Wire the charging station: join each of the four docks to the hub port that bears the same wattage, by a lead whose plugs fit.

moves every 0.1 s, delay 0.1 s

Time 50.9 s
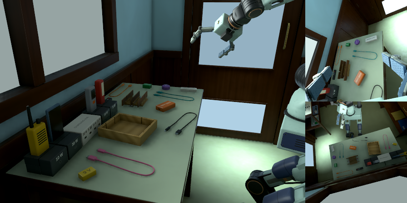C521 R561544525460565565589545510138e669472457

hold
R500501500
R501503500498503501500
R502508500494507503500
R504514499490511504500
R505519497486516505500
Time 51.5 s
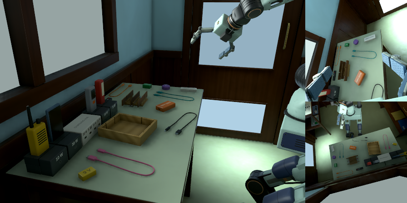C521 R561547525463568563588548501138e667471457

R505523495483521507500
R506527493480525508500
R507530489478530508500
R507533484476534508500
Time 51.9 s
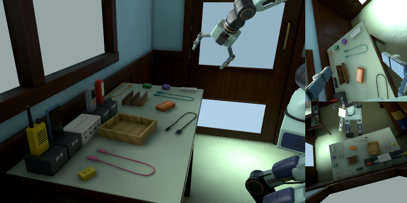C521 R564558522475581554575551458138e658470459

R505535480475538508500
R503534475474542508500
R500533470473546507500
R496531466473548505500
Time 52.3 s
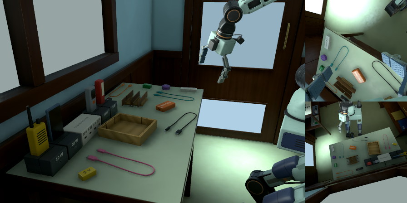C521 R566573512490595530526531409138e644469461

R490527463473549502500
R484523461472550500500
R479518462473550499500
R475514464473550497500
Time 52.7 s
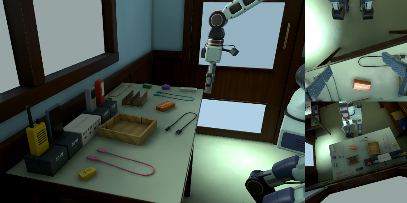C521 R560584496497600493453493412138e628471466

R470510467473548495500
R466505472474545494500
R464502476475542494500
R464499482476538494500
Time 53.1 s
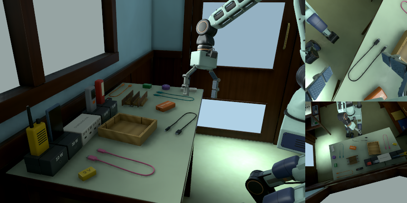C521 R546587482488591460407476473138e615476471

R465497487477534493500
R467496492479530493500
R471496495482525495500
R475496498484521496500
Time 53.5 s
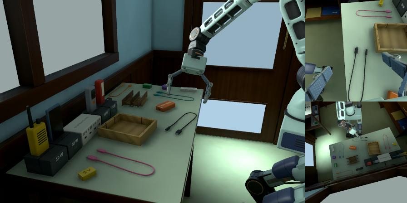C521 R531586477473577442405488528138e606480476

R480496500487516497500
R485497501491511498500
R491499500495507499500
R497500500498503499500
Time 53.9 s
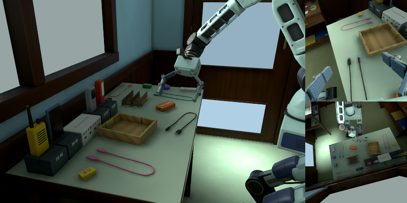C521 R523585477463568436413499549138e603483479

R500500500499501500500
hold
R500500500
R500500500500500500460
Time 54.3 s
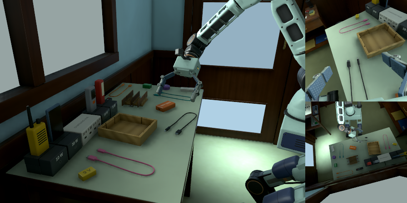C521 R523585477462567436414500551138e603483479

R500505501500499500460
R501512501501499500460
R499522499501500500460
R498530495500500500460
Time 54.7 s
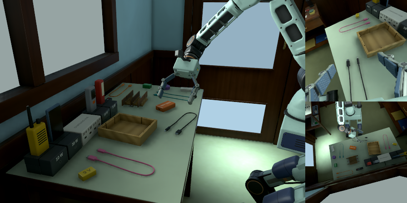C521 R523588478463567436414500550108e600485480

R496529494500500500460
R496521494500500500460e487509500
R498511495500500500460
R499504498500500500471
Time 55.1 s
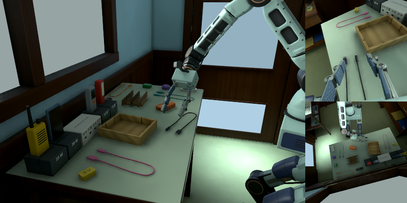C521 R522599475463567436413500550049e595489482

hold
hold
R498504496501501500493
R495509492
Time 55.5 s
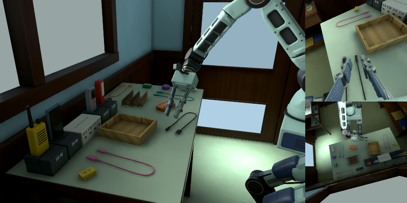C521 R521600475463567436414500550026e594489481

R493516487
R492520486500501501500
R494519489
R496514494
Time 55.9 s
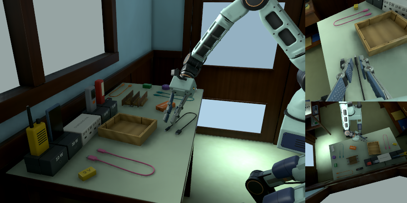C521 R518607469462567437414499552021e590492481

R498508497
hold
hold
R500502501
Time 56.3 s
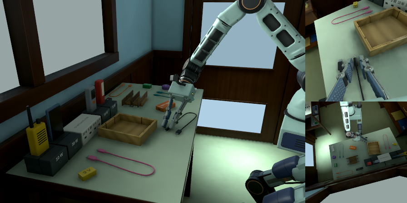C521 R518610468461567437414499552021e589494482

R501503501500500500479
hold
hold
R499503502
hold
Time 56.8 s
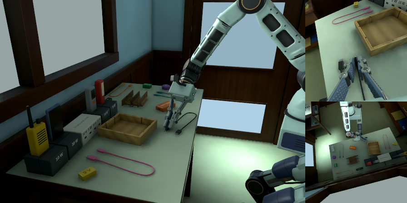C521 R518610468461566436414500551010e589494482

hold
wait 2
R499498502
R499492502
R500482500
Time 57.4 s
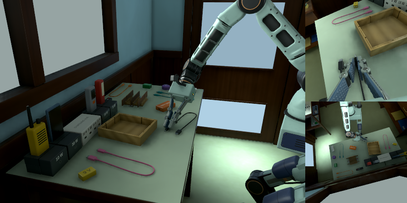C521 R518609469461567437414499552009e590493482

R500477500
R500481500
R500487499
R500493499
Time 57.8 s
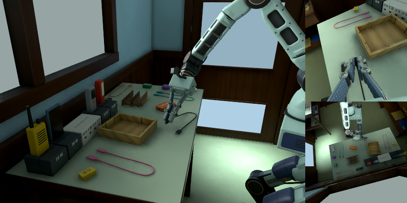C521 R518601469461567437414499552009e594489479

hold
R500500500
hold
R500499500500501500500
R499493501500503499500
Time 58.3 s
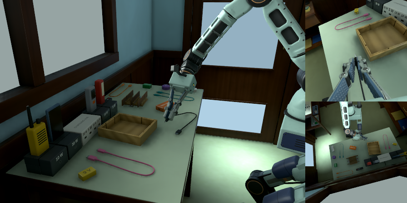C521 R518600468461567437414499552009e595488479

R498486502499507499500
R494484505498513497500
R490486509497519495500
R486489512496523494500
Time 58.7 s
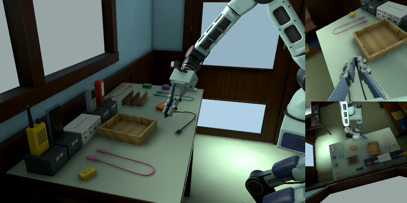C521 R516594470455567441423504564009e600484476

R484490514495526495500
R484493513494527495500
R483494514494527496500
R480496516495527497500
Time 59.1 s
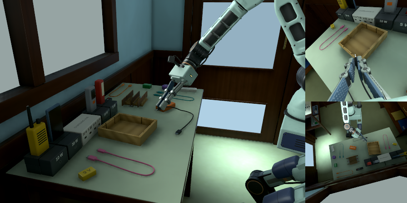C521 R509591476440567456454516587009e604481473

R477497517496526498500
R472501520500526500500
R466505524504526501500e489504487
R460511527509524502500e478511482
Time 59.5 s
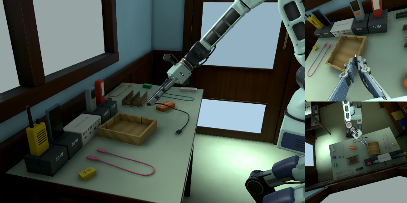C521 R498590484429567480491520598009e602481469

R456517528514521501500e467519474
R459522524514516500500
R462523518511513500500
R472520512506508501500
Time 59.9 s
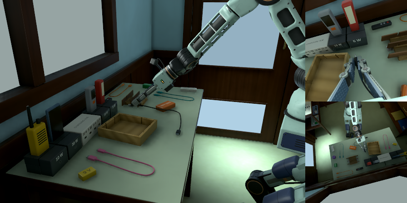C521 R481599495428568512519503598009e587492459

R482514506503504501500
R491507503
R496503500
hold
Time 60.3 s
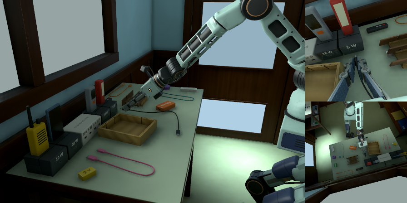C521 R474604498428567519525500597009e581497455

hold
R495501500
R491502499
R489502500500500499500
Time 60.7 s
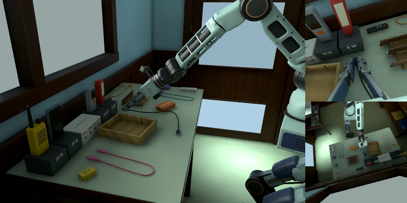C521 R472604498428567519525500597009e580498456

R489501501
hold
R498500500
hold
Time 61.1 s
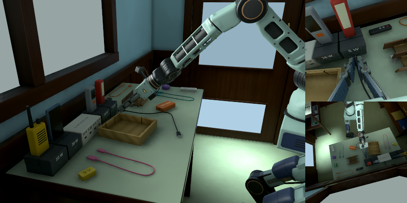C521 R469605498429567519525500597009e579499458

hold
hold
R499500501
R498500501
R497500501
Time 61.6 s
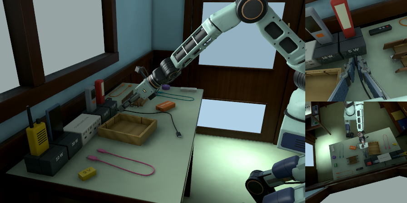C521 R469605498428567519525500597009e579499458

R495500501
R492500502
R489499503
R488499504
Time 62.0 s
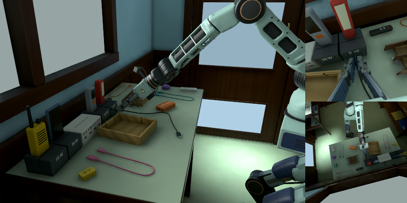C521 R467605498429568519525499597009e579500461

R490499503
R492499503
hold
R498499501
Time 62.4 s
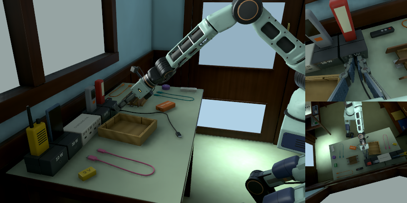C521 R464605499429568518525500597009e578501464

R500499501
R501498501
R502498500
hold
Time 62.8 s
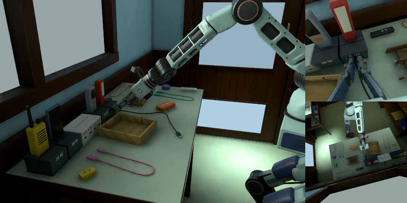C521 R464605499429568518525500597009e578501463

hold
R502498500500501500514
R502498500500501500509
hold
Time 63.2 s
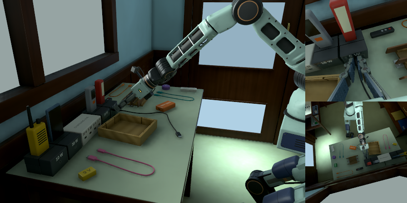C521 R465605499429567519525500597013e578501462

hold
R501500500
R504494499
R508486497
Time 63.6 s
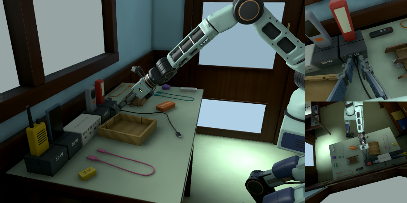C521 R465604499429567519526500597019e579500462

R514476492500500499500
R519469486499500498500
R523470474499500495500
R524477462498501493540
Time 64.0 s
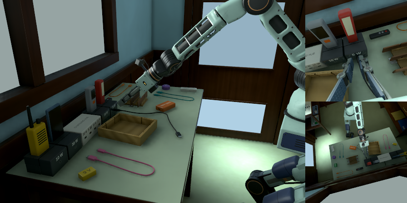C521 R472593494430569519526500597019e590489465

R523486454498501492540
R522494451498501491540
R522500450497501491500
R521505450497501491500e506495487
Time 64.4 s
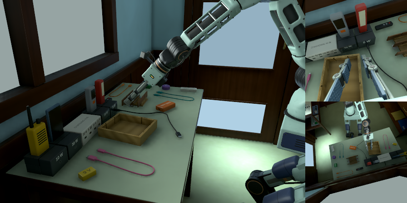C521 R482588474439577518527499596048e598483464

R518516459498501492500
R513524467498501494500
R507525484
R503520495499500498500
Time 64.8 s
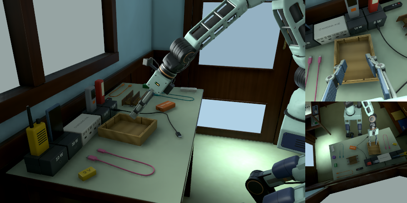C521 R489595458447583516529500596060e596485458

R500511499
hold
hold
hold
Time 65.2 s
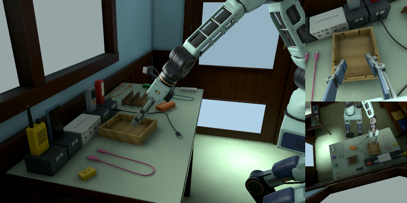C521 R489599458448584516529500596060e594486458

R500505500
R501511500
R505516499
R509516497
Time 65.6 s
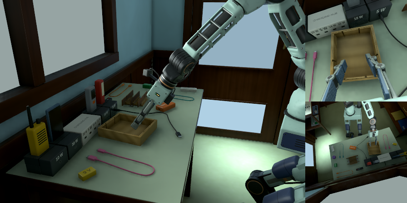C521 R490603457448584516529500596060e593487456

R515512496
R518507495
R520503494
R521502493
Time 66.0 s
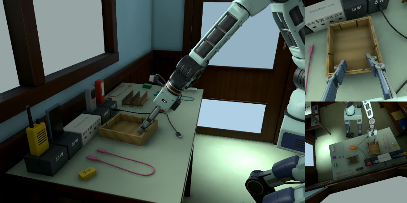C521 R497606456447584516529500596060e595485451

R520502494
R515502495
R506498498
R498493500
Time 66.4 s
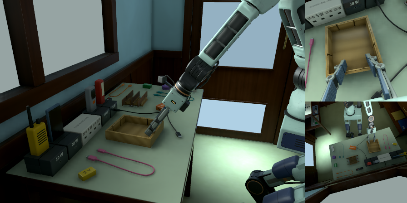C521 R502606454447584516529500596060e599483448

R494484502
R494478502
R495480502
R497486501
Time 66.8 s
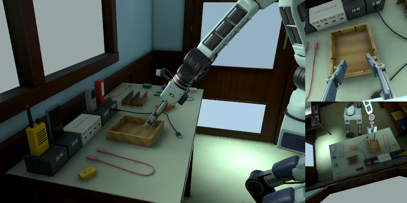C521 R500598454448584516529500596060e602481454

R499493500
R500498500
hold
hold
R504492499500498500496
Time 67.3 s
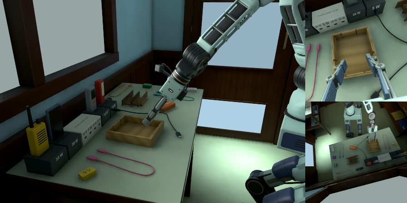C521 R500596454448584516529500596060e602481455

R509484498501496501492
R514475498503490502500
R517474498505484503494
R516479502506479505500
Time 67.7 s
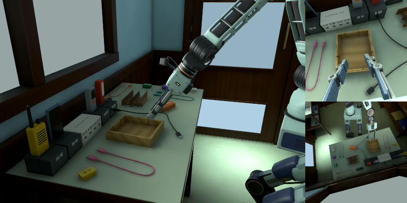C521 R505587454443582511514496599048e613475458

R512487503507476506497
R509493504508475506500
R507497504508475507496
R506499506507475509500
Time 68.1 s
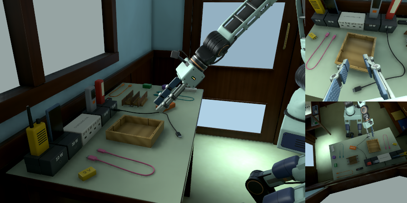C521 R510583455434575497478484596041e622472462

R505501506505475509496
R506502506504474508500
R507503506502474507496
R507503506500474507500
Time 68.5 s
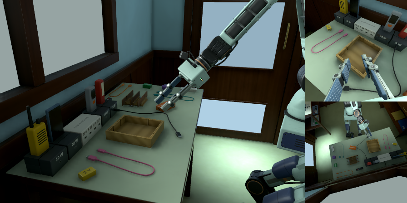C521 R512583458429566475446473580032e622473468

R506504508499474506500
R506505508498474503500e479513530
R507505508496473501500
R508506509495473498500
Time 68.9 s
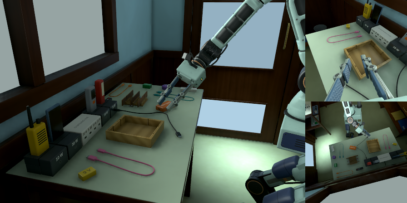C521 R515584461441561446421471554032e614478480

R508508508495474496500
R508510507496475493500
R508511508496474490500
R508512507497475488500
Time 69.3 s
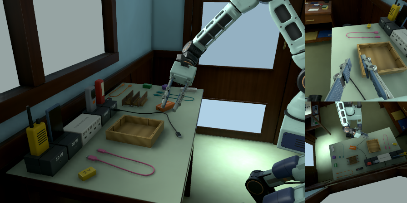C521 R519588465473560425404482521032e600489491

R508514505499476488500
R508516501500477490500
R507520498500478491500
R504521495499485494500
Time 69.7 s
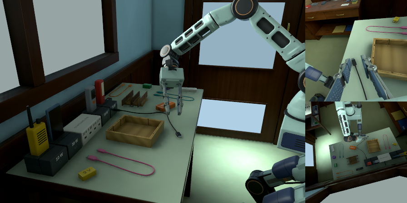C521 R522595466511561422401499485032e584505495

R502518493499492498500
R501510495500496500500
R500503498
hold
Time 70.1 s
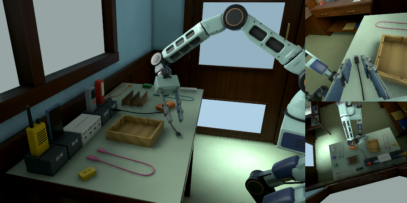C521 R523600464519560422403501477032e580510495

hold
R501504496499500501493
R502510491
R504516486
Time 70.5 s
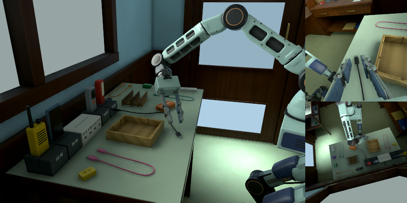C521 R523602462518560422403499477025e580510495

R504519484
R503518488
R502515493
hold
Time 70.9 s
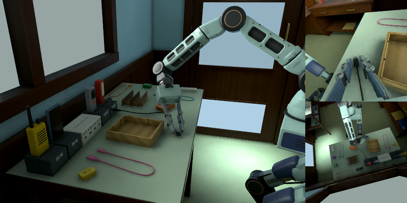C521 R525610457518560422403499477025e578512494

R500503499
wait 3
R500503499500501500474
hold
hold
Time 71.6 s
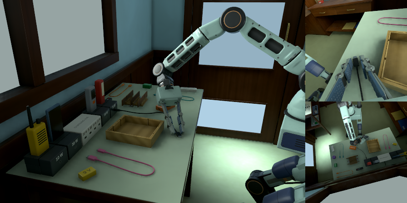C521 R525610457518559422402500478024e578512494

R499503500501500501500
R499502500
hold
hold
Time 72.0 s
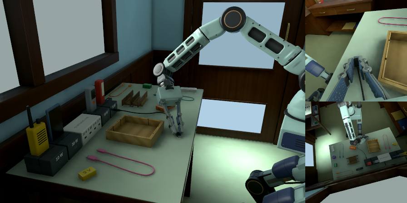C521 R525610457518560422403500478015e578512494

R499497500
R499491500
R500483500
R500478500
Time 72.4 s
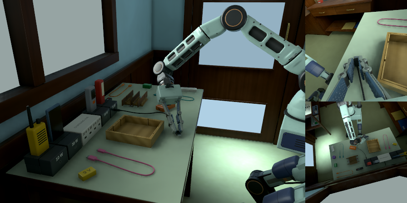C521 R525606457517560422402499478015e579510493

R500481500
R500486501
R501493501
hold
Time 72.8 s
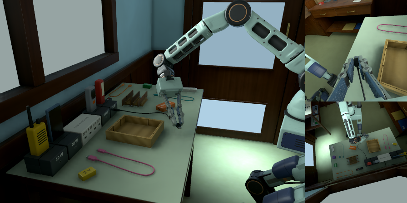C521 R525600457517560422402499478015e581507492

hold
hold
R498493499500504500500
R495486499501508500500
R486482498503515501500
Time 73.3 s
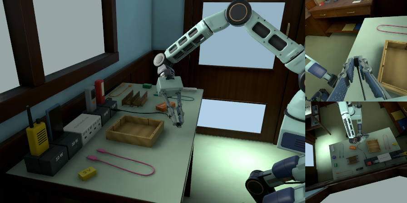C521 R524598457514560421402499482015e584503492

R477483497505520502500
R470484495506523502500
R466487493507525502500
R463488493508527502500
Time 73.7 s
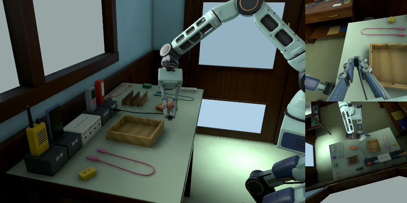C521 R514591455490566426401498512015e591493486

R463488494508527501500
R463490494507527500500
R463491493506527499500
R464493493505527499500
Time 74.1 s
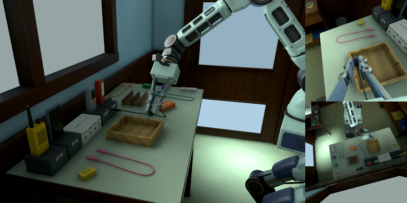C521 R498586452463573443413495549015e596486476

R464495492503527500500
R466497492501528501500
R468499493500528501500
R470502493498527503500
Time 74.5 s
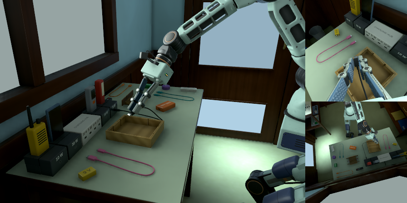C521 R483584449445575464440494580015e595485465

R470505492497527504500
R473508492496526506500
R474509491496526507500
R476512493496526508500
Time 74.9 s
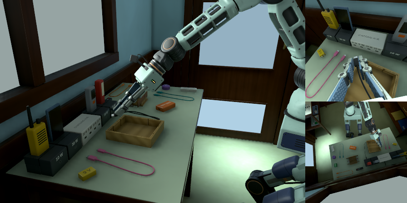C521 R470587446430570486477496597015e591488456

R476512493497525509500
R477515494498524508500e480522472
R478518494499522506500e479527465
R484519495500516504500
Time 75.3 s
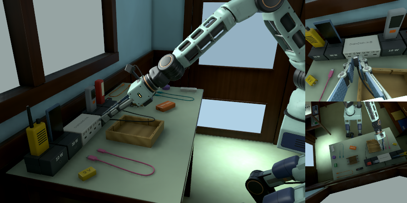C521 R460593444422562510513500599015e583497445

R491519499500510502500
R496511500500504501500
hold
hold
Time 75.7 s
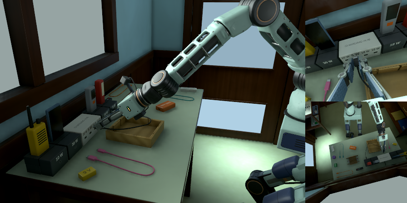C521 R456599443422559521527501596015e579502442

R498504500
R496507500
R495511501
R495511501500499500500
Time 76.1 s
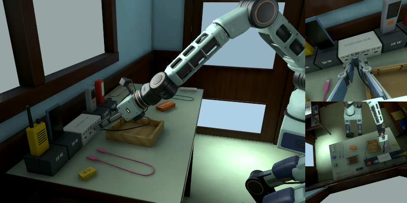C521 R455601443422560521526501596015e577505442

R496511501
R498509500
R499505500
hold
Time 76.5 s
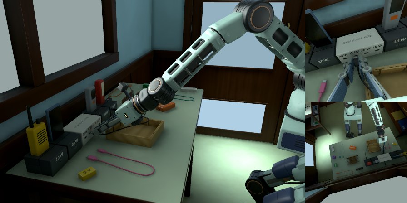C521 R454605444422560520526501597015e575507442

hold
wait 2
R499500501
R497500502
R495501502
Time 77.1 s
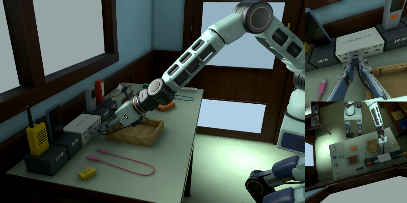C521 R454605444422560520526501597015e575507442

R493500502
R492500502
R491500502
R490501502
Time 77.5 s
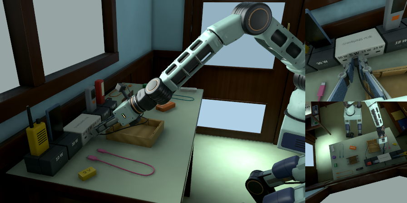C521 R452605445423560520526501597015e574509442

R491501502
hold
R497501501
R499501500
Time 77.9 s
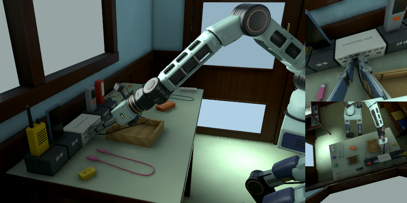C521 R451605445423560520526501597015e573509442

R501500500
R501500500
hold
R501500500
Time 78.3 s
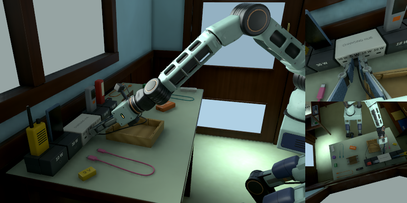C521 R451605445422559520526501597015e574509442

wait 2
R501500500500500500514
R501500500500500500509
R501500500
hold
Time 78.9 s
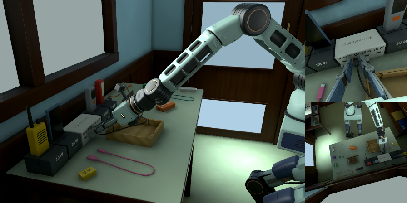C521 R451605445422559520526501597024e574509442

R502496499
R506489498
R512478494500501500500
R517469487500502500500
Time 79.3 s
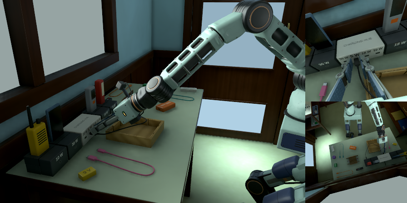C521 R453602444422559520526501597024e575507442

R518469475501503500500
R516479460501506500500
R513491449501508500509
R510500446501508501500
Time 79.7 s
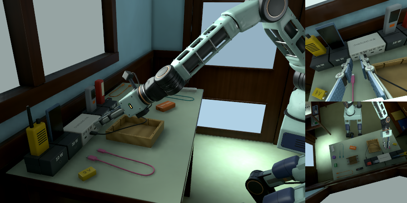C521 R461591428424559527533500594024e582500436

R507508449501507501500
R503517456501507501500
R499522471500505501500
R495522488500502501500
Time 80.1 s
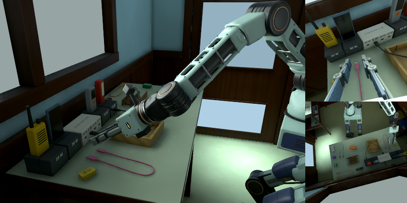C521 R463597409426558535543500590033e579511424

R494514500
R497506502500500500500
R500500500
hold
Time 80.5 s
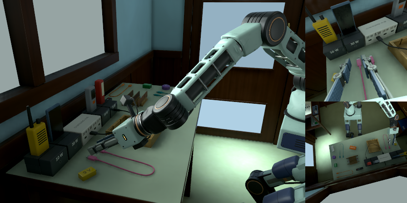C521 R461600409426557536543499590033e577514423

R500501500
hold
R499501501500500500493
R497504503
R495509505
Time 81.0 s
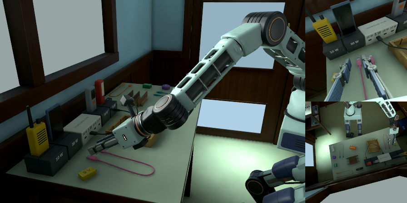C521 R461601410426557536543499590033e577515423

R492516507
R491519507499500501500e494513497
R493518505499500501504e495512496
R497513501e497508497
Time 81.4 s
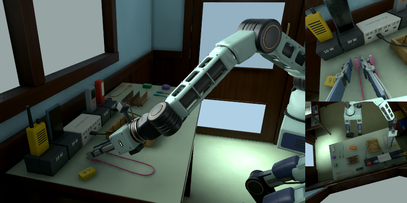C521 R458609412426557535543501590026e574520423

R499507501
hold
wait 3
R499502500
R498503500500499500474
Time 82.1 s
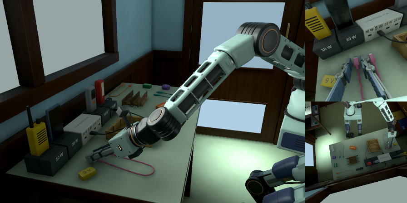C521 R457611413426557535543501590026e573521422

hold
hold
R500503500
hold
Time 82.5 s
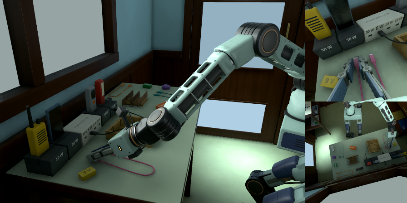C521 R457611413425557535543500590015e573522422

hold
R500503500500500499500
hold
hold
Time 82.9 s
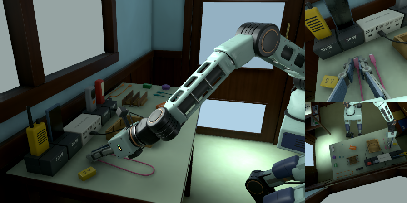C521 R457611413426557535543500590015e573522422

R501498500
R501492500
R501482500
R502477500
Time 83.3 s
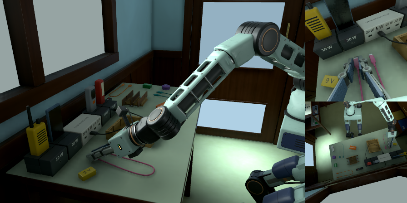C521 R457608413426557535542500591015e574519423

R502481500
R501486500
R500493500
hold
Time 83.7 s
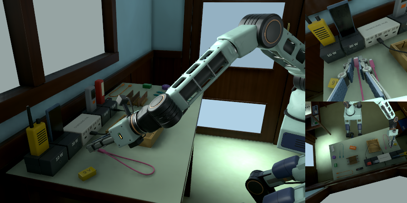C521 R458601413426557535543500591015e576515425

hold
R500493500
R502486502500499500500
R505484513500496500500
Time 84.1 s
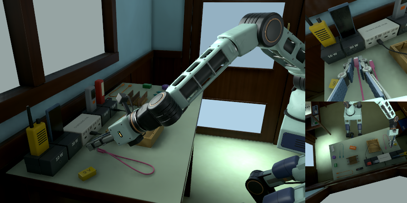C521 R458600413426557535543500591015e576515425

R507487526500492501500
R509497537500490501500
R510507542500489500500
R501519535500491499500
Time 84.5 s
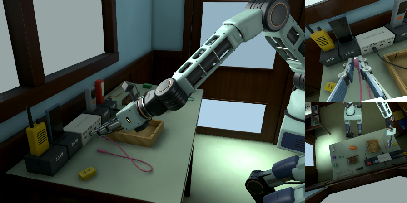C521 R461595425421556525531501595015e582502433

R490523523500495499500
R486521512501498500500e487515502
R488513506e490513499
R494506501e495507499
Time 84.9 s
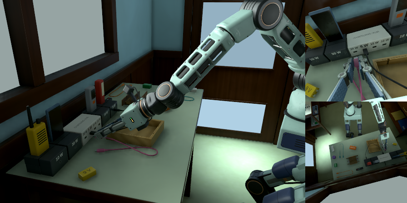C521 R458604434420556520524500597015e577506436

R498502501e498502500
hold
hold
R495501500500499500500
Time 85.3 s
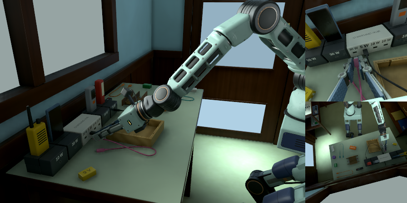C521 R456605434420556520524500597015e577507436

R491501501500498499500
R489501503
R491500502
R494500501
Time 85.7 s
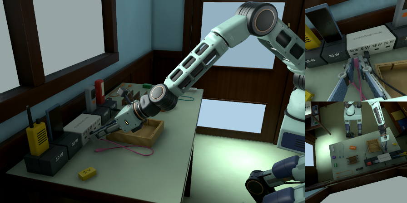C521 R453605435420557518522500597015e575509436

R498500500
hold
hold
hold
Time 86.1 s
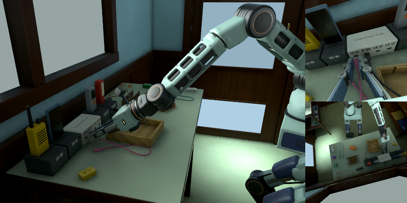C521 R452605435420557518522500597015e575509436

hold
hold
hold
R499500501
R498500502
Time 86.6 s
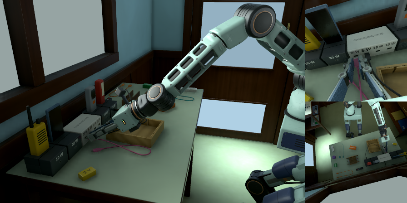C521 R452605435420557518522500598015e575510436

R497500502
R496500502
R494500502
R492499502
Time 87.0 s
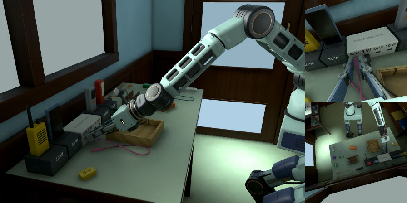C521 R450605436420557518522500598015e574511437

R491500502
R491500503
R492500503
hold
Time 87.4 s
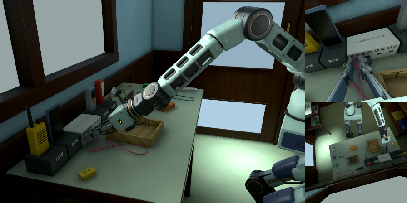C521 R449605436420558518522500598015e573512437

R497500501500500501500
R500500501
R501500500
R502499500
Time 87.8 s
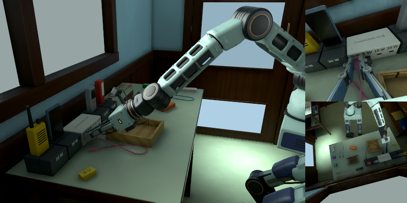C521 R449605436420557518522500598015e573511437

hold
hold
R502499500500500500514
R502499500500500500509
hold
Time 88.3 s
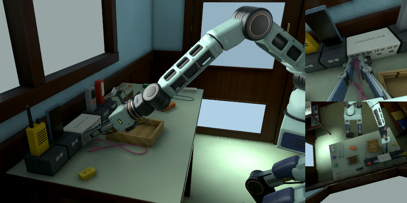C521 R449605436420557518522500598019e573511437

hold
R502497500
R506489499
R512478497500497499500
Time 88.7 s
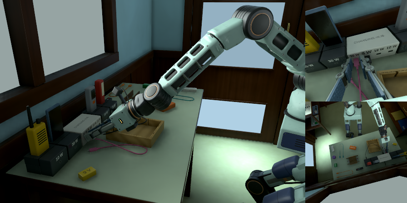C521 R450604436420557518522500598024e575509437

R519468496500493498500e523469506
R520468497499487496500
R517480496499480494500
R513494498500476492506
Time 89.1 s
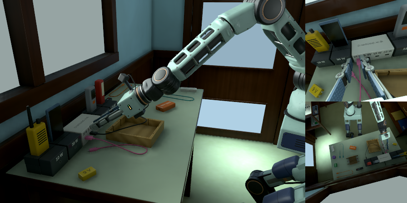C521 R456592434420559509511500599024e582499440

R511501498501474492500
R508508496501475493500
R503517496501477493500
R498522494501482495500
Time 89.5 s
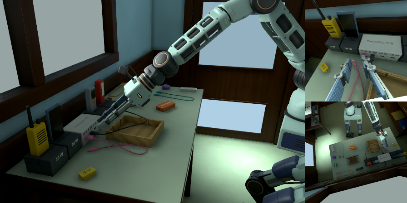C521 R461593433430568479471500596030e582497458

R494520496501491498500
R495514498500497499500
hold
hold
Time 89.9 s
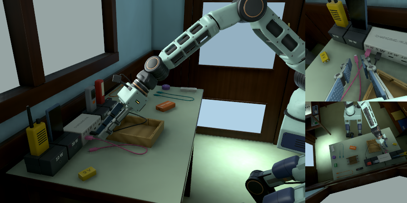C521 R460600431436571471459500591030e577502460

R500500500
hold
R497502499500500500491
R494505497
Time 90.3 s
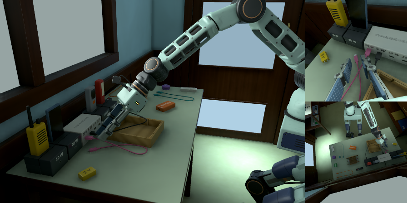C521 R459600431436571471459501591030e577502460

R491512494
R488519493500499501500
R488520494
R492517497
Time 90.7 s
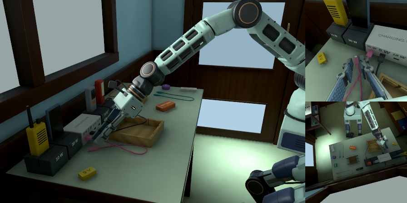C521 R455607429436571470458500591021e572509459

R497510498
R499505500
hold
hold
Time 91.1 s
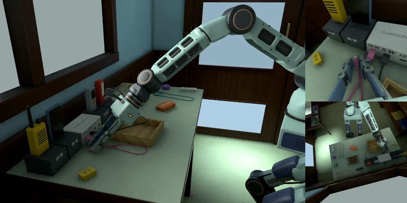C521 R454610428435570470458500591021e570511460

R500503500
R500503500501500500479
hold
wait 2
R499503502
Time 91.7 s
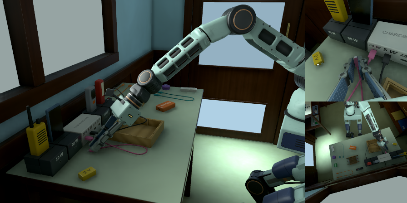C521 R454610427435570470458500591012e570511460

hold
hold
hold
R502498502
R504492501
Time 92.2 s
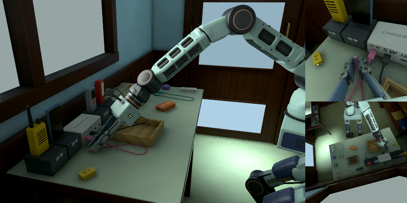C521 R454610428436571471458500591012e571510460

R507483498
R510478498
R509479498
R506487498
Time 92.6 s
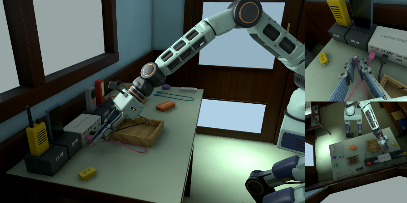C521 R458602427435570471458499591012e575504458

R502494499
hold
hold
hold
R503492499499502500500
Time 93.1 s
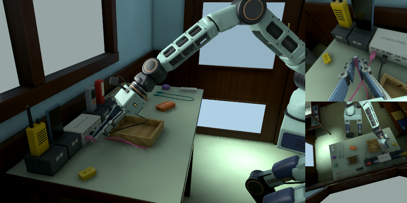C521 R458600427436571471458499591012e576503457

R505485497499504501500
R503483493497510505500
R500488490495516508500
R498493488495521508500
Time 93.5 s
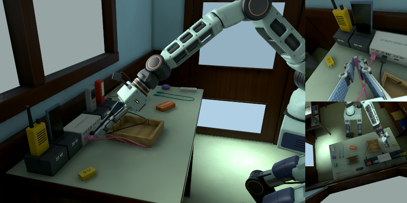C521 R459595425429566476468501595012e580499459

R497498487497523506500
R497503487500521501500e495507474
R498504491501518496500e494509476
R498506493501516493500
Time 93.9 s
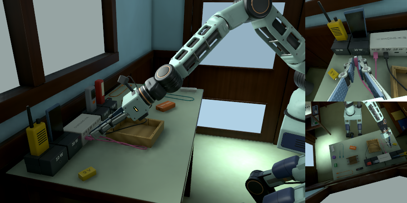C521 R458594420422562498499503600012e578501452

R492513494501516492500
R486520496501516492500
R484521499500511495500
R486516502
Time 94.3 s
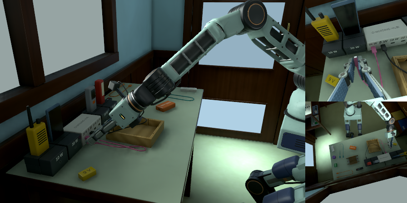C521 R454601417432571516523500597012e570514446

R492508503500501501500
R497502501
hold
hold
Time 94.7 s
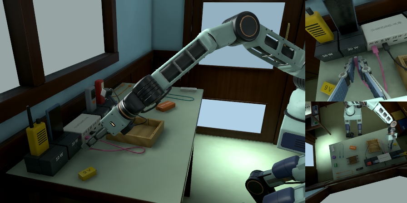C521 R451604418432571518525500597012e568517445

R496501502
R492502503500500499500
R491502503
R491501502
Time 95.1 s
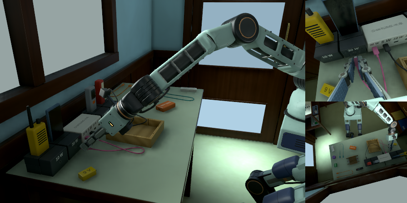C521 R449605419432571518525500597012e567519445

R494500501
hold
hold
hold
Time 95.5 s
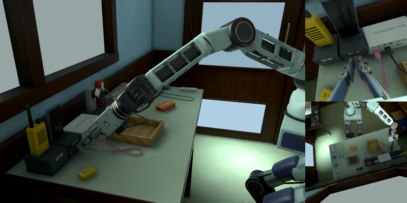C521 R447605419432572518525500597012e566521446

R499500500
R498500500
R497500501
R496500502
R495500502
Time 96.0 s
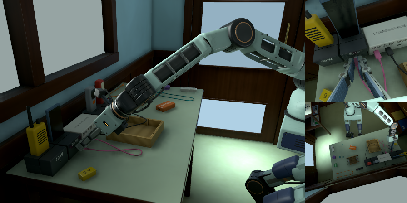C521 R446605419433572518525500597012e565522446

R494500502
R492500502
R491500503
hold
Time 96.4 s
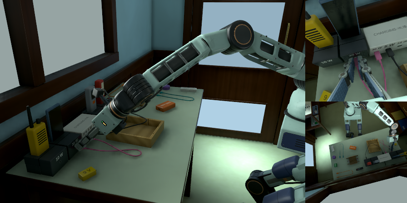C521 R445605420433572518525499597012e565524446

hold
R497500501
R500500501
R501500500500500501500
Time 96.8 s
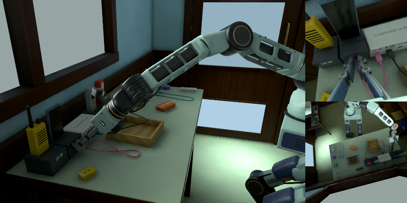C521 R444605420433572518525500597012e565524446

R502500500
hold
hold
R502500500500501499514
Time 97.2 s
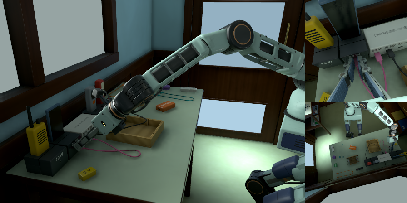C521 R445605420432571518525500597012e565523446

R502500500500501499509
R502500500500500500500
hold
R501498500
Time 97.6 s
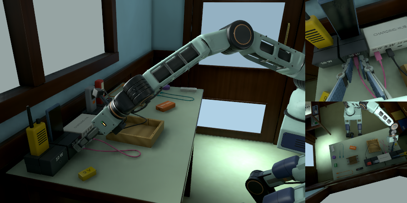C521 R445605420432571518525500597021e565523446

R504491499
R509483500
R517476510499501499500
R523473522498501498500
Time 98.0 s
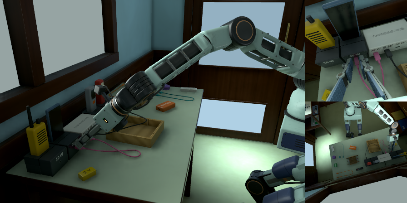C521 R448600420432571518525500597021e568515448

R525477536496500497500
R525483547495500496509
R524489553495500495500
R522492553496500495500
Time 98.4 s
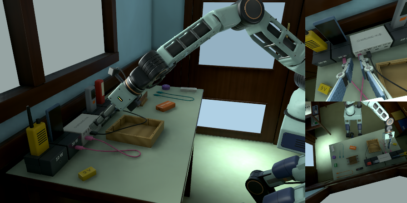C521 R459590437435575514526505596026e578501463

R521495555496500495500
R521496555495500495500
R521498555495500496500
R521498554496500497500
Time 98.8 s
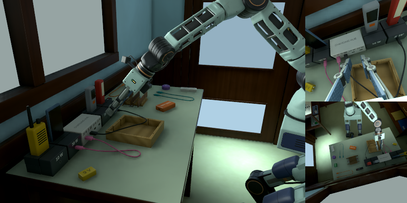C521 R467588458439579509526509596030e585495476

R522499555
R523499554498500498500
R524501553499501499500
R524501554500502500500
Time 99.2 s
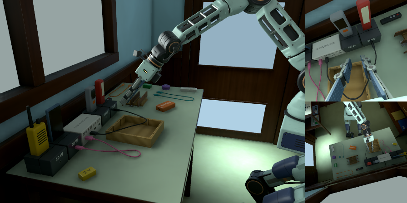C521 R478587484442581506527513595030e598492494

R524501552501502501500
R525502551501502502500
R526503551502503503500
R526503551504503504500
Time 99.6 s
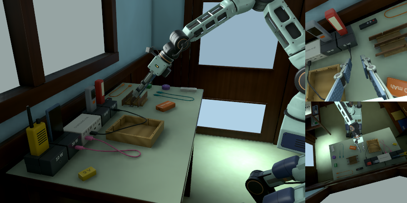C521 R489588507440579509530512595030e609489502

R528504551505504504500
R528504551505504505500
R528505551505504505500
R528507550506504505500
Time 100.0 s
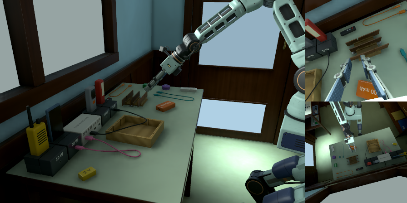C521 R500589527435574516534508594030e616486502

R528508550506504506500e491494481
R525507548506503506500
R523511549506504505500
R518515543506503504500
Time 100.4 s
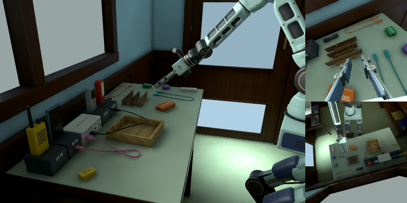C521 R513593552430566527538503592030e613485498

R508517528504502503500
R499517514502502501500
R496511503
hold
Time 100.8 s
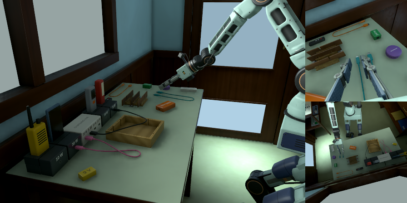C521 R516601562428562532541500591030e607490501

hold
R500500500
R499501500500500500493
R496504502
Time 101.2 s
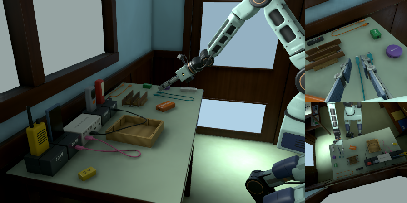C521 R516601562428562532541500591029e607490501

R492509503
R488516505
R486520506
R489518505500501500500
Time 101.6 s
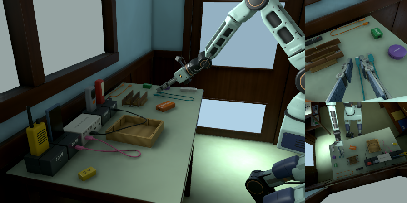C521 R511606563428562532541500591023e602495504

R494514503
R498507501
hold
R500503501500500500500
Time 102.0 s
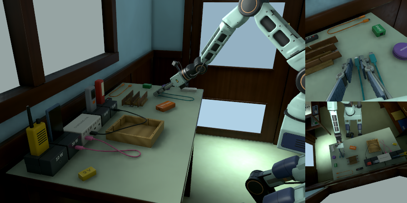C521 R509610565428562533542500591023e599498505

hold
hold
hold
R500503501500499499490
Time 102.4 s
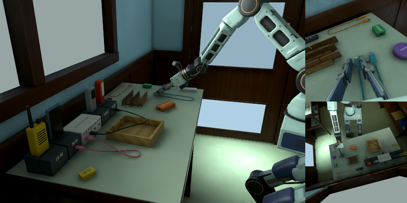C521 R509610565428561533542500591023e599498505

R500503501500499499490
R501503501500500500478
hold
hold
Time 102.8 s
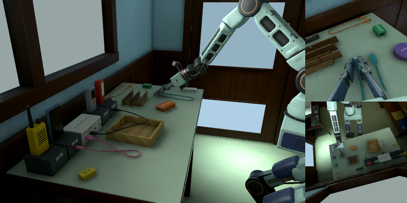C521 R509610564427561532541501591012e599498505

hold
R501502501
R501497501
R501491501
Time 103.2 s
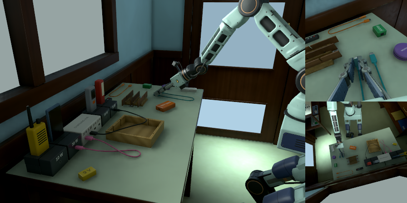C521 R509610565428561532541500591012e599498505

R500482500
R500478500
R501481500
R500486500
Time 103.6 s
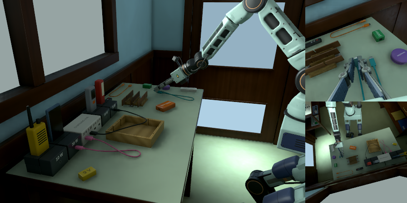C521 R509602565428562532541500591012e604493504

R500493500
hold
hold
hold
R501491499501500499500
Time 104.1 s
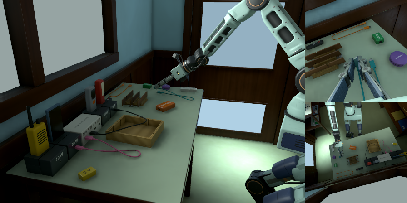C521 R509600565428561532541500591012e605493503

R502481496501500498500
R507471487502500496500
R513464479503500493500
R517460470505500490500
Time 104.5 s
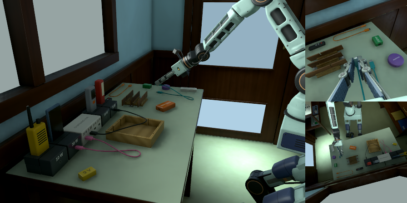C521 R511593562430563533541497591012e610488499

R519460466506501488500
R517465460505501489500e532478471
R514470454505500490500e525482467
R509479448503499492500
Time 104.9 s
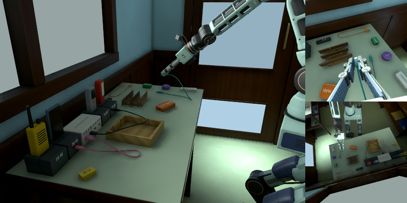C521 R519574545441571540540483590012e626474482

R505485445502500494500
R498493444501499496500
R492499443501498498500
R485505445500498499500
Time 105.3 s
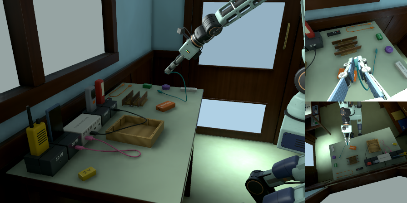C521 R520568521446573542537476590012e630471471

R478508448500498500500
R469513452499497501500
R464516458498496503500
R461519464496496505500
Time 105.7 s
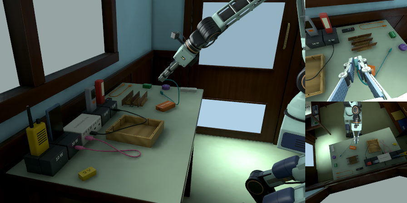C521 R509573499445573540534477591012e620474472

R458520468495496507500
R454521472495495509500
R452522475495495510500
R451523476494495510500
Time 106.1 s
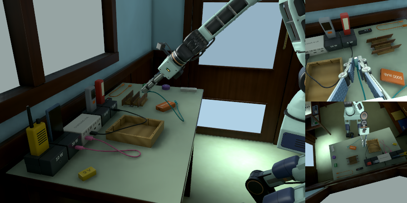C521 R493580488437570533532485594012e608479475

R453524479494495509500
R457526482494496509500
R463526486495497508500
R474524492497497505500
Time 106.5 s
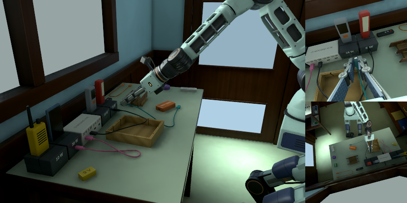C521 R471593477426563522527498596012e587495480

R487519499
R495510502
hold
hold
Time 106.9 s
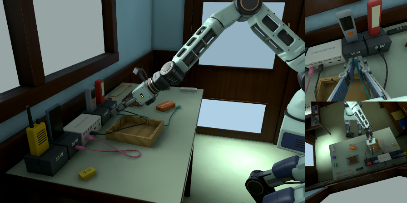C521 R465600476423561520525500597012e583500482

hold
hold
R498503501
R495505502
R493508502
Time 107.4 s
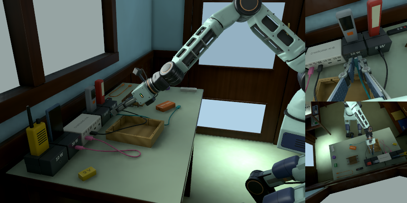C521 R465600477423561520525500597012e582501483

R493509502
R495509502
R497507501
R498504500
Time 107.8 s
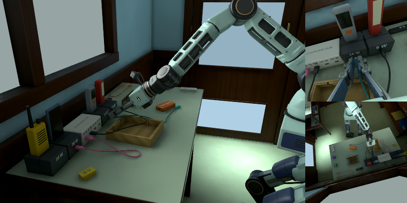C521 R462604478423561520525500597012e580504483

hold
R500501500
hold
hold
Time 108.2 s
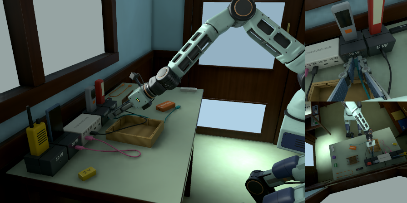C521 R462605478423561520525500597012e579504484

R499501500
R498501500
R496501500
R495500501
R495500502
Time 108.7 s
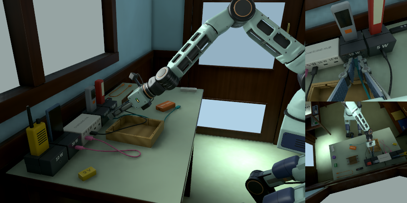C521 R461605478424561520525500597012e579505483

R494500502
R493500502
R491500503
hold
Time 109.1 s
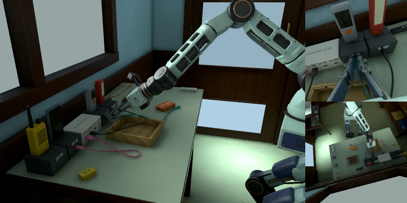C521 R460605478424562520525500597012e578506483

hold
R498500501
R500500500
R501500500
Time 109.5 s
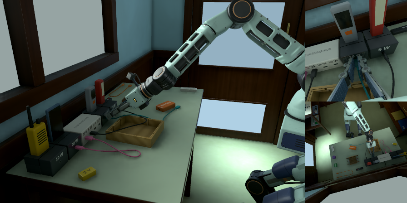C521 R459605478424561520525500597012e578506483

R502500500
hold
hold
R502500500500501499514
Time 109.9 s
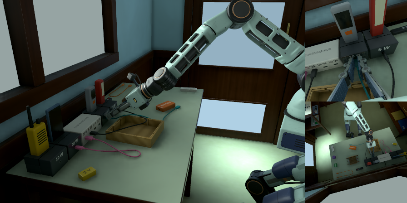C521 R459605478423561520525500597012e578506483

R502500500500501499509
R502499500500500500500
hold
R502496500
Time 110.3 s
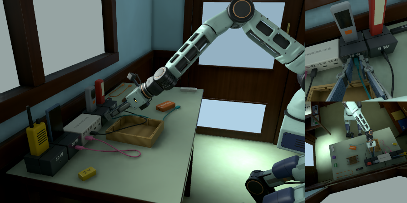C521 R460605478424561520526500597021e578506483

R506488498500502500500
R514478498500507500500
R524471499500513499500
R530471503500519498500
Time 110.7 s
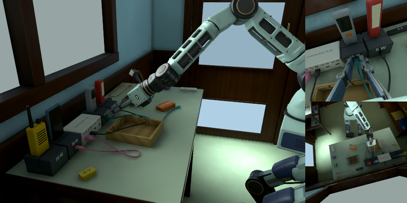C521 R464598478425561525532500595021e583498478

R533477507500525497500
R532487509500528497503
R531492510500529497500
R530495512500528497500
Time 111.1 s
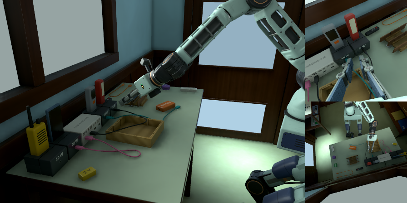C521 R476590480438563547560499580022e586493472

R530497513499528497500
R530499514499529497500
R528501513499529498500
R528502514499529499500
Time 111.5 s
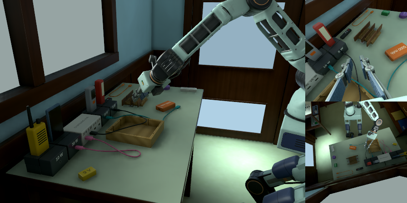C521 R489588486465566566587497549024e584495467

R528503514500528500500
R529504515500529500500
R528506515500528501500
R527507516500528501500
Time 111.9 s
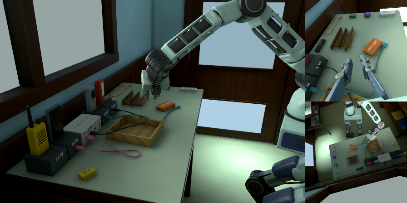C521 R503589492499567574600498503024e577502466

R527509516500528501500e487518509
R525513515501527501500
R524517516501526501500
R518519514500520501500
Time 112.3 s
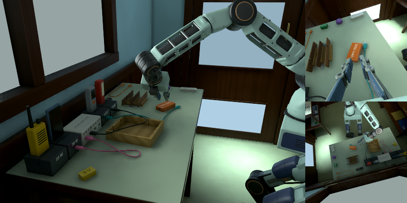C521 R515594499528567569593500463024e572510470

R510520510500512500500
R504516505500506500500
R501508502
hold
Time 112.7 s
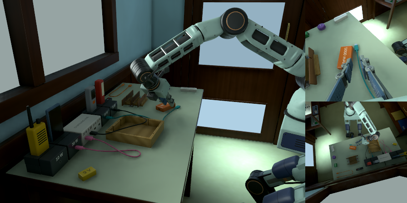C521 R519601503539567563585500448024e569515472

hold
hold
R502504500500500500489
R503509501
R504515501
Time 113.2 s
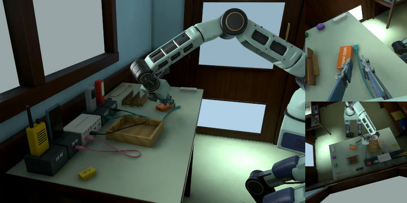C521 R519603503539567563585500448017e569515472

R504518501
R503517501
R501513501
R500506500
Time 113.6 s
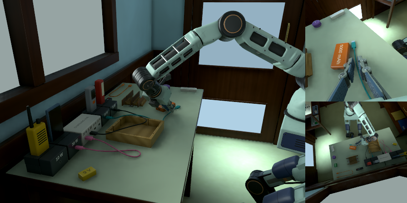C521 R521610503539567563585500448013e568518473

hold
hold
R500501500500500500487
hold
hold
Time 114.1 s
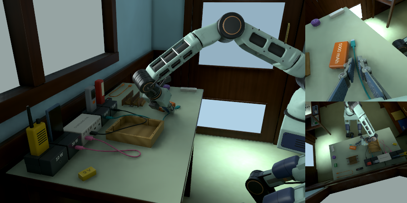C521 R521610504539567563585500448013e568518473

hold
hold
hold
hold
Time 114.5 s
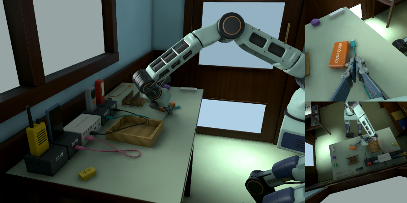C521 R521611503539567563585500448002e568518473

hold
R502498496
R505497491
R508497485
R511499482
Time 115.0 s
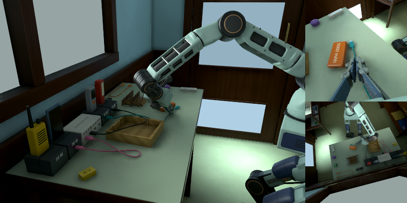C521 R523610500539567563585500448002e569516471

R510500484
R507501489500500500515
R503501494
hold
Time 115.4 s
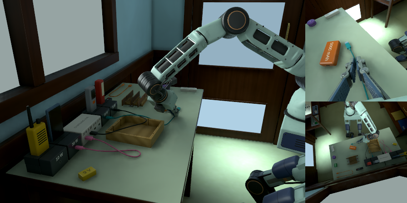C521 R526610495538567564585501448008e569514470

hold
R500499501500500499515
R501493501
R502486504500500500500
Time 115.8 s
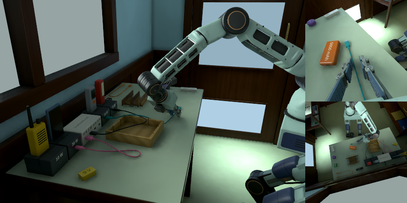C521 R526609495539567564585500448033e570513469

R505481513500498501500
R508481521500497500500
R509486522500497500500
R507494518500497500500
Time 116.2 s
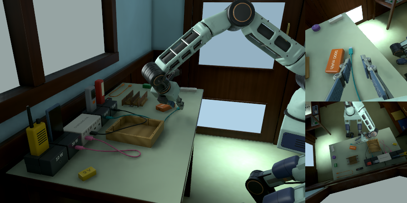C521 R529601502536567565587500451032e575506473

R504498509
R501500503
hold
R500500500
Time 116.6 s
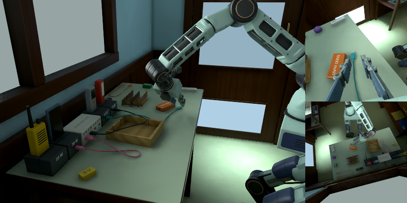C521 R530601505535567565588500453032e577504474

R500500501500500500488
R500501505500501500500
R500502510500504500500
R501505517500507500500
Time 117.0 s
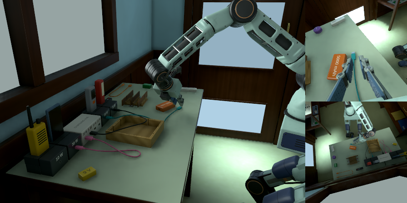C521 R530601507537567565587500450020e576505475

R502509521500507500500
R503515520500506500500
R503519515500504500500
R503517509
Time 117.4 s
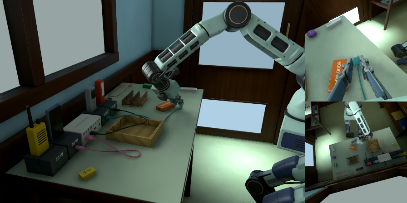C521 R531607515543567561582500442020e573510479

R502513505500500500500
R501507501
hold
hold
hold
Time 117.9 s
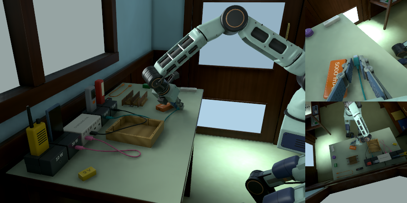C521 R532610516543567561582500442020e573512480

R500503499499499500490
R500503499499499500490
R500503499500499500490
R500502499500499500484
hold
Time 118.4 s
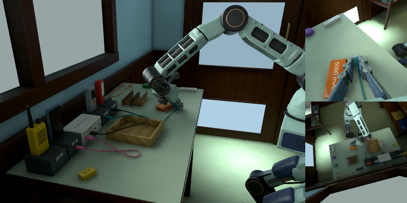C521 R532610516543566561582500443015e573512479

hold
hold
R499497499
R499491498
R498482498
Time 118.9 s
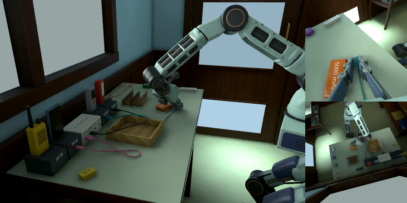C521 R532609516542567561582500443015e573511479

R498478499
R498481499
R499486499
R499493500
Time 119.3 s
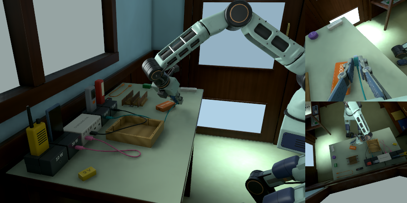C521 R531601515542567561582500443015e576507478

R500498500
hold
hold
R497493498500497500500
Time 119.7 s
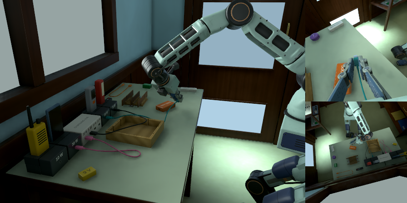C521 R531600515542567561582500443015e576507478

R493485494500492500500
R484482484500485500500
R476483475500479500500e508487488
R469485468501475500500
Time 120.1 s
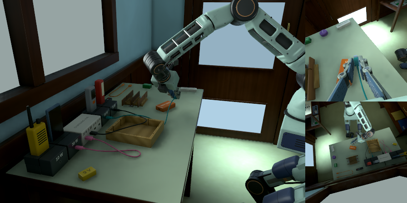C521 R524593509529567569592499462015e579502474

R466487466501473500500
R465489465500473500500
R465491466499473500500
R464492465500472500500
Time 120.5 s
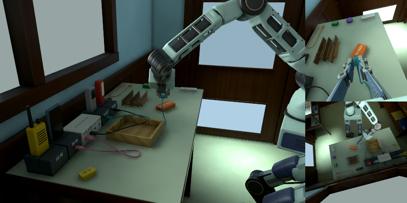C521 R509588494499567575600499502015e581498468

R464494465500472501500
R464497466500473501500
R464499466500473500500
R464501466500472500500
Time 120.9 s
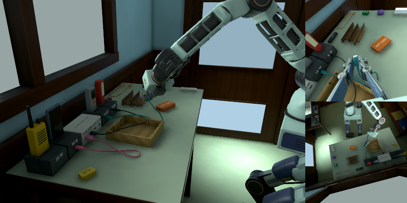C521 R493587479469566568591499542015e583496464

R465502467499472501500
R465505468499472501500
R464507468500472500500
R464509469500473500500
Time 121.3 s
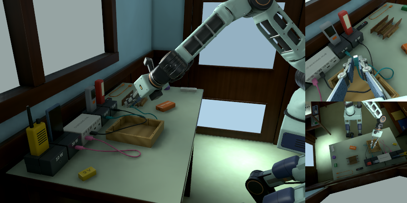C521 R477588464444566550566499575015e583496465

R463511470499472501500
R466514474499474501500
R470517479499476500500
R479518488499483500500e490514514
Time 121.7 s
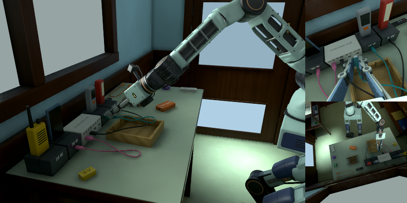C521 R463594452430566525533499594015e579501468

R488518498499490501500
R495512502500495501500
hold
hold
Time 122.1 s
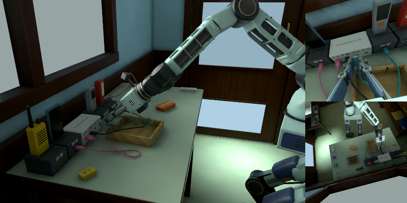C521 R460599451427566518523500597015e576504471

hold
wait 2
R497503501
R495506502
R493509502
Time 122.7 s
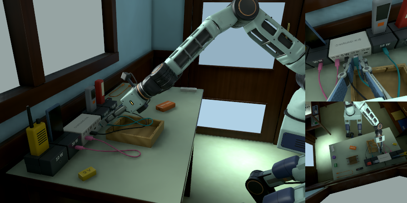C521 R459600452427566518524500597015e575505472

R493510502499500500500
R495511501
R497509501
R499507501
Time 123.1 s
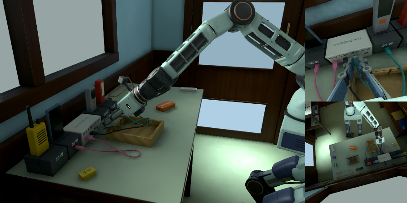C521 R456604453427566517523501597015e573508472

hold
R501503500
hold
hold
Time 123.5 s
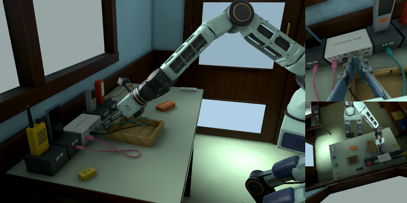C521 R456604453427566517524501597015e573509472

hold
R500501500
R499501500
R497502500
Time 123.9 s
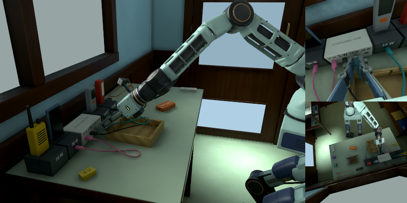C521 R456605453427566517524501597015e573509472

R495501501
R494501502
R492501502
R491501503
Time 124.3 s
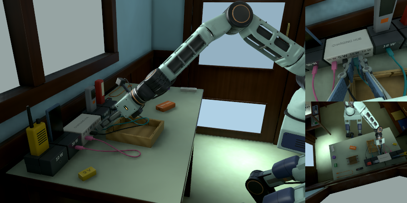C521 R455605453427567517524501597015e572510472

R490501503
hold
hold
R496501501
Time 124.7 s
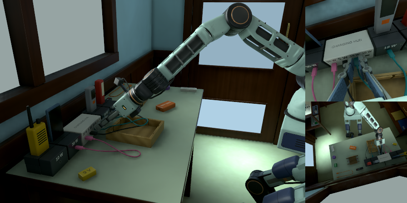C521 R453605453428567517524500597015e571511472

R498501501
R500501500500500501500
hold
R500501500
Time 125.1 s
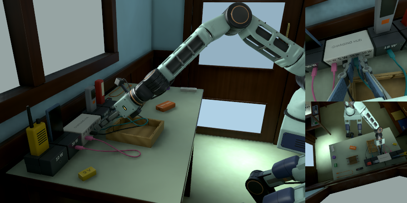C521 R453605453427566517524501597015e572511472

hold
hold
R500500500500500500514
R501500500500500500509
R500500500
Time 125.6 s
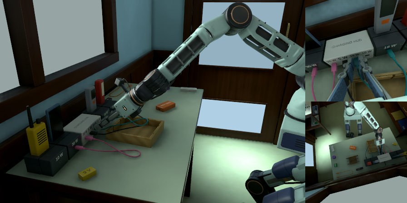C521 R453605453427566517524501597017e572511472

hold
R502496499500501500500
R506489498500502500500
R513479501500505500500
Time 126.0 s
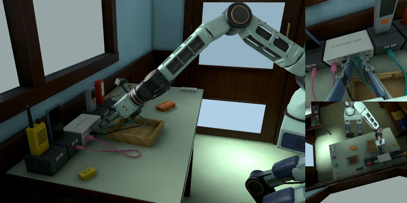C521 R454605453427566518524501597024e572510472

R522472508500509500500
R529470520500514499500
R533476532500518499500
R534482540500520499509
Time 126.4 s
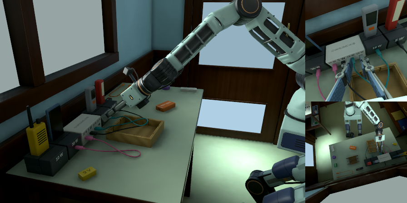C521 R463594457430566527536501593024e579501470

R534486544500521500500
R534490546500522499500
R532493547500522499500
R531493548500522499500
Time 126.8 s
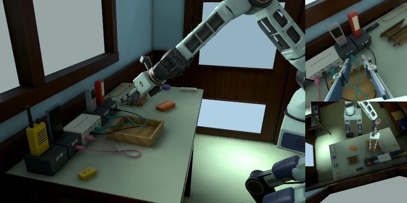C521 R479587477443567548566501575033e588492471

R532494548500522499500
R533495549500523499500
R532496548500522499500
R532496549501522499500
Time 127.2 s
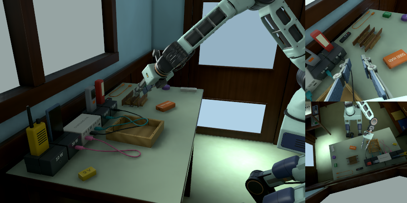C521 R493584498462567564586501550033e592489474

R531497549501522500500
R530498547500521500500
R531499548500521499500
R531499547500521499500
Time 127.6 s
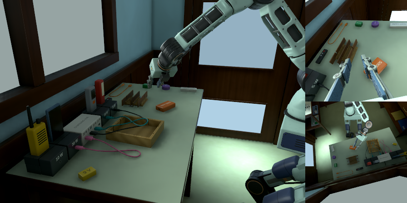C521 R507583519484567572598501520033e592490478

R530500546500522500500e497508517
R530499546500522500500
R527500543500520499500
R521500533501517499500
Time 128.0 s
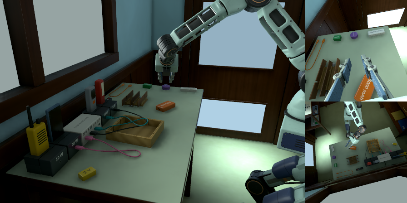C521 R520582539509568573599500488033e591493485

R512500520501513500500
R505499509500508500500
R502499503
hold
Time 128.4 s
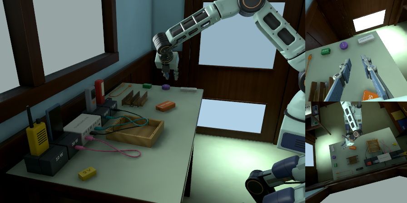C521 R525582547521568571596500471033e589496488

R500501500501500500500
R500500500
hold
B503499500
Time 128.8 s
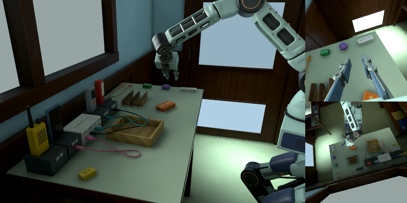C521 R525582547521567571596500471033e589496487

B513497500
B526494500
B539491499
B549489499
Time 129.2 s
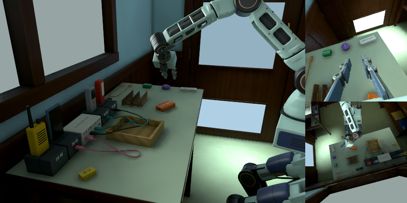C521 R520582552521567571596500471033e581496495

B555488500
B559487500
B559486499
B555487499
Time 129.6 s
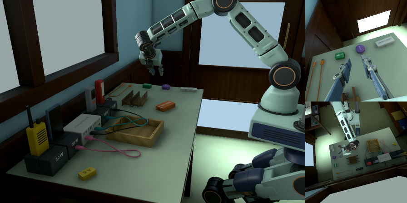C521 R502583571521567571596500471033e563496513

B549489500
B539491500
B527494499
B514497499
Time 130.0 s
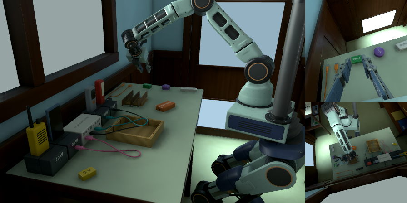C521 R488583585522567571596500471033e550496526

hold
hold
hold
hold
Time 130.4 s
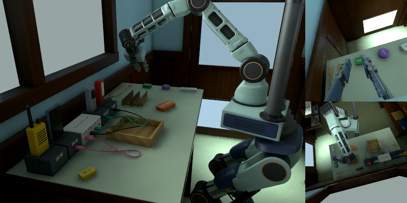C521 R487582587522567571596500471033e550496527

hold
R494502502
R486505504
R476509507
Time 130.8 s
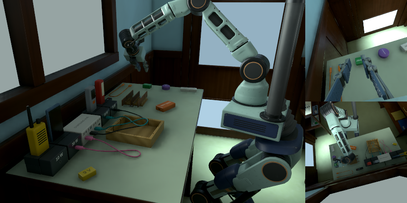C521 R486583587522567571596500471033e549497527

R469511510
R463516513
R461520514
R469525514
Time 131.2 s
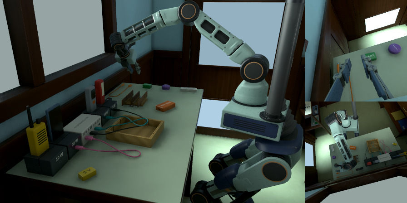C521 R471589592522567570595499470033e535515530

R480528514
R491524511501498501500
R498517507
R501507504
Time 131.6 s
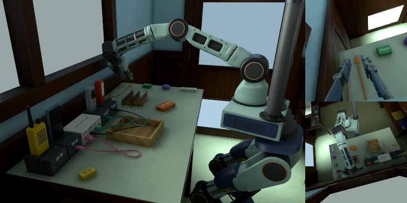C521 R463600597522567571596499471033e530526531

hold
hold
hold
R500500500
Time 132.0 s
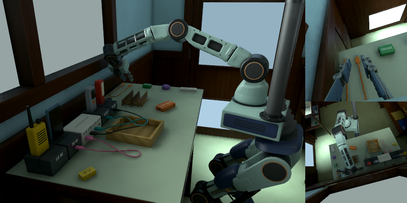C521 R463601598521567571596500472033e531526531

R500501501500500500493
R501505503
R502509507500501500500
R504516510
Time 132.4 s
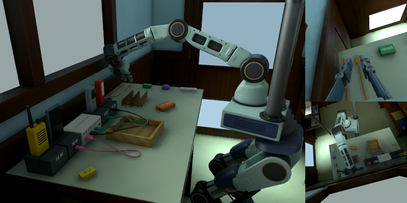C521 R464602599521567571596500471026e530527532

R504520511
R503519509
R501514506
R501508502
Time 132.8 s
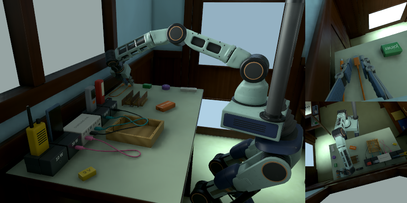C521 R465610603522567571596500471026e530531534

R500502500500500500500
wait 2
R500502500
R500503500500500500490
R500503500500500500490
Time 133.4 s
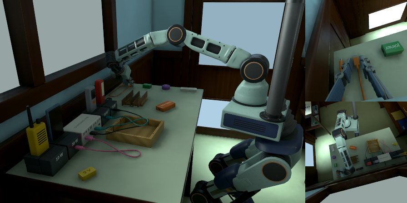C521 R465610603522567571596500471026e530531534

R500503500499500500490
R499503500499500500481
hold
hold
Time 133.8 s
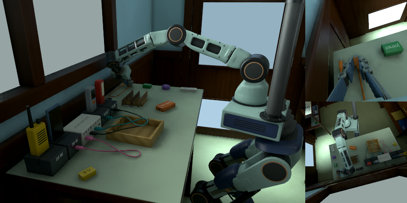C521 R465611603522567571595500470015e529532534

hold
hold
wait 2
R499498500
R499492500
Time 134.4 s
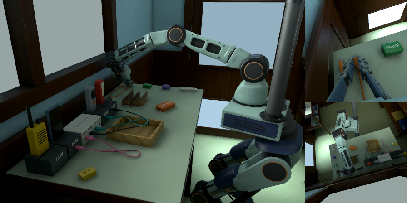C521 R465611603522567571595500470015e529532534

R500482500
R501477500
R500481500
R500486500
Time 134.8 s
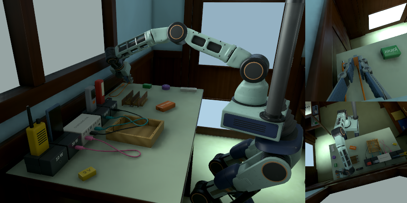C521 R465603603522567571596500471015e531527534

R500493500
hold
hold
R500490500
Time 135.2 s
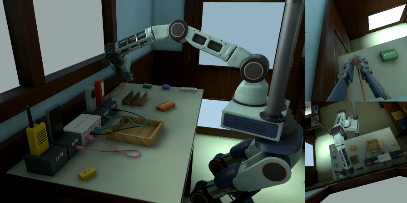C521 R465601603522567571596500470015e531527534

R501478500500499500500
R502462499500498500500
R503452499500498500500
R503445499500497500500
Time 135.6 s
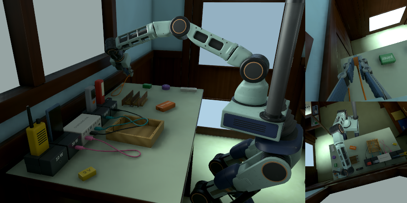C521 R466589603520567571596500473015e535518533

R505444499500497500500
R507442499500497500500
R510441499500498500500
R514444497500498499500
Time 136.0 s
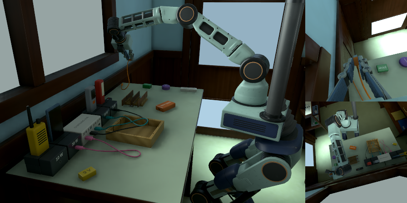C521 R468566603517567572597500477015e541509532

R517444496500498499500
R523446496500498500500
R529450496
R535453494
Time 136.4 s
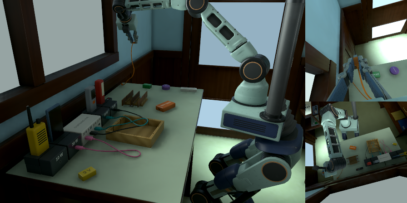C521 R477539601514567573598500481015e554493528

R539458492
R544465491
R548469489500501499500
R549472483
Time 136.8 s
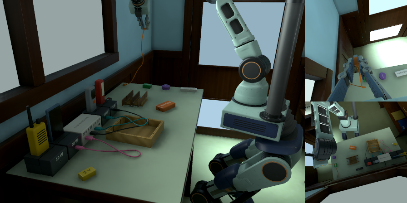C521 R495522597514567573598500481015e572479521

R545475475
R540478465499500500500
R532482456499499500500
R521488449500498499500
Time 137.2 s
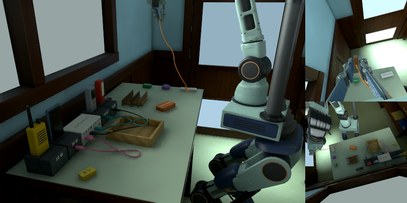C521 R514511585513567573598501482015e591471508

R512494444499496499500
R503499441499495499500
R498502440499495500500
R493508442499494500500
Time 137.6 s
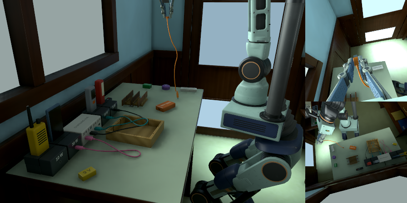C521 R518509560508566574599500489015e600469498

R491513444499492500500
R488519444499490500500
R487524446499488500500
R485531450499486499500
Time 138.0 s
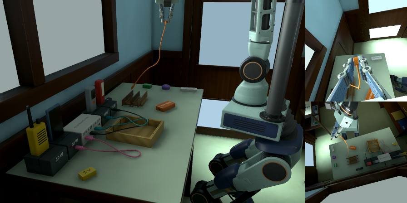C521 R515515536498566575600500502015e603469495

R484535454499485500500
R483538458499485500500
R483540462499484500500
R481543464499482500500
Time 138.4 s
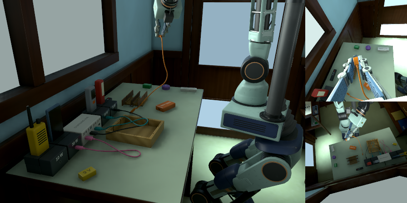C521 R508531516482566573597500524015e601469494

R480544465498482500500
R479544465499482500500
R477544465499481500500
R476543465499480500500
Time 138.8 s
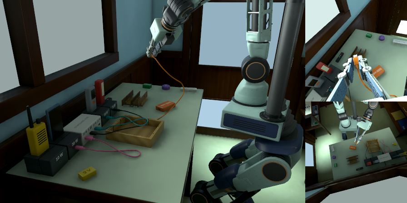C521 R499550501464566566587499549015e593470496

R475540465499480500500
R473539464499480500500
R471539463499479500500
R469537463499479500500
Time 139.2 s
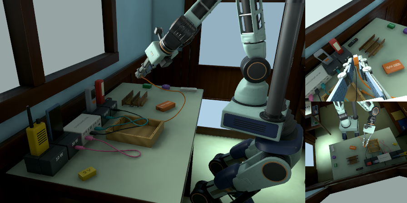C521 R489566488449567554572499569015e583473497

R467535464499479500500
R466533465499479500500e462517505
R466533466499479501500e462520505
R468534470499481501500
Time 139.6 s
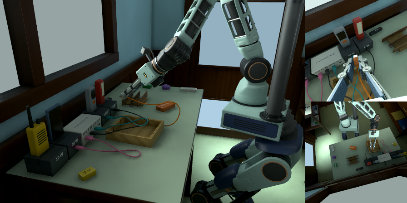C521 R474584470434567533544499590015e561482499

R471534474500484501500
R478529485500490501500
R487521496500495500500
R494511502
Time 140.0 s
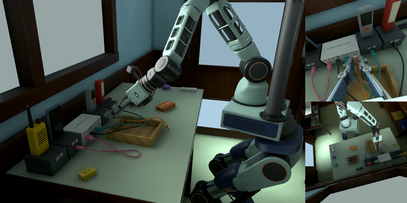C521 R463598460429567520526500597015e549490499

hold
hold
hold
hold
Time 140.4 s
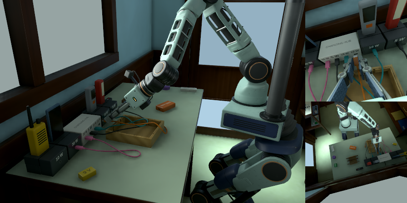C521 R462600461428567519525500597015e548491499

hold
hold
hold
hold
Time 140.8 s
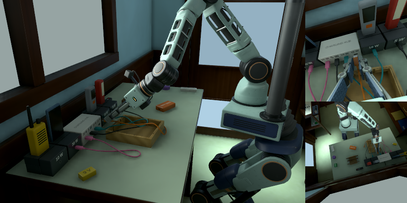C521 R462600461428567519525500597015e548491499

hold
hold
hold
hold
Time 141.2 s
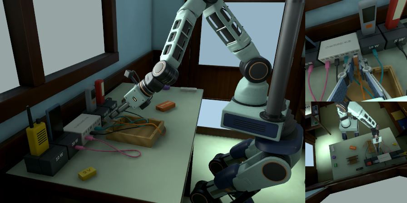C521 R462600461428567519525500597015e548491499

hold
hold
hold
hold
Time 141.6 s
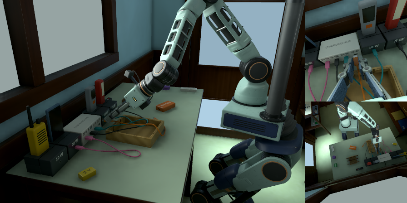C521 R462600461428567519525500597015e548491499

hold
hold
R497502501
R495505501500500501500
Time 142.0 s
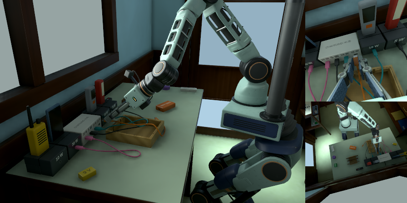C521 R462600461428567519525500597015e548491499

R494508502
R494510502
R495509501
R497508500
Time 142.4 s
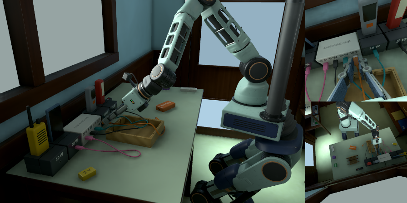C521 R459603461428567519525500597015e545494499

R499505500
hold
hold
hold
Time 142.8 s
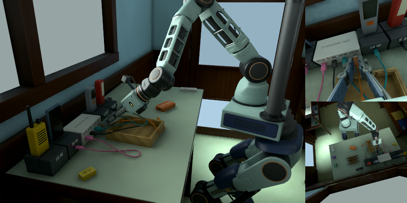C521 R459604462428566519525500597015e544495499

hold
hold
R500501500
hold
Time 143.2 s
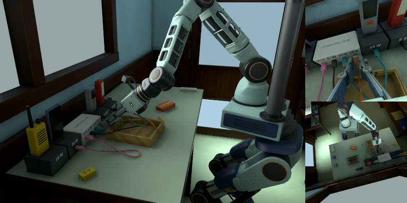C521 R459605462428567519525500597015e544495499

hold
hold
hold
hold
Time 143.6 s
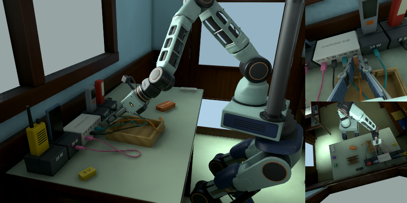C521 R459605462428567519525500597015e544495499

hold
R499500500
R497500501500500501500
R496501501
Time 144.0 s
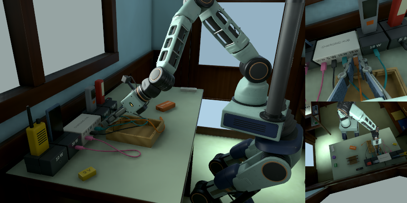C521 R459605462428566519525500597015e544495499

R495500501
R493500502
R491500503
R490500503
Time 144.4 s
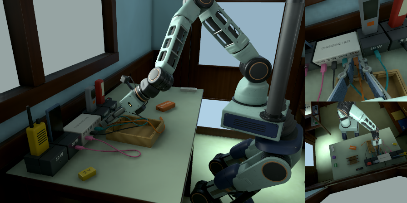C521 R457605462428567519525500597015e543496499

R489500503
R490500503
hold
R495500502
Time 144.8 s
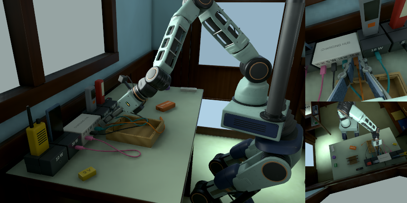C521 R456605462428567519525500597015e543496499

R497500501
R499500501
R499500501
hold
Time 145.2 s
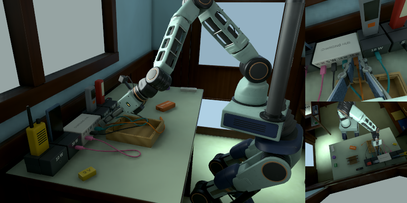C521 R456605462427566519525500597015e543496499

hold
R499500500500501500515
R500500500500501500509
R500500500500500500500
hold
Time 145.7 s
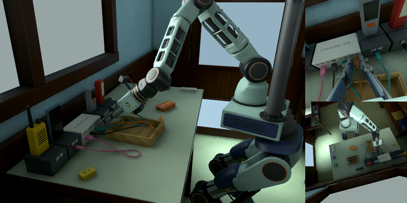C521 R456605462428566519526500597024e543496499

R502495500
R506488499500501500500
R514479498500504500500
R524471498500508500500
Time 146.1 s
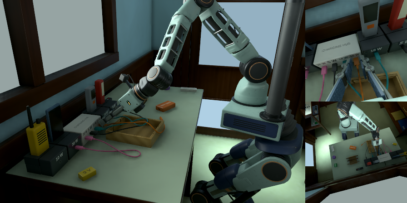C521 R457602462428566520526500597024e545494499

R535470500500515499500
R543477505499522499500
R547487510499526499504
R547493512500528499500
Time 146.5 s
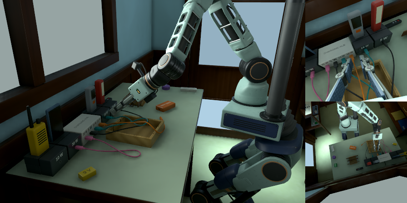C521 R471591463433567533546501589024e554486495

R546498513500528498500
R545502513500528498500
R545505514499529499500
R545508514499529499500
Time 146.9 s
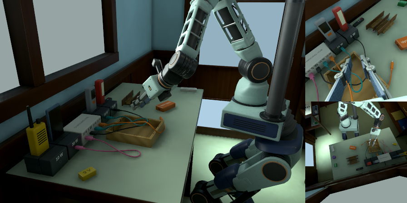C521 R494589469456568558580501560028e556486488

R542512515500527499500e489509496
R537518516500526499500
R524522515499520499500
R511522512499512499500
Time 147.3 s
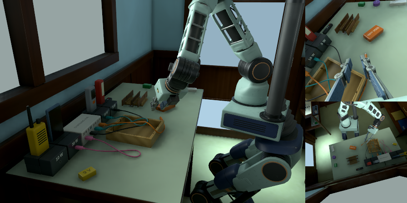C521 R511595475481569570597501525028e551490487

R502515508500505499500
R499507503
hold
R500500500
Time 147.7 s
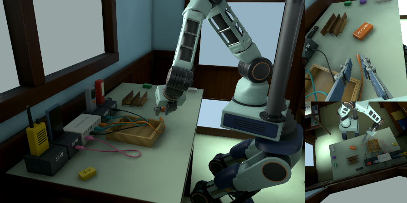C521 R512601478486570571598501518028e549492487

hold
R500502503500500500493
R501505508
R501511512
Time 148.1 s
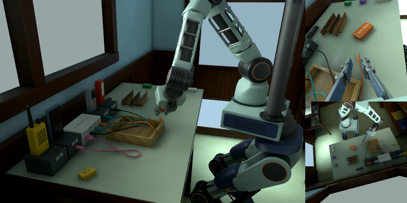C521 R512602479486569571598500518021e549492487

R500517514
R500519513
R500517509
R500511505
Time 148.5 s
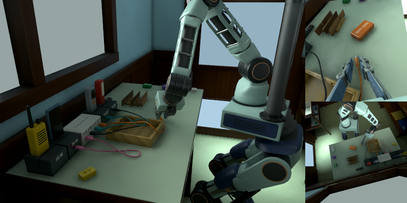C521 R512609485487569571598500518021e546494488

R500505501
hold
hold
R500502497
R501502496500499499479
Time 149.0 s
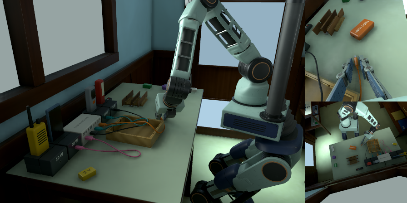C521 R512610485487569571598500518021e545495488

R501502495
R501502496499500500500
hold
hold
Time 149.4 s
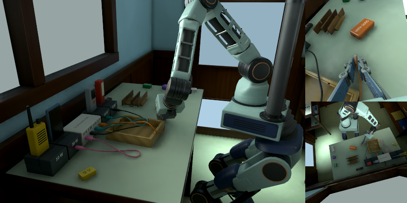C521 R512610484486569571598500519010e545495487

hold
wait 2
R501497499
R501490499
R500482500
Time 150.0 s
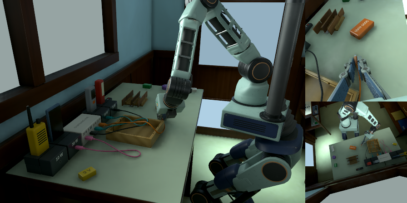C521 R513608484487569571598500519009e546494488

R500478500
R500481500
R500486500
hold
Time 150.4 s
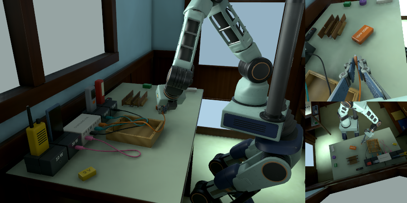C521 R513600484486570571598500519009e551489489

R500498500
hold
hold
hold
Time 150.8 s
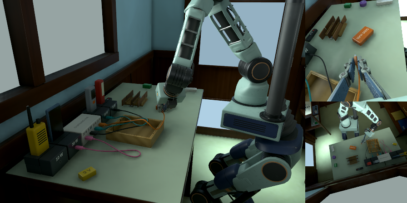C521 R513600484487569571598500519009e551489489

hold
R500492500500499500500
R500482499500498500500e510491506
R498469496500497500500
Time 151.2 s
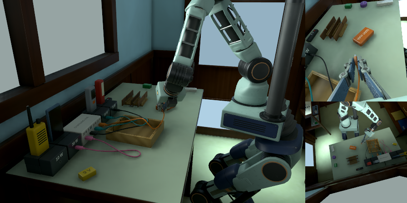C521 R513596483485570570598500520009e554487490

R493462491500495500500
R486463477501491500500
R479470466501487500500
R473480457501484500500
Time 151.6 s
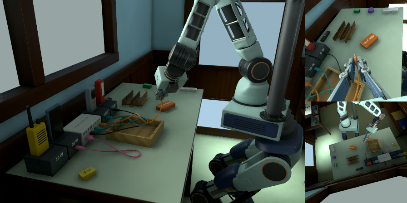C521 R507581474477570568594500533009e560483490

R471488454501484501500
R470494454501484501500
R469496453500483501500e484515485
R470498454499483501500
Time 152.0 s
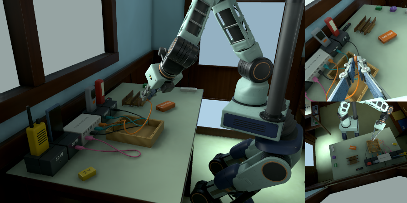C521 R496577457463569562586499552009e556486484

R470499454499484501500
R469500453500483501500
R469502453500483501500
R469503453500483501500
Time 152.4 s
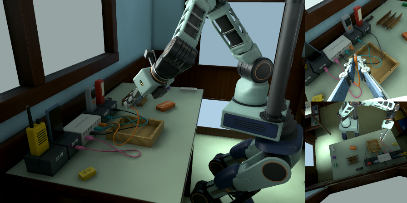C521 R481577434448569550568499573009e548495474

R469503454500483501500
R469504454499483501500
R469506454499483501500
R468511455500483501500
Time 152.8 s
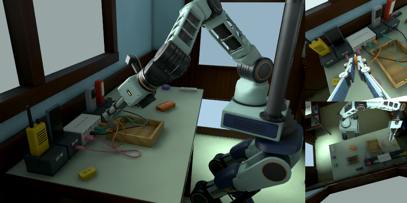C521 R467578414437569536549499587009e544504466

R468517457500483501500
R469526465499485501500
R471535473499487501500
R476541486499491501500
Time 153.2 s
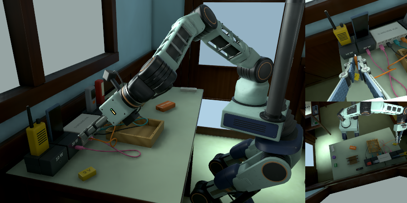C521 R454589399431569523530499595009e538516459

R483542495499494501500
R489535501
R493524502499498500500
R497511501
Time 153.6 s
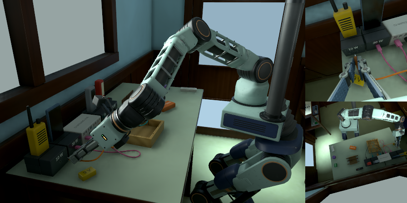C521 R448603398429568518524500597009e535524459

R499504501
hold
hold
hold
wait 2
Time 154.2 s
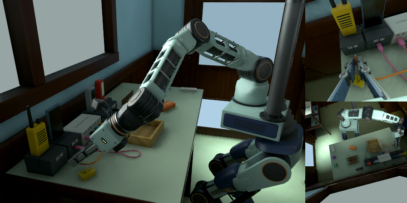C521 R448604398429568518524500597009e534524459

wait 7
R496502500
R492503500
R490503501500501500500
R491501502
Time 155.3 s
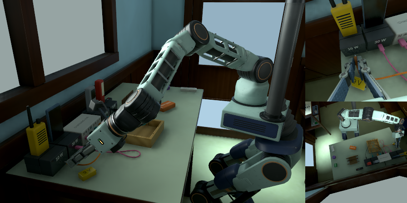C521 R445605398429569518525500597009e534526458

R494501501
hold
hold
hold
hold
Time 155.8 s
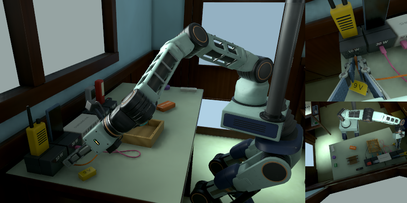C521 R444606398429568518525500597009e533527458

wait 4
R498500500
R496500501
R496501501
R495501502
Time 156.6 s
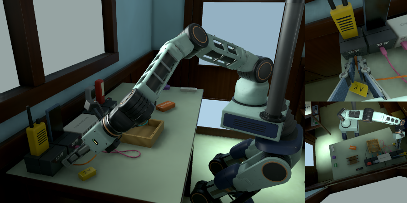C521 R442606399429568518525500597009e533528458

R494500502
R495500501
hold
hold
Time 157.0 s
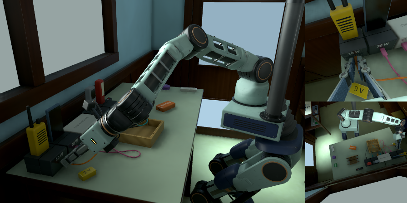C521 R442605399430569518525500597009e533528458

R495500501
R494500501
R492500502
R491500502
R491500502
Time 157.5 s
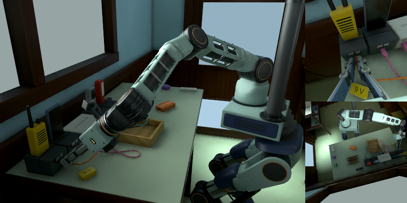C521 R441605399430569518525500597009e533529458

hold
R497500500
R499500500
R501500500
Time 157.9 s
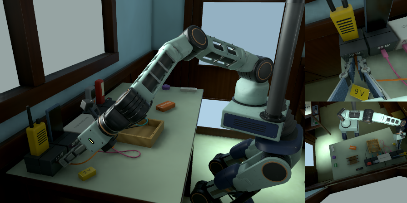C521 R440605399430569518525500597009e533529458

R501500499
hold
hold
R501500499500500500515
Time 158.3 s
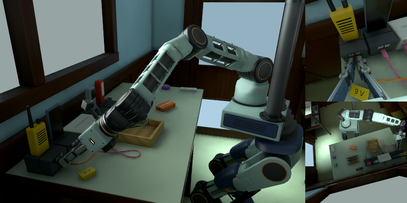C521 R440606399429568518525500597009e533529458

R501500499500500500509
hold
hold
R502496500
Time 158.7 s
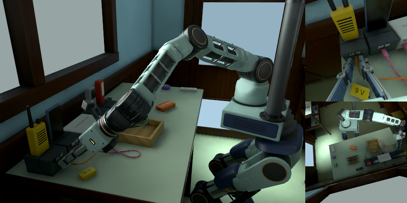C521 R441606399429568518525500597019e533529458

R505490499
R511481498
R517473496
R524467494500500500521
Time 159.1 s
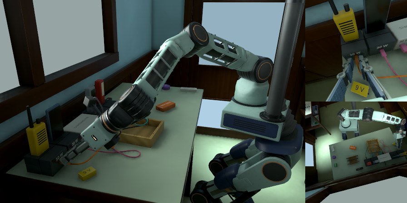C521 R444600398429568518525500597019e535523459

R529467492
R532467492500500500540e511477504
R535468491500500499535
R534471491500501499540
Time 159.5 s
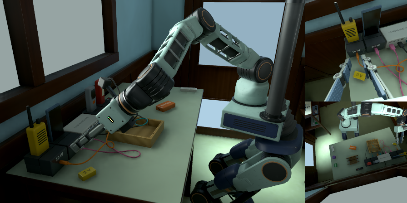C521 R457585395429568517524501597046e540512461

R533474491501501500530
R528480492501500500537
R520484494
R510492498
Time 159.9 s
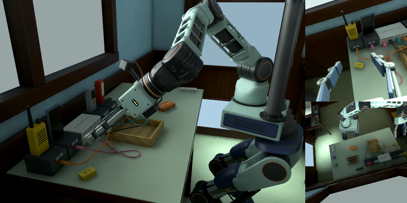C521 R470575391429568518524500597095e545506460

R504497499
hold
hold
hold
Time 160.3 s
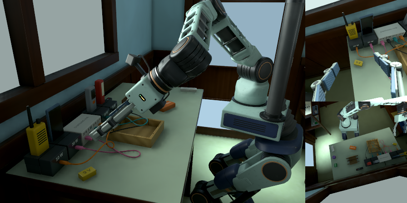C521 R472573391429568518525500597104e546505460

hold
hold
hold
hold
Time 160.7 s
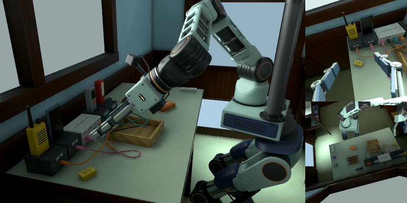C521 R472573391429568518525500597104e546505460

hold
hold
hold
hold
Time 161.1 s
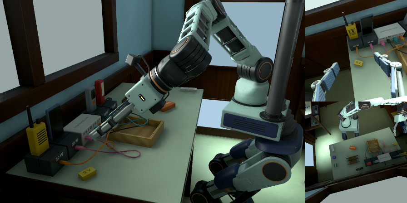C521 R472573391429568518525500597104e546505460

done
